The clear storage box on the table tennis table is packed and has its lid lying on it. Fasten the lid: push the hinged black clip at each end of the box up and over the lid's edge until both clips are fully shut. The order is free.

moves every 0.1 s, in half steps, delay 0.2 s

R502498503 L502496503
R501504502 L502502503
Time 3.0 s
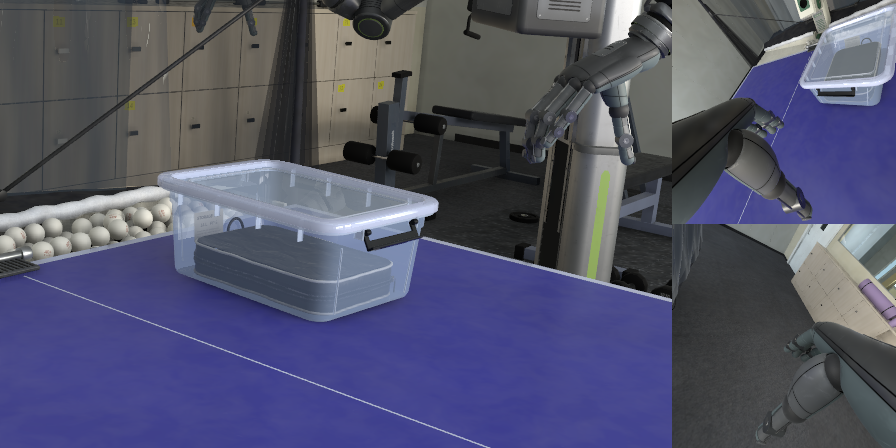C514 R433546933500600500401500485114t518487647i525624648m505625649r485625645l467623622e529532967 L589554600500600500599500515114t518513647i525376648m505376649r485375645l467377622e643460667

R501518502e498520497 L502514503e500520500
R501536502e498538497 L502534503e500538500
R502554503e501556497 L502552503e503556501
R502566503e502562496 L502562503e507572500
R502562503e501560497 L502558503e504566500
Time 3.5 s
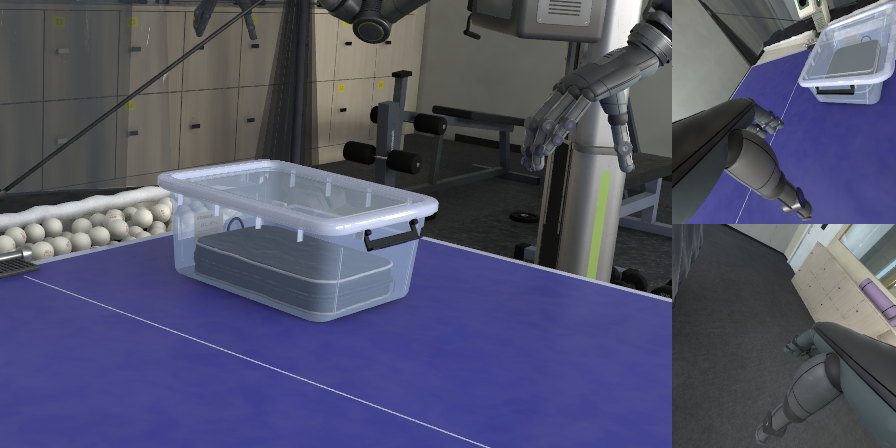C514 R433550933500600500401500485114t518487647i525624648m505625649r485625645l467623622e529534966 L589558600500600500599500515114t518513647i525376648m505376649r485375645l467377622e644463667

R504558502e500558496 L504556502e503562501
R504552502e496556498 L502550503e498554501
R502544503e495550499 L502540503e491542501
R501528502e493534500 L502524503e490524499
hold
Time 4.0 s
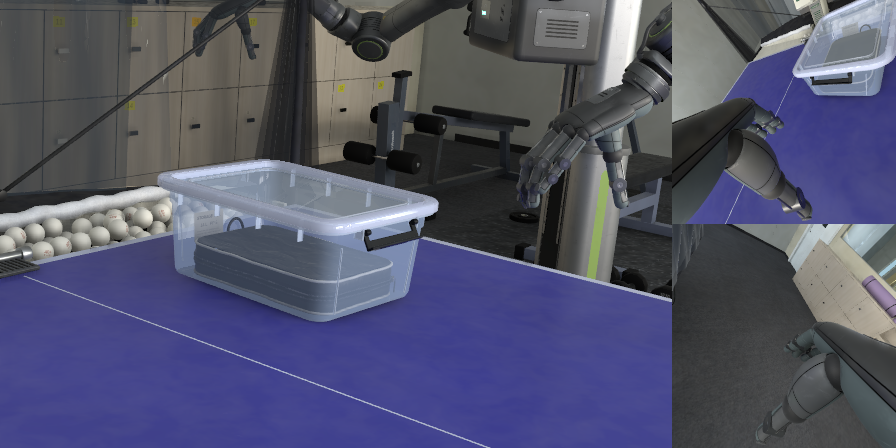C514 R433562933500600500401500485114t518487647i525624648m505625649r485625645l467623622e529546966 L589570600500600500599500515114t518513647i525376648m505376649r485375645l467377622e645476667

hold
hold
hold
L486498508498506508500t500497501i500503501m500503500r500503500l500502501
L470500513495512515500t500494501i500506501m500507500r500507500l500505503
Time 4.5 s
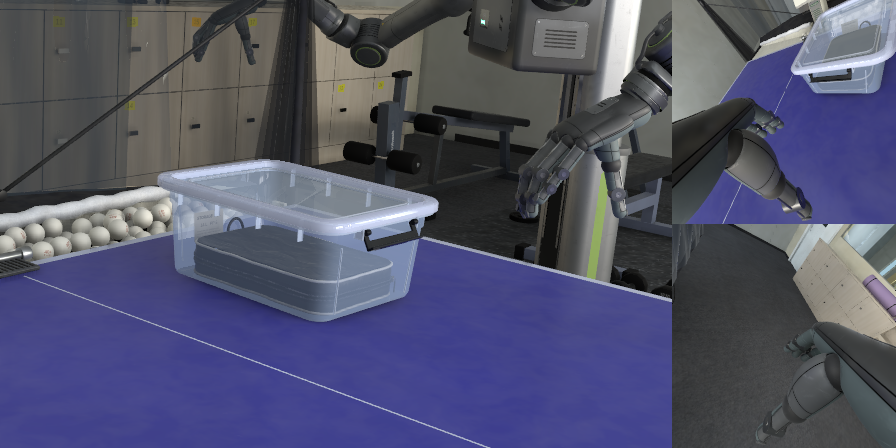C514 R433565933500600500401500485114t518487647i525624648m505625649r485625645l467623622e528550967 L589573600500600500599500515114t518513647i525376648m505376649r485375645l467377622e643479667

L452504522492518526500t500491501i500509501m500510500r500510500l500507504
L441506526489522532500t500490500i500510500m500511500r500510500l500506503
R502498503 L432506531486524539500t500489500i500510500m500510500r500510500l501507503
L430506535484524540500t500490500i500510500m500510500r500510500l501507503
L429506538484524540500t500489500i500510500m500511500r500511500l500506502
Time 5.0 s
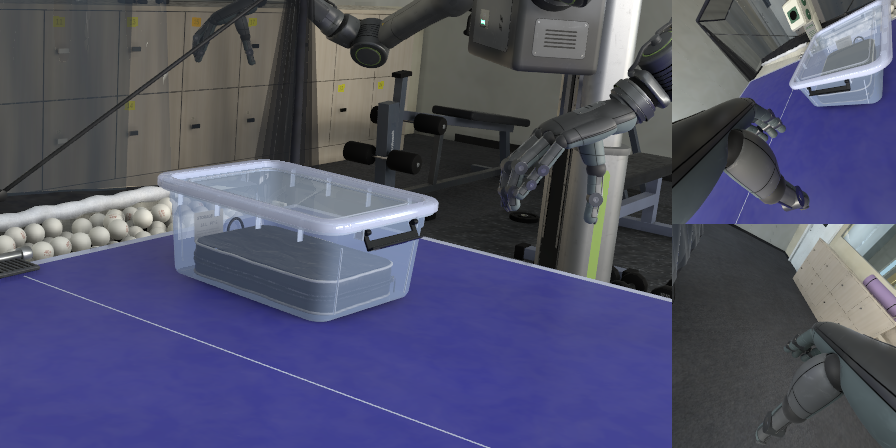C514 R433565933500600500401500485114t518487647i525624648m505625649r485625645l467623622e528550967 L580574602486599496599514505096t518502648i525388650m505387649r485386645l467386627e646483667

L430506542484524540500t500496500i500500499m500501500r500505500l500504501
L432506545484524540500t500484500i500506500m500504500r500504500l500505501
L431504548482524541500t499500500i500501500l500503500
L431502553482522541500t500501500i500501500m500501500r500502500l500502500
L432502554481520542500t501489498i500508499m500505499
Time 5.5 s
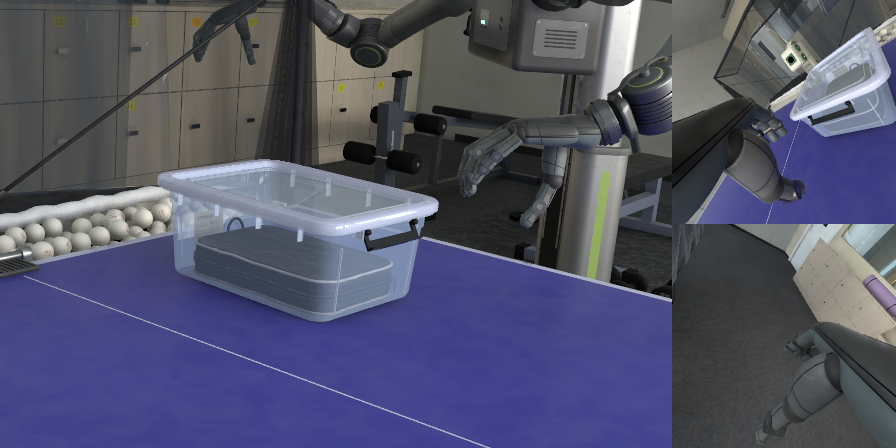C514 R433565934500600500401500485114t518487647i525624648m505625649r485625645l467623622e528550967 L564575610458590490590540485071t518486648i525398649m505397649r485398645l468396630e650495668

L434502558481518542500t500501500i500502500m500502500r500501500
L436502561479518543500t500502500
L436500564478518541500
L438500565480516540500
L449498559481512535500
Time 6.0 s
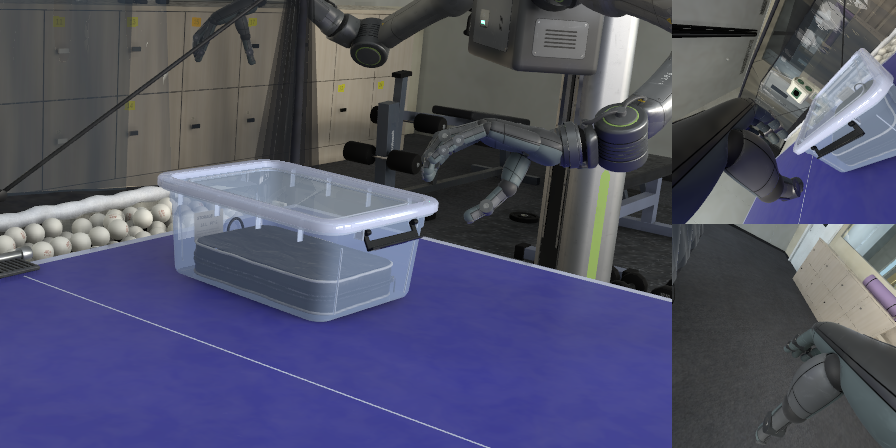C514 R433565934500600500401500485114t518487647i525624648m505625649r485625645l467623622e528550967 L548575621433573486572560466068t518487648i525401649m505401649r485399645l468397630e651510669

L461498549486508527500
L477496532490506518500
hold
L497496507
hold
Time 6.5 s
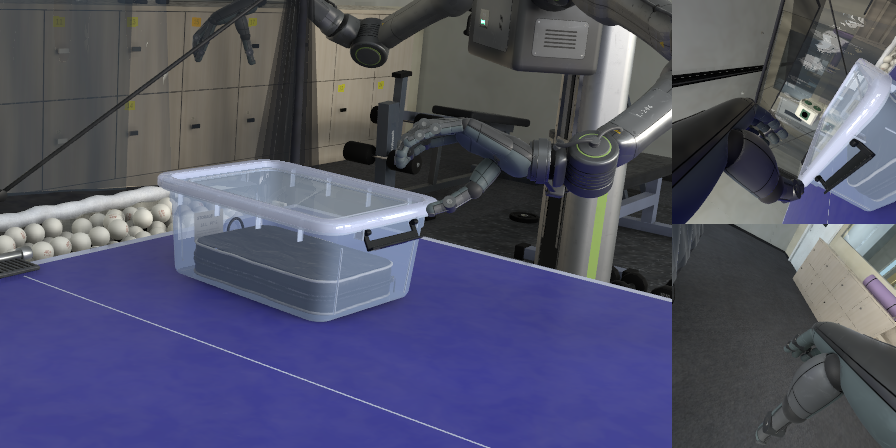C514 R433565934500600500401500485114t518487647i525624648m505625649r485625645l467623622e528550967 L539575630418556485556569454070t518488648i525401649m505400649r485399645l468397630e651523672

hold
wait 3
L505494504
hold
hold
L502496503
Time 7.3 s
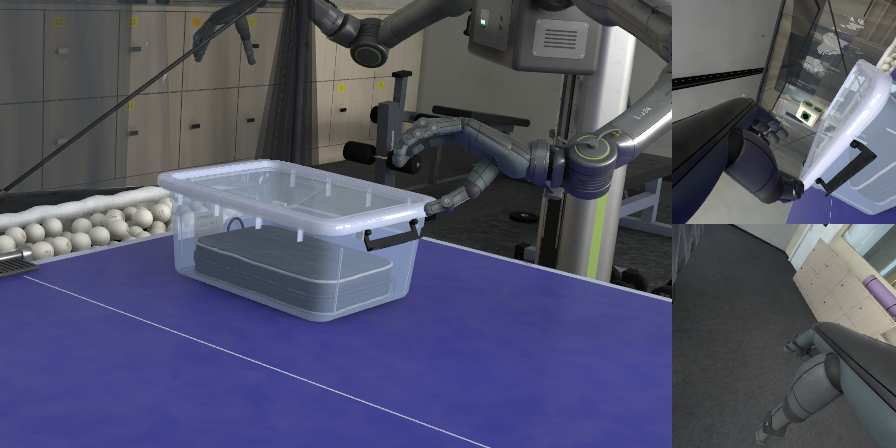C514 R433565934500600500401500485114t518487647i525624648m505625649r485625645l467623622e528550967 L538575630418555485555569453070t518488648i525401649m505400649r485399645l468397630e651524672

hold
hold
L497532502507500508500
L489568502514500515500
L482594509521500523500
L475596517524500528500
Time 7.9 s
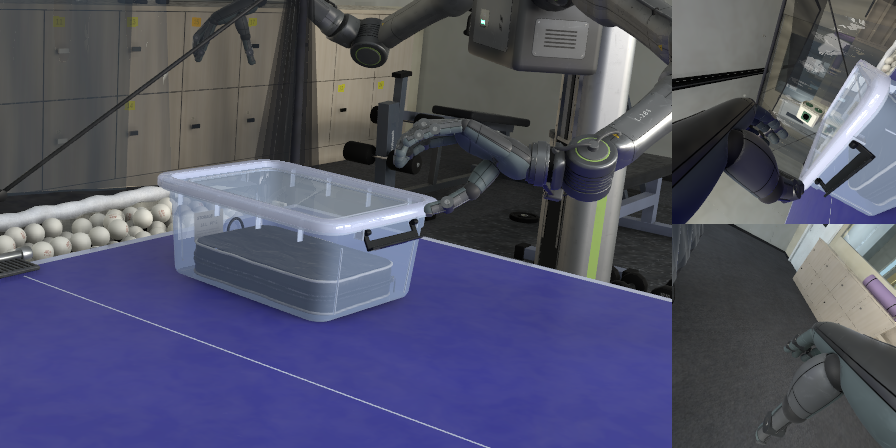C514 R433565934500600500401500485114t518487647i525624648m505625649r485625645l467623622e528550967 L538576631417554486554571454070t518488648i525401649m505400649r485399645l468397630e651525672

L470580527526500529500
L467562534526500529500t500499500i500501500m500502500r500502500l500502500
L467542534525500530500t500497500m500501500r500503500l500503500
L469528530524500528500t501488499i500506499m500503499r500506500l500506500
L475516524522500524500t500498500i500502500m500503500r500502500l500502500
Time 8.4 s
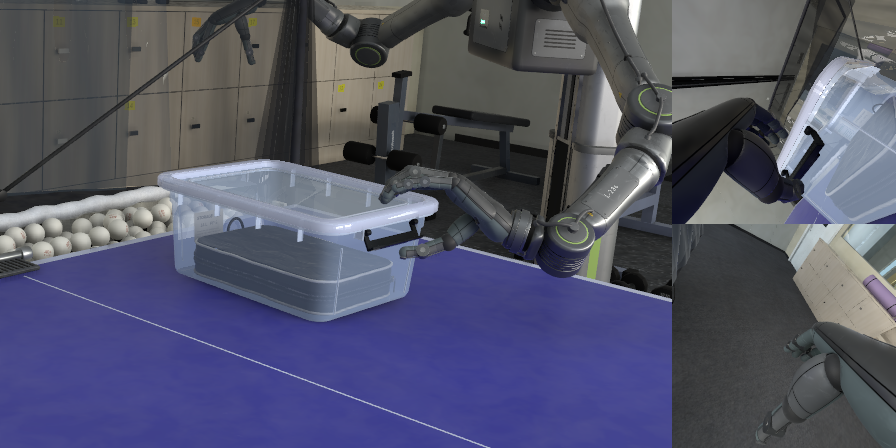C514 R433565933500600500401500485114t518487647i525624648m505625649r485625645l467623622e528550967 L532593635408538494538587468069t518488648i525401649m505401649r485400645l468398630e637553681

L482510517517500520500t500498500i500504500m500506500r500504500l500504500
L490504511511498514500t499498500i500505500r500505500l500505500
L495500508508498509500i500505500m500505500
L499498505t500496500i500505500m500499500r500505500l500505500
Lt500496500i500504500m500499500r500504500
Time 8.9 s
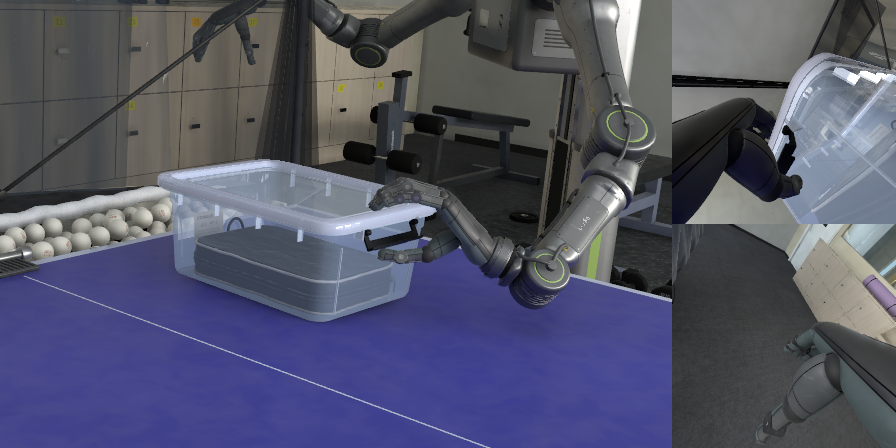C514 R433565934500600500401500485114t518487647i525624648m505625649r485625645l467623622e529550967 L527596639403524497524595480056t518481648i525408649m505407649r485407645l468406630e626564687

L503498501499500498500t501499500i500501500m500501500l500503500
L504496500495500496500t502485498i500507499m500506499l500501500
L506494499488500488500t503471493i500514497m500510498r500504499l500503500
L510492497483500480500t504464490i500519496m500511498r500505499
L510488494476500472500t503474493i500515497m500509498
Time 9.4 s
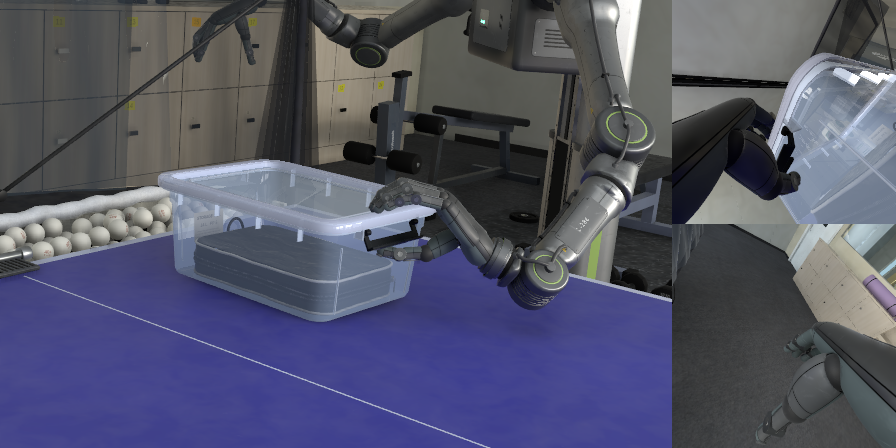C514 R433565934500600500401500485114t518487647i525624648m505625649r485625645l467623622e528550967 L527596639403524497524595480047t517475648i525412649m505408649r485411645l468410630e626564688

L512484493474500469500t500477494m500509498l500503500
L512482493472500465500t498481496i500514498m500508499r500502500
L510482494471500464500t496482496i500513498m500507499
L510480497471500464500t497486497r500501500
L508480498472500465500t499486498i500516497r500501500
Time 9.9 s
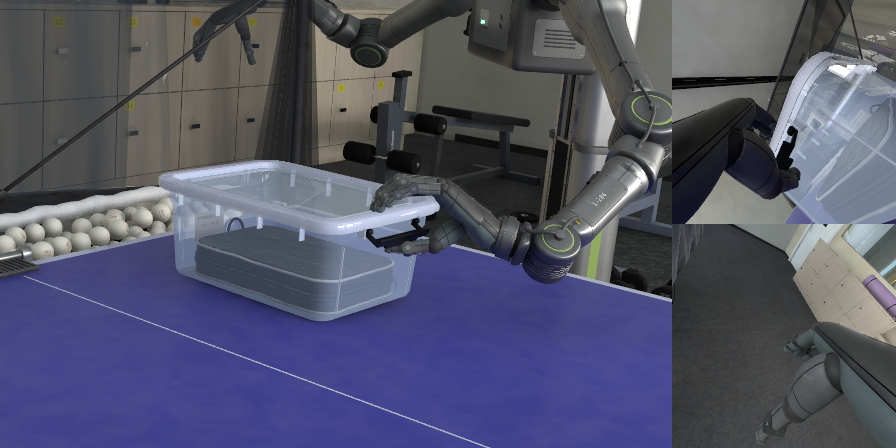C514 R433565934500600500401500485114t518487647i525624648m505625649r485625645l467623622e529550967 L529595637409541492541585465045t519472647i525410649m505409650r485415644l468414630e635556683

L508484498472500465500t503488497i500512497m500507498r500502500
L508486498472500465500t501511504i500498501m500499501r500501501
L506486499473500467500t500509503i500501500m500499501r500503501l500502500
L503486501474500469500t500507502
L499484503476500472500t500499500r500502500
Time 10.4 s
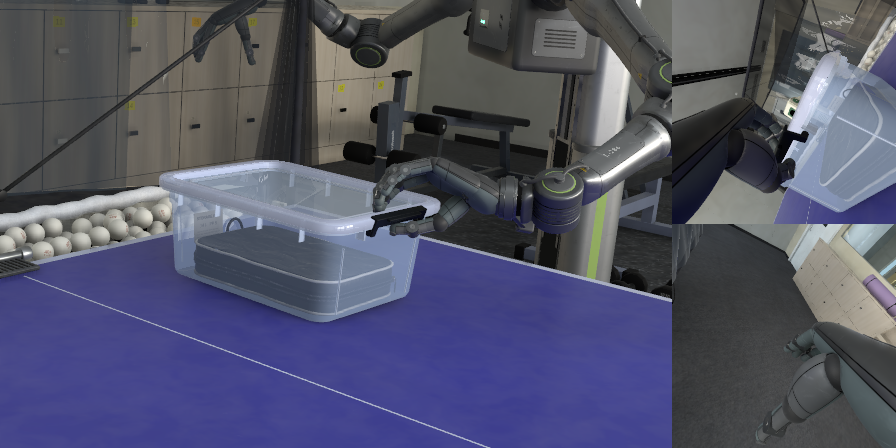C514 R433565934500600500401500485114t518487647i525624648m505625649r485625645l467623622e529550967 L531592636421559483559564451029t518462646i525415649m505415649r485417645l467414630e645541677

L496484505477500474500
L497484507478500476500
L495486508480500479500t500498500i500505500m500502500r500501500l500501500
L497488507483500480500t500495499i500506500l500502500
L497488507485500483500t500493498m500503499r500502500
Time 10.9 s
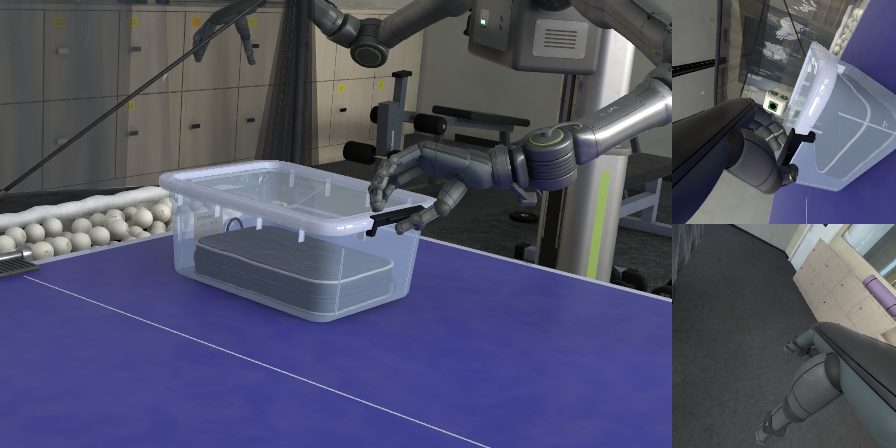C514 R433565934500600500401500485114t518487647i525624648m505625649r485625645l467623622e528550967 L531589636434569472569543442035t519467648i525414649m505415649r485419645l467416630e648528672

L497490507485500483500t499490498i501508499r500502500l500502500
L497490507485500483500t499489497m500502499
L499492505485500483500t499488497i501509498m500502500
L499494505485500483500t498487497
L500494504485500483500t497486496i501510498
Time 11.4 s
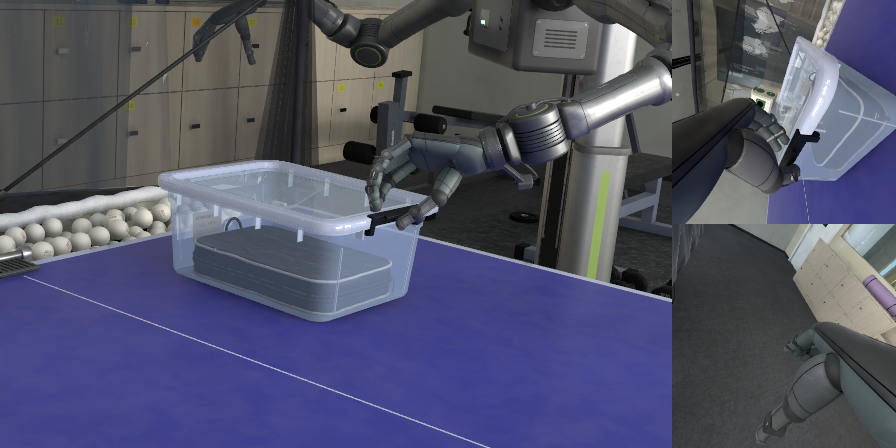C514 R433565934500600500401500485114t518487647i525624648m505625649r485625645l467623622e528550967 L530588637442573465574529439034t521468648i524415649m505418648r485421645l467419630e648520670

L500496504485500483500t497485496m500501500
L502496503487500482500t497483495i501512498
L502498503487500482500t496482495
L503498501487500482500t496481495i501514498m500501500
L503498501486500485500t496480494m500501499
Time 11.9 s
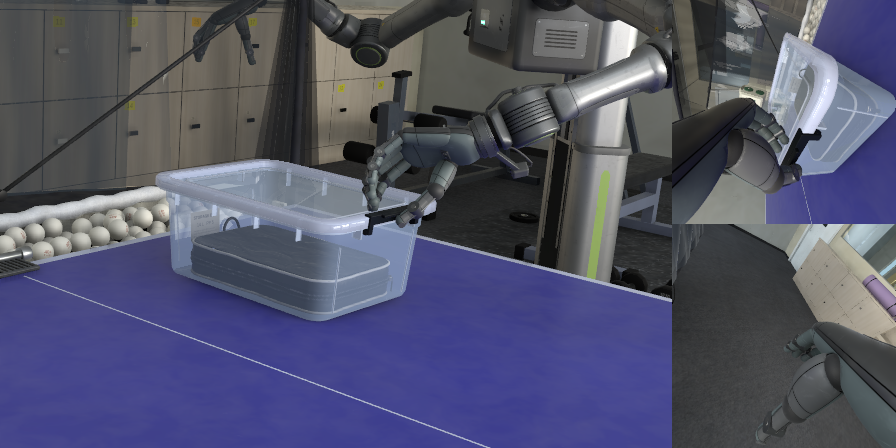C514 R433565934500600500401500485114t518487647i525624648m505625649r485625645l467623622e528550967 L529587637449575459575517436034t524468648i523413649m505420648r485421645l467419630e646516669

L504500500489500486500t496479493i502515497m500501499
L506500499490498487500t496478493m500501499
Lt496478493i503515497m500501500
Lt497478493i502515497m500501500
L506502499496500493500t498478493i502516497m500502500l500501500
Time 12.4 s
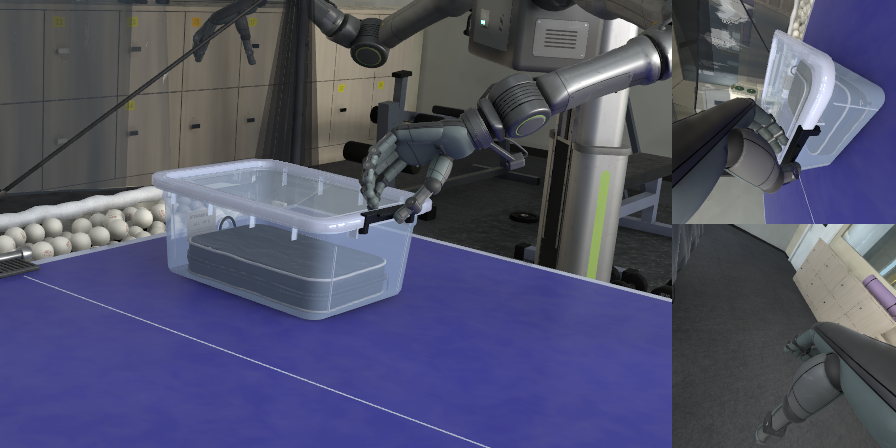C514 R433565934500600500401500485114t518487647i525624648m505625649r485625645l467623622e528550967 L529587637454576454576508436029t523465647i522415649m505421647r485421645l467419630e645514668

L506504499t499477493i502517497r500501500
Lt499476492i502518497m500502500
Lt499475491i502519496r500501500l500501500
Lt499474490i501521495m500502499r500501500l500501500
Lt500473490m500502499r500501500l500501500
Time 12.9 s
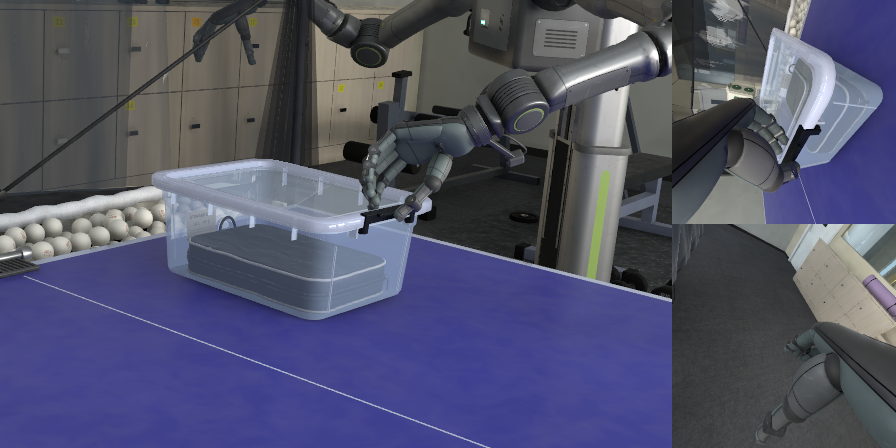C514 R433565934500600500401500485114t518487647i525624648m505625649r485625645l467623622e528550967 L529586637455576453577506436027t523464647i523414649m505424647r485422645l467420630e645512668

Lt501474490i501522494r500501500l500501500
Lt501473490i502523494m500502500
Lt502472490i502524494r500501500l500501500
Lt502471489i501525494m500502500
L505506501496502493500t502470488
L504506502494502490500i501526493
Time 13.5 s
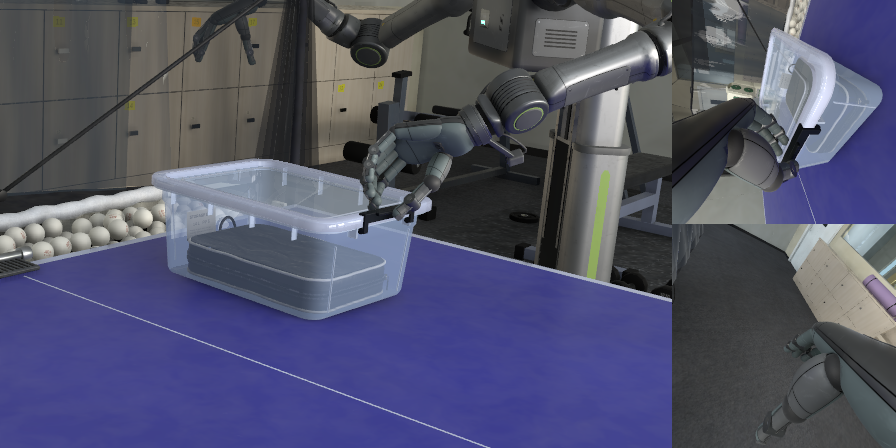C514 R433565934500600500401500485114t518487647i525624648m505625649r485625645l467623622e528550967 L529586637455576453577505436023t522461647i523414649m505427646r485424645l467421630e645512668

L504506502493502488500t503469487
L503506501493500488500t503468487i502527493
L503508501492500486500i502526493m500501499
L504508500492500486500
Lt501467486
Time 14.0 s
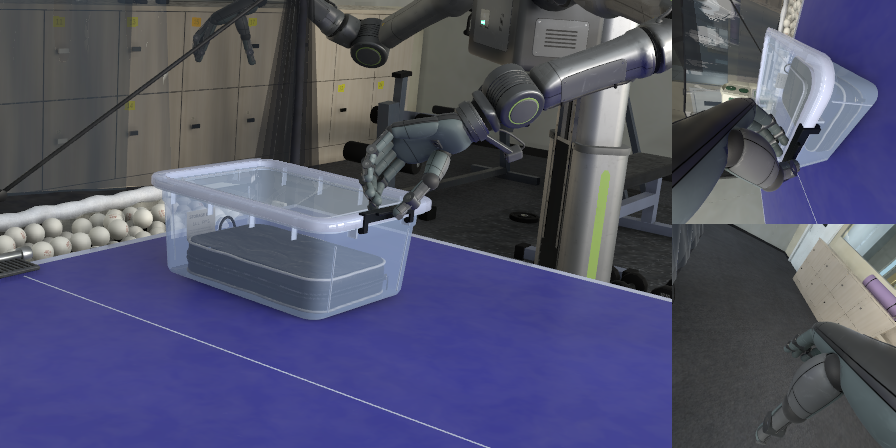C514 R433565934500600500401500485114t518487647i525624648m505625649r485625645l467623622e528550966 L529586637458576451576500436023t523462647i522415649m505428646r485424645l467422630e644511667

L506510499495500491500t501467486
hold
hold
hold
hold
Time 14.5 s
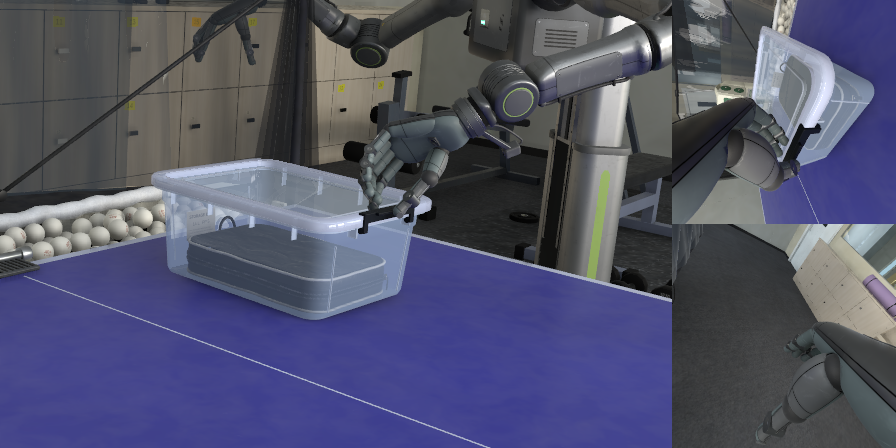C514 R433565934500600500401500485114t518487647i525624648m505625649r485625645l467623622e528550967 L529586638460576448576496436022t524462647i522415649m505429645r485424645l467422630e643511667

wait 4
L508510498504500500500t501475490i501519495
L510508497509500507500t500491498i501507499
L510506494512498512500t500501500i500499500
L512504493m500499500r500499500l500499500
L512500493t501501500i500499500m500498500r500498500l500498500
L510494494t501501500
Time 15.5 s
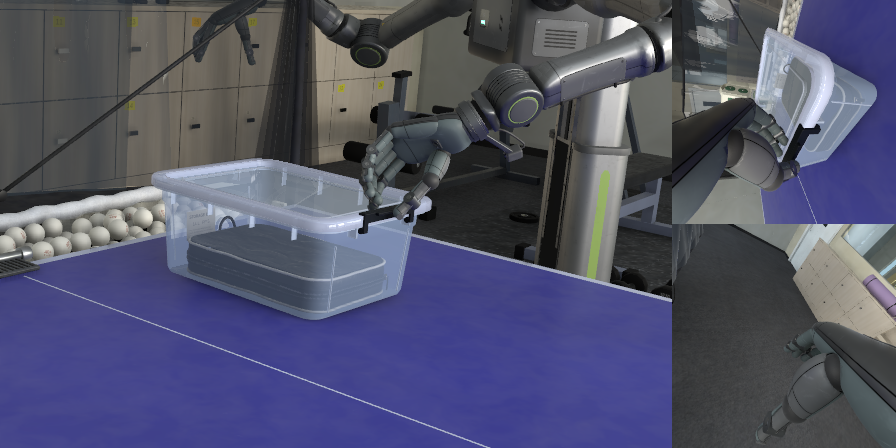C514 R433565934500600500401500485114t518487647i525624648m505625649r485625645l467623622e528550967 L529586638457576451576502435024t523463648i522414649m505429645r485424645l467422630e644511667

L509488495t500503500i500499500m500496500r500496500l500496500
L507478496t498509500i501495500m500492502r500492500l500491500
L506464499t497513501i502491500m500487503r500488500l500488500
L504450500t496515501i503490500m500484503r500487500l500488500
L502440503t497514500i502490499m500485501r500488500l501491500
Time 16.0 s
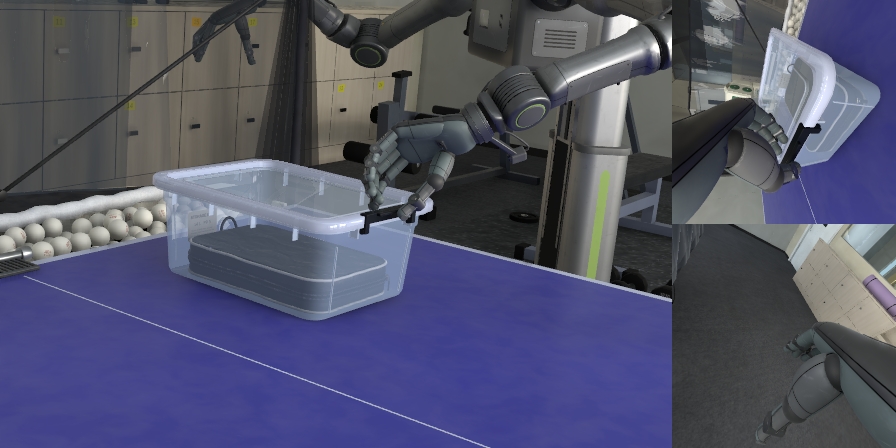C514 R433565934500600500401500485114t518487647i525624648m505625649r485625645l467623622e528550967 L530585636457576452577504436032t523466648i522410650m505424646r485419645l467416630e645509667

L487442513498500508500t497512500i501491500m500486501r500489500l501490500
L465450523494500522500i500495500l500492500
L447456536491498531500
L438458544489496537500i500502500
L439460550488492535500t500501500
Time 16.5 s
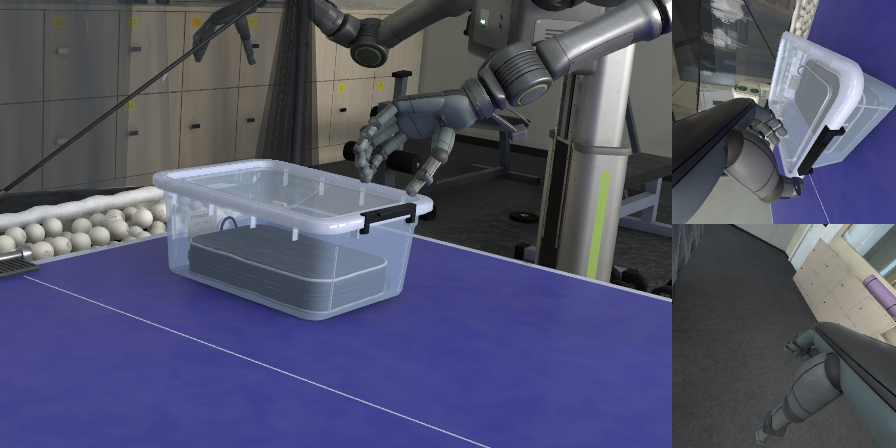C514 R433565934500600500401500485114t518487647i525624648m505625649r485625645l467623622e528550967 L528575638453574452577506436071t518487648i525395649m505402649r485401645l467399630e642495666

L442466555487488533500i500503500
L449472559489486528500i500503500
L451478562490484522500i500503500
L454484563490484515500
L454488567493484511500
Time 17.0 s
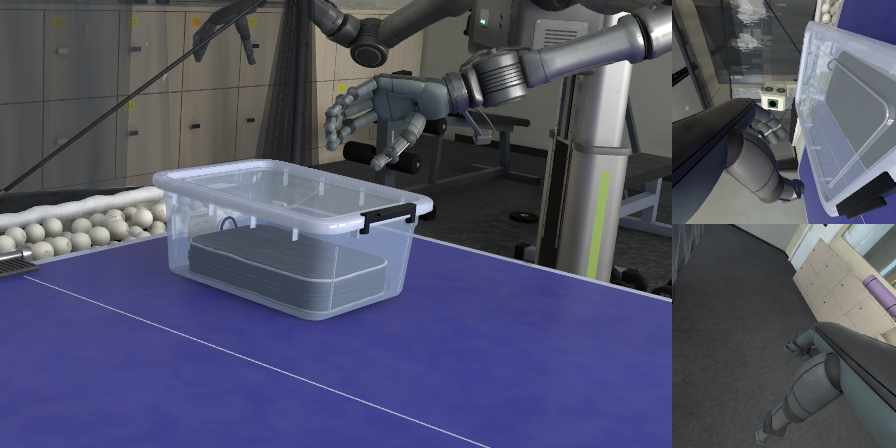C514 R433565934500600500401500485114t518487647i525624648m505625649r485625645l467623622e528550967 L514567647441557443577520440071t518488648i525398649m505401649r485400645l467397630e644508667

L449490567491484505500
L445492568493484500500
L436492568492484495500
L427492569494486490500
L417492571494490482500
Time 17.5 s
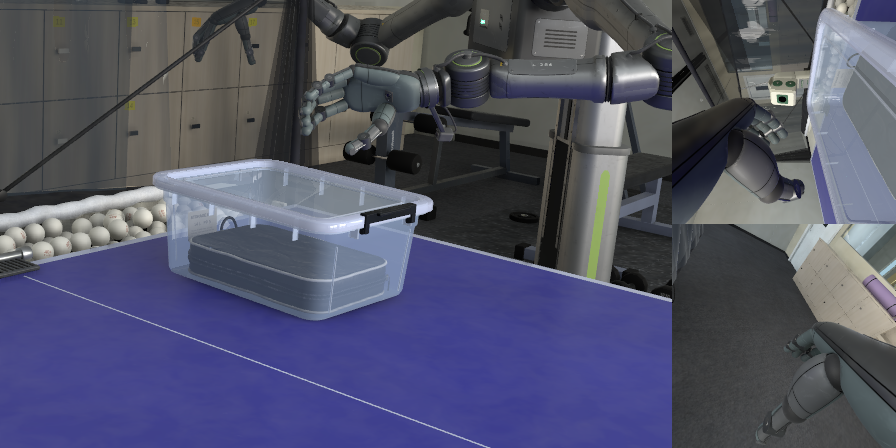C514 R433565934500600500401500485114t518487647i525624648m505625649r485625645l467623622e528550967 L503565659445549433583522449071t518488648i525400649m505401649r485400645l467397630e638532671

L406490573493494476500
L398490575493498472500
L392488576494502466500
L391486579495504464500
R503498501 L390486582495506461500
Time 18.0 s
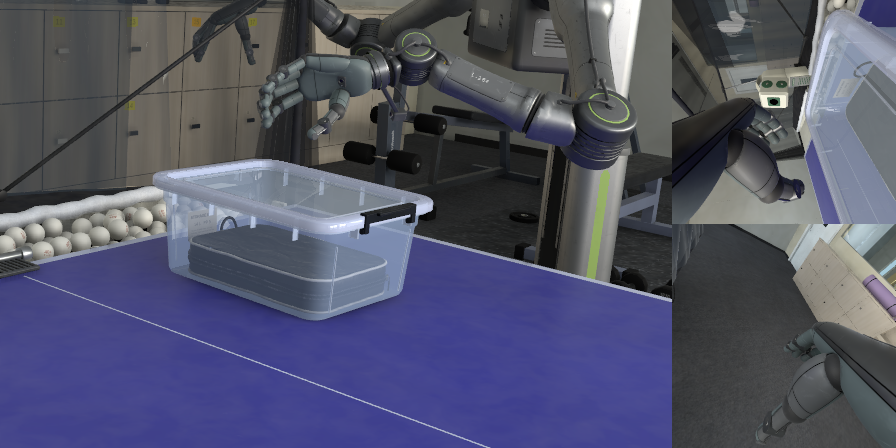C514 R433565934500600500401500485114t518487647i525624648m505625649r485625645l467623622e528550967 L486564673457552426589509455071t518488648i525400649m505401649r485400645l467397630e611559683

L396488583494510459500
L402490582495512456500
L413498577494512455500
L424506571494510455500
L437518563491508454500
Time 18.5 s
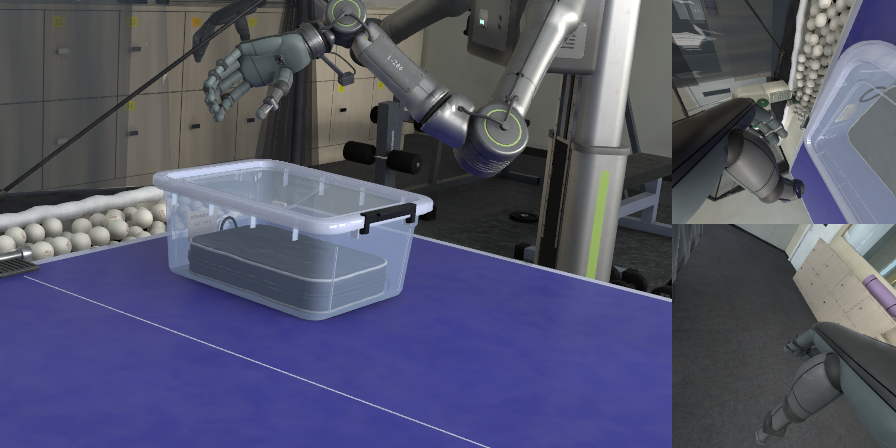C514 R433565934500600500401500485114t518487647i525624648m505625649r485625645l467623622e529550967 L464562688469559425585483451071t518488648i525400649m505401649r485400645l467397630e571568702

L448530554491506454500
L460544547489506455500
L472554540488504456500
L485554533489504462500
L493546523490504468500
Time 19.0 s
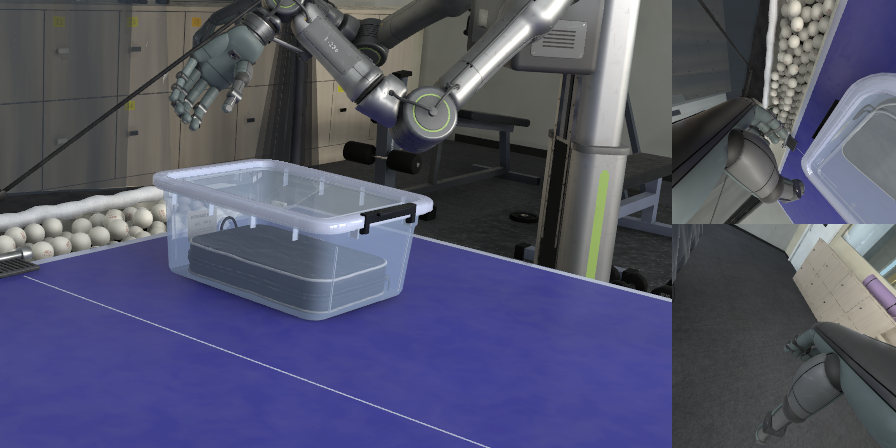C514 R433565934500600500401500485114t518487647i525624648m505625649r485625645l467623622e529550967 L451567701485562423572453449071t518488648i525400649m505401649r485400645l467397630e545564722

L497530514
L501516506497502490500
L503504501
hold
hold
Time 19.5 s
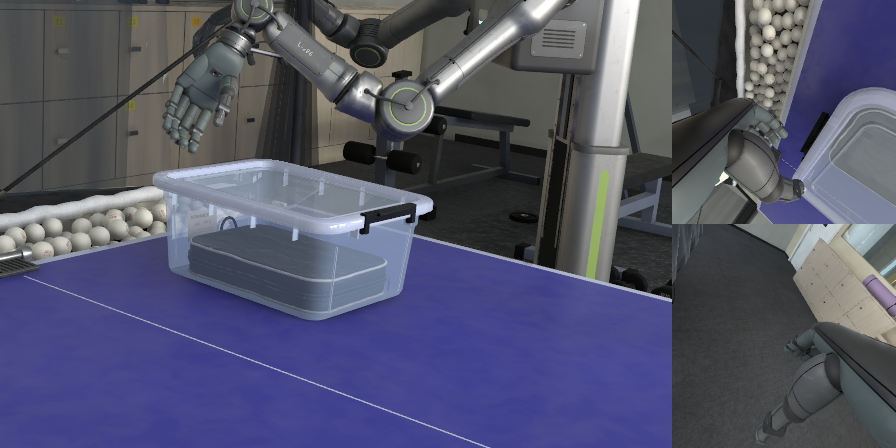C514 R433565934500600500401500485114t518487647i525624648m505625649r485625645l467623622e529550967 L449575706496559419559436451071t518488648i525400649m505400649r485400645l467397630e537563733

L502498499
hold
L502498496
L501500495
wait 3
L494530494496498493500
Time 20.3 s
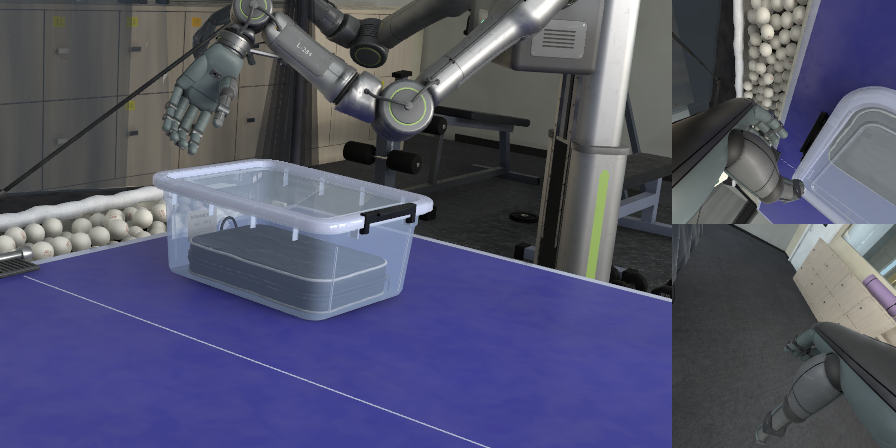C514 R433565934500600500401500485114t518487647i525624648m505625649r485625645l467623622e529550967 L449576705496559419559436451071t518488648i525400649m505400649r485400645l467397630e537563733

L487562489490496487500
L492586484486496480500
L507588480482498478500
L524576474481500476500
L536560471480500475500i500501500m500502500r500502500l500501500
L537540469478500476500i501500500m500501500l500503500
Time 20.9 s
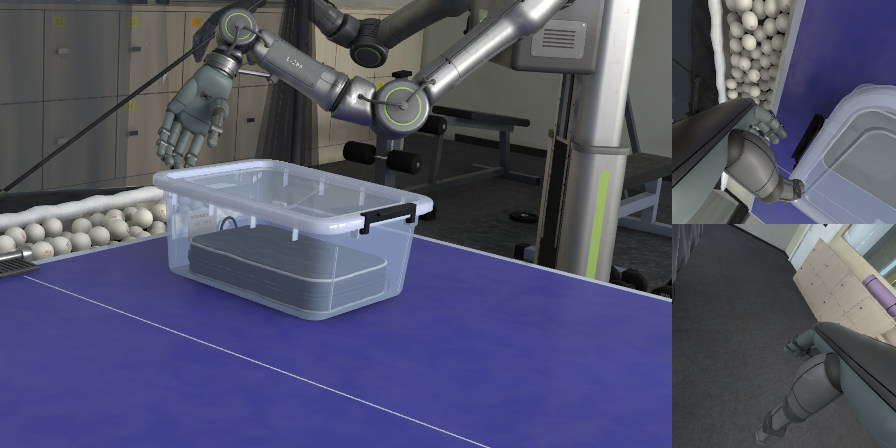C514 R433565934500600500401500485114t518487647i525624648m505625649r485625645l467623622e529550967 L448587703503553415554428456071t518488648i525400649m505400649r485400645l467397630e536563737

L535526472479500477500t500492500i500504500m500502500r500505500l500506500
L527516479483500480500t500500499i500501500r500501500l500500499
L520510486487500482500t500498500i500504500m500505500r500503500l500502500
L513504490491500489500t500497500i500506500m500508500r500505500l500504500
L508500493494500494500t500494500i500509500m500505500l500506500
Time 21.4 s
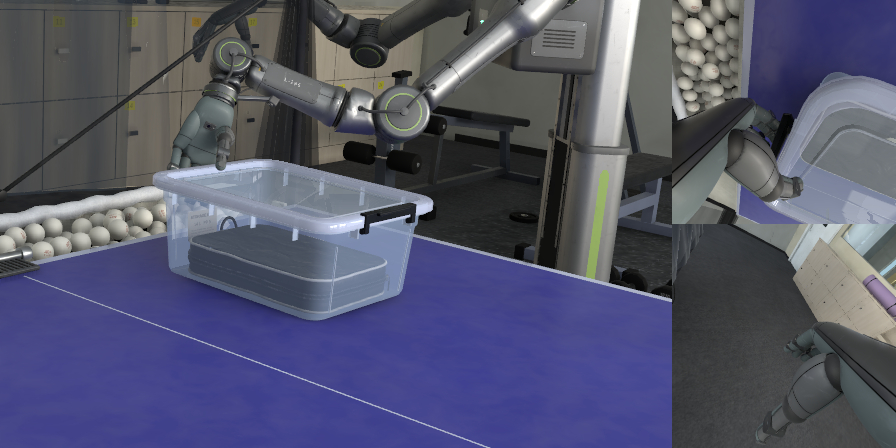C514 R433565934500600500401500485114t518487647i525624648m505625649r485625645l467623622e529550967 L455595697511539409540414468064t518484648i525402649m505402649r485403645l467402630e537566741

L507498496t500496500i500505500m500505500r500505500l500505500
L505498497500500500500t500496500i500505500m500499500r500505500l500504500
L503496498504500502500t500496500i500501500m500499500r500500499l500503500
L500494500507500508500
L499494503511500514500t500490499i500506499m500505499r500502499l500504500
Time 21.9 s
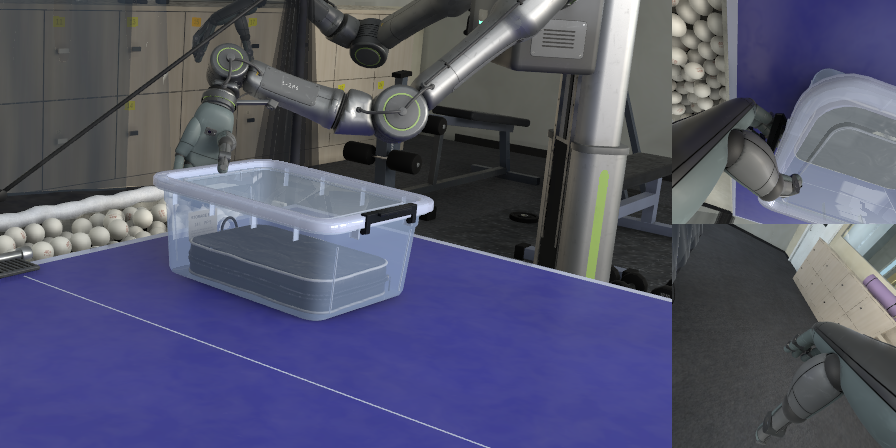C514 R433565934500600500401500485114t518487647i525624648m505625649r485625645l467623622e529550967 L456596696513535407535411472054t518481648i525410649m505408650r485408645l467407630e536566742

L496494505517500520500t501477495i500513497m500510498
L495492508520500525500t503466491i500519496m500514497r500506500
L495490508521500527500t504469492i500513497m500513497
L497488507522500529500t505471493i499512498m500515497l500503500
L497486507522500529500t505474494i499509499m500514497
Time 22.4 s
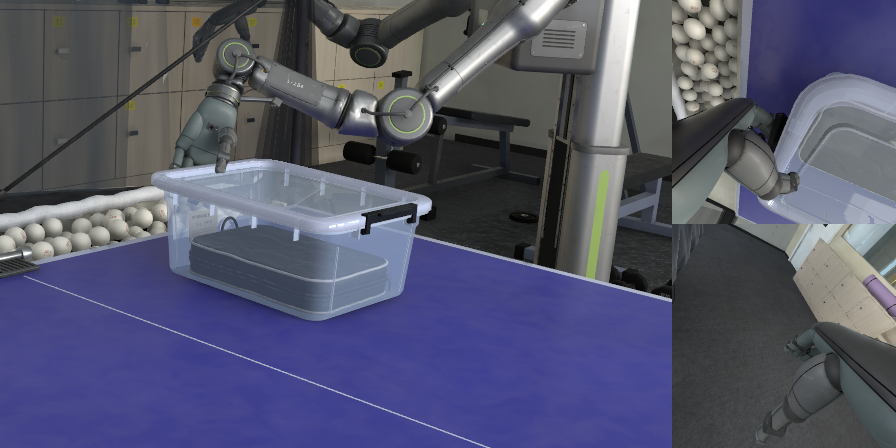C514 R433565934500600500401500485114t518487647i525624648m505625649r485625645l467623622e529550967 L455596697510543410544417465048t516477648i525416648m505406650r485408645l467412630e539567739

L500488507524500528500t502500500i500494501m500505499r500502500l500496500
L501492506523500526500t500498500i500495501m499500500r501500500l500498500
L500490504523500526500t501498500i500494501m499503500r501504500l500498500
L502490503522500524500t501498500i500500501m499500500r501500500l500502500
L504486502522500524500t502494499m500501499l500504500
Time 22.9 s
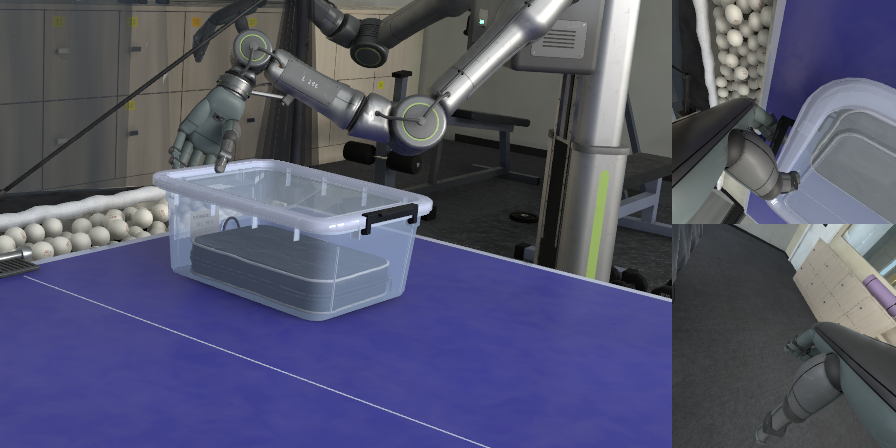C514 R433565934500600500401500485114t518487647i525624648m505625649r485625645l467623622e529550967 L453594699500557418558433454046t517477648i525415649m505412649r485411644l467411630e544569733

L507488500521500523500t502484498i500506499m500502499r500501500
L509488499518500522500t503473494i500512497m501506498
L509488499517500520500t503471493i500513497m501508498r500503500
L509492499515500517500t504470491i500511497m500509498r500505499
L508496498513500513500t504469489i500509497m500507498
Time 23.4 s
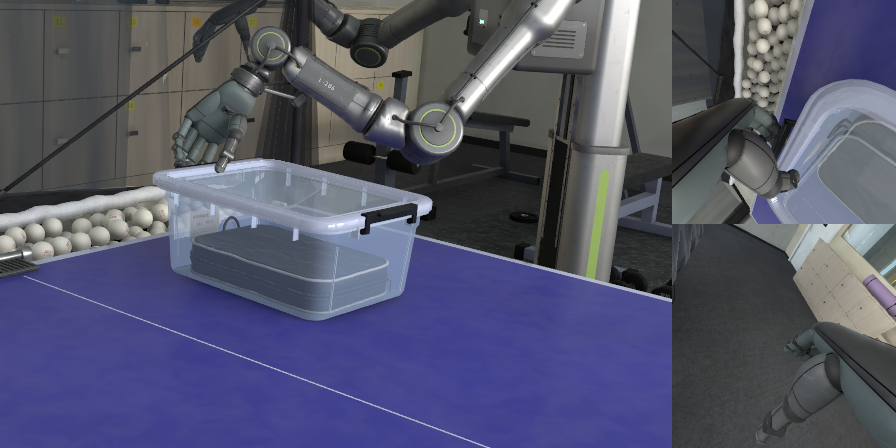C514 R433565934500600500401500485114t518487647i525624648m505625649r485625645l467623622e529550967 L453591700489567426568451445038t517472648i525420648m505413649r485412644l467415630e551571725

L507498496513500513500t506471489i499511496m500511497r500505499
L507496496514500515500i499513496m500513497l501504500
L507494496515500517500t508472490l501506500
L504494495516500519500t509471489i499516495m500515496r501506499l500506500
L506494494516500519500l500504500
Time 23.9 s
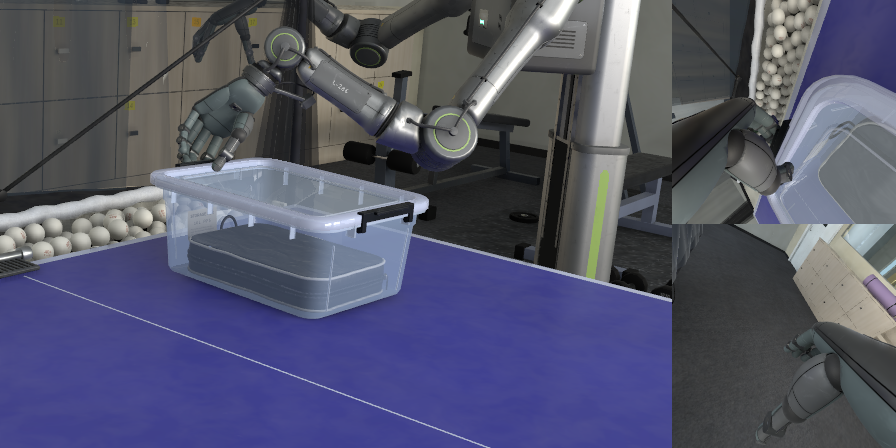C514 R433565934500600500401500485114t518487647i525624648m505625649r485625645l467623622e529550967 L454590700482571432572463442022t514461645i525426647m505417648r485413644l467416630e557572720

L504494495517500520500t511471489i499517494
L505496497517500520500
L505498497516500519500
L505500497516502519500t514471489i499519493
L505500497516502519500
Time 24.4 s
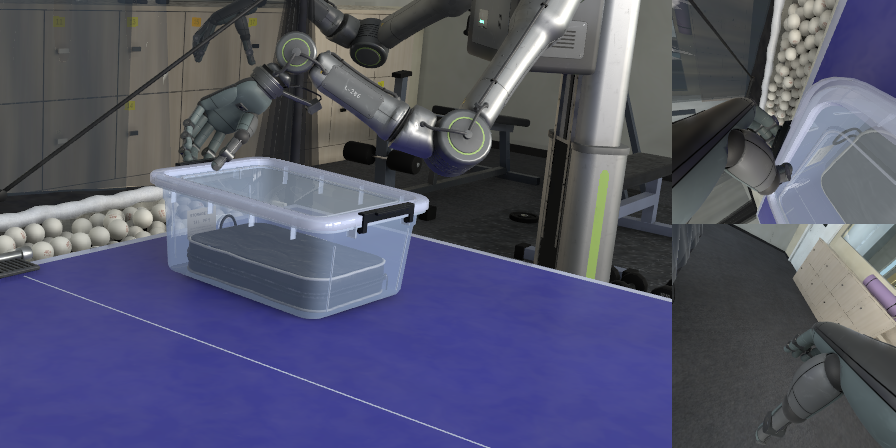C514 R433565934500600500401500485114t518487647i525624648m505625649r485625645l467623622e529550967 L454589700474574438576476439023t511461645i525424648m504417650r485413645l467423630e563573715

L503500498516502516500t517472489r500505499
L503498498515500514500i497521492m501514494
L503498498514502512500t519472490m500515494
L503500498513502513500t521471489
hold
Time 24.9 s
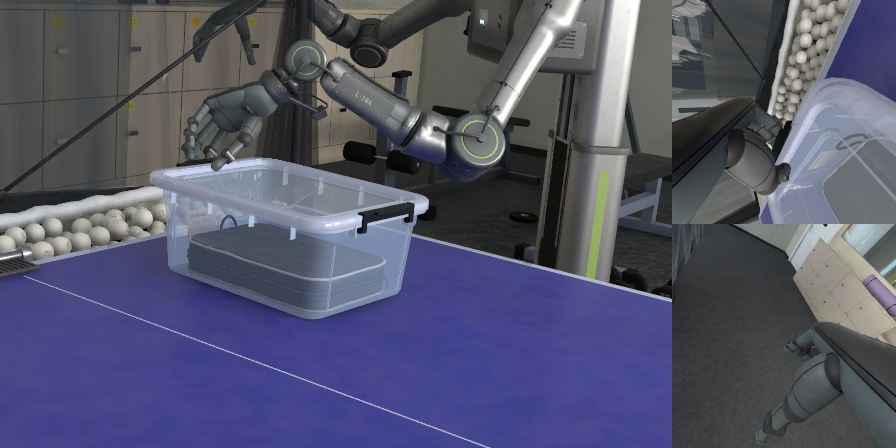C514 R433565934500600500401500485114t518487647i525624648m505625649r485625645l467623622e529550967 L455589700468576443578487438022t509460645i526423649m505418650r485416644l467423630e568574712

Lt523471489i499522491m500515493r500502500
hold
Lt525471488
hold
hold
hold
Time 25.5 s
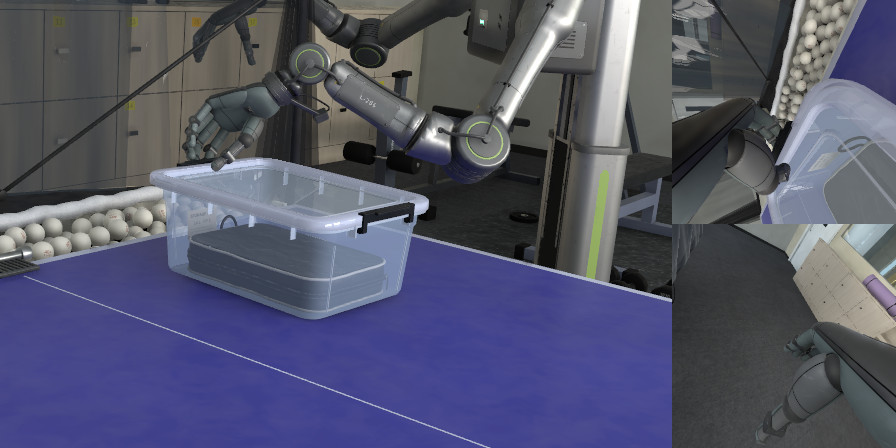C514 R433565934500600500401500485114t518487647i525624648m505625649r485625645l467623622e529550967 L455589699466576444578490438022t508460645i526423649m506418650r485417644l467423630e570574711

L500498500t513485496i498512496m499508496r500501500
L498496501t499500500i500501500m500501500r500501500
Lt500501500i500499500m500499500r500499500l500499500
L498492501
L499488503t502501500i500499499m500499499r500498500l500498500
L499484503m500499499r500498500l500498500
L499474503t502506501i500496500m500496499r500495500l500494500
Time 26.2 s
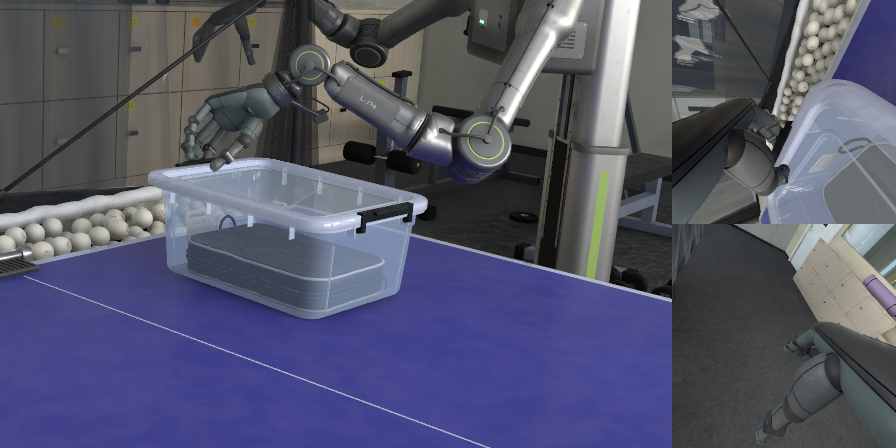C514 R433565934500600500401500485114t518487647i525624648m505625649r485625645l467623622e529550967 L454589700464577447578493438026t507462645i526421649m507415651r485416644l467422630e570574711

L499464503t506513502i499491500m499494498r500492500l500489500
L501448502t508517502i499487500m498491498r500489500l500487500
L503436501t507515502i498485499m499491499r500488500l500488500
L507422500501500502500t504512501i499489500m499491500r500488500l500489500
L514414503t502509500i500493500m500493500r500491500l500490500
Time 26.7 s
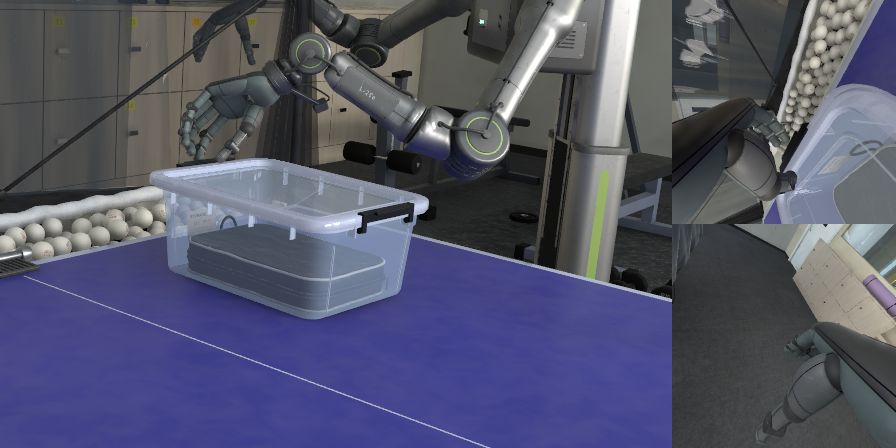C514 R433565934500600500401500485114t518487647i525624648m505625649r485625645l467623622e529550967 L453583700463577448578495437051t515477647i525409649m505407649r485405644l467409630e569572709

L520406507500502504500t501506500m500497500
L526402508r500499500
L531398512500504504500m500501500r500502500
L533400513499504503500
L533414513499504503500r500503500
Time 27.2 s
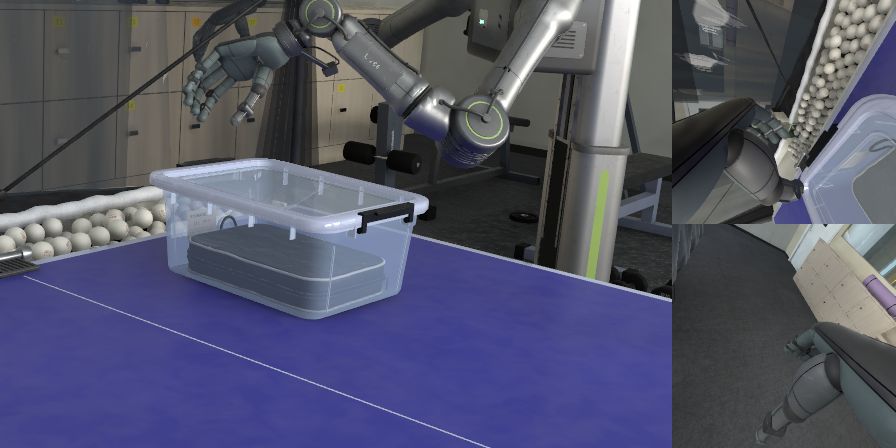C514 R433565934500600500401500485114t518487647i525624648m505625649r485625645l467623622e529550967 L456565702461576448577496436071t517488648i525400649m505399649r485395644l467397630e567565702

L528432511r500503500
L519458508
L511478503
hold
hold
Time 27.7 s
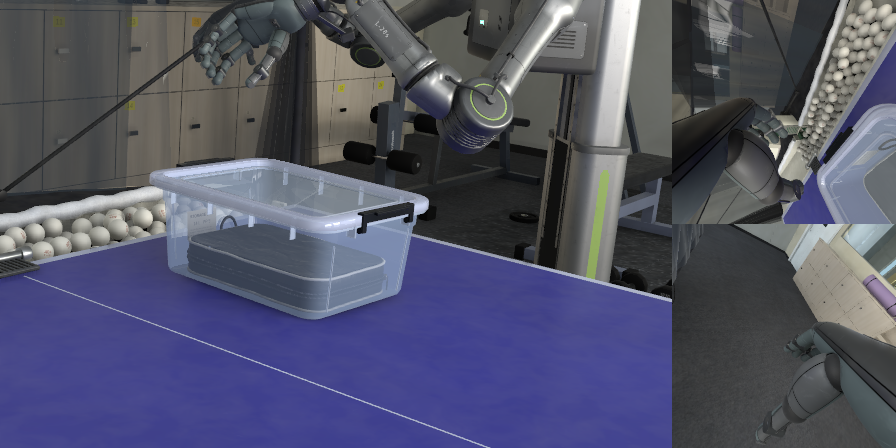C514 R433565934500600500401500485114t518487647i525624648m505625649r485625645l467623622e529550967 L461550704458575449576497435071t517488648i525400649m505400649r485399644l467397630e566557695

hold
hold
hold
hold
hold
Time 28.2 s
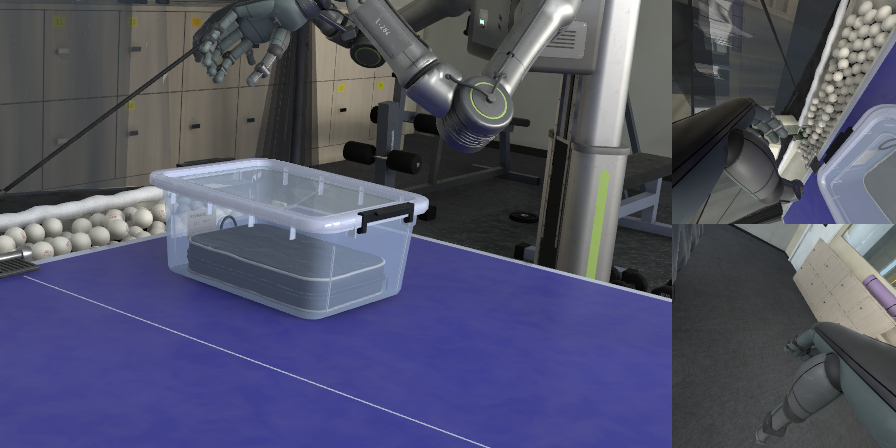C514 R433565934500600500401500485114t518487647i525624648m505625649r485625645l467623622e529550967 L462550704458575449576497435071t517488648i525400649m505400649r485399644l467397630e566557695

hold
hold
hold
hold
hold
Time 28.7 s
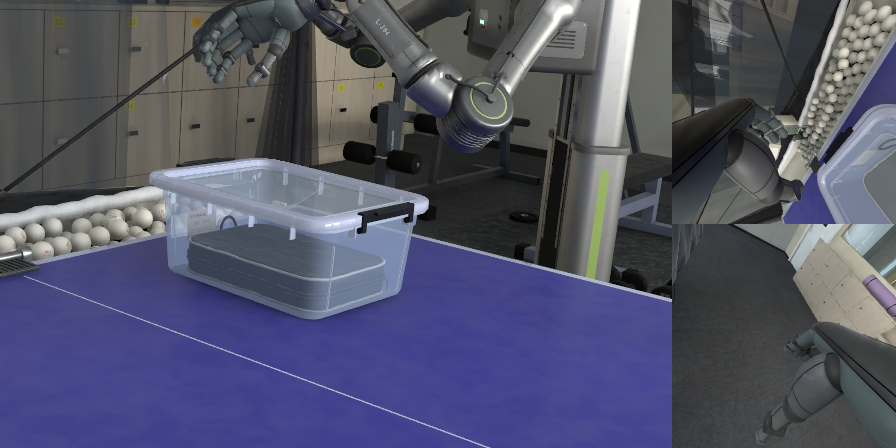C514 R433565934500600500401500485114t518487647i525624648m505625649r485625645l467623622e529550967 L462550704458575449576497435071t517488648i525400649m505400649r485399644l467397630e566557695

done
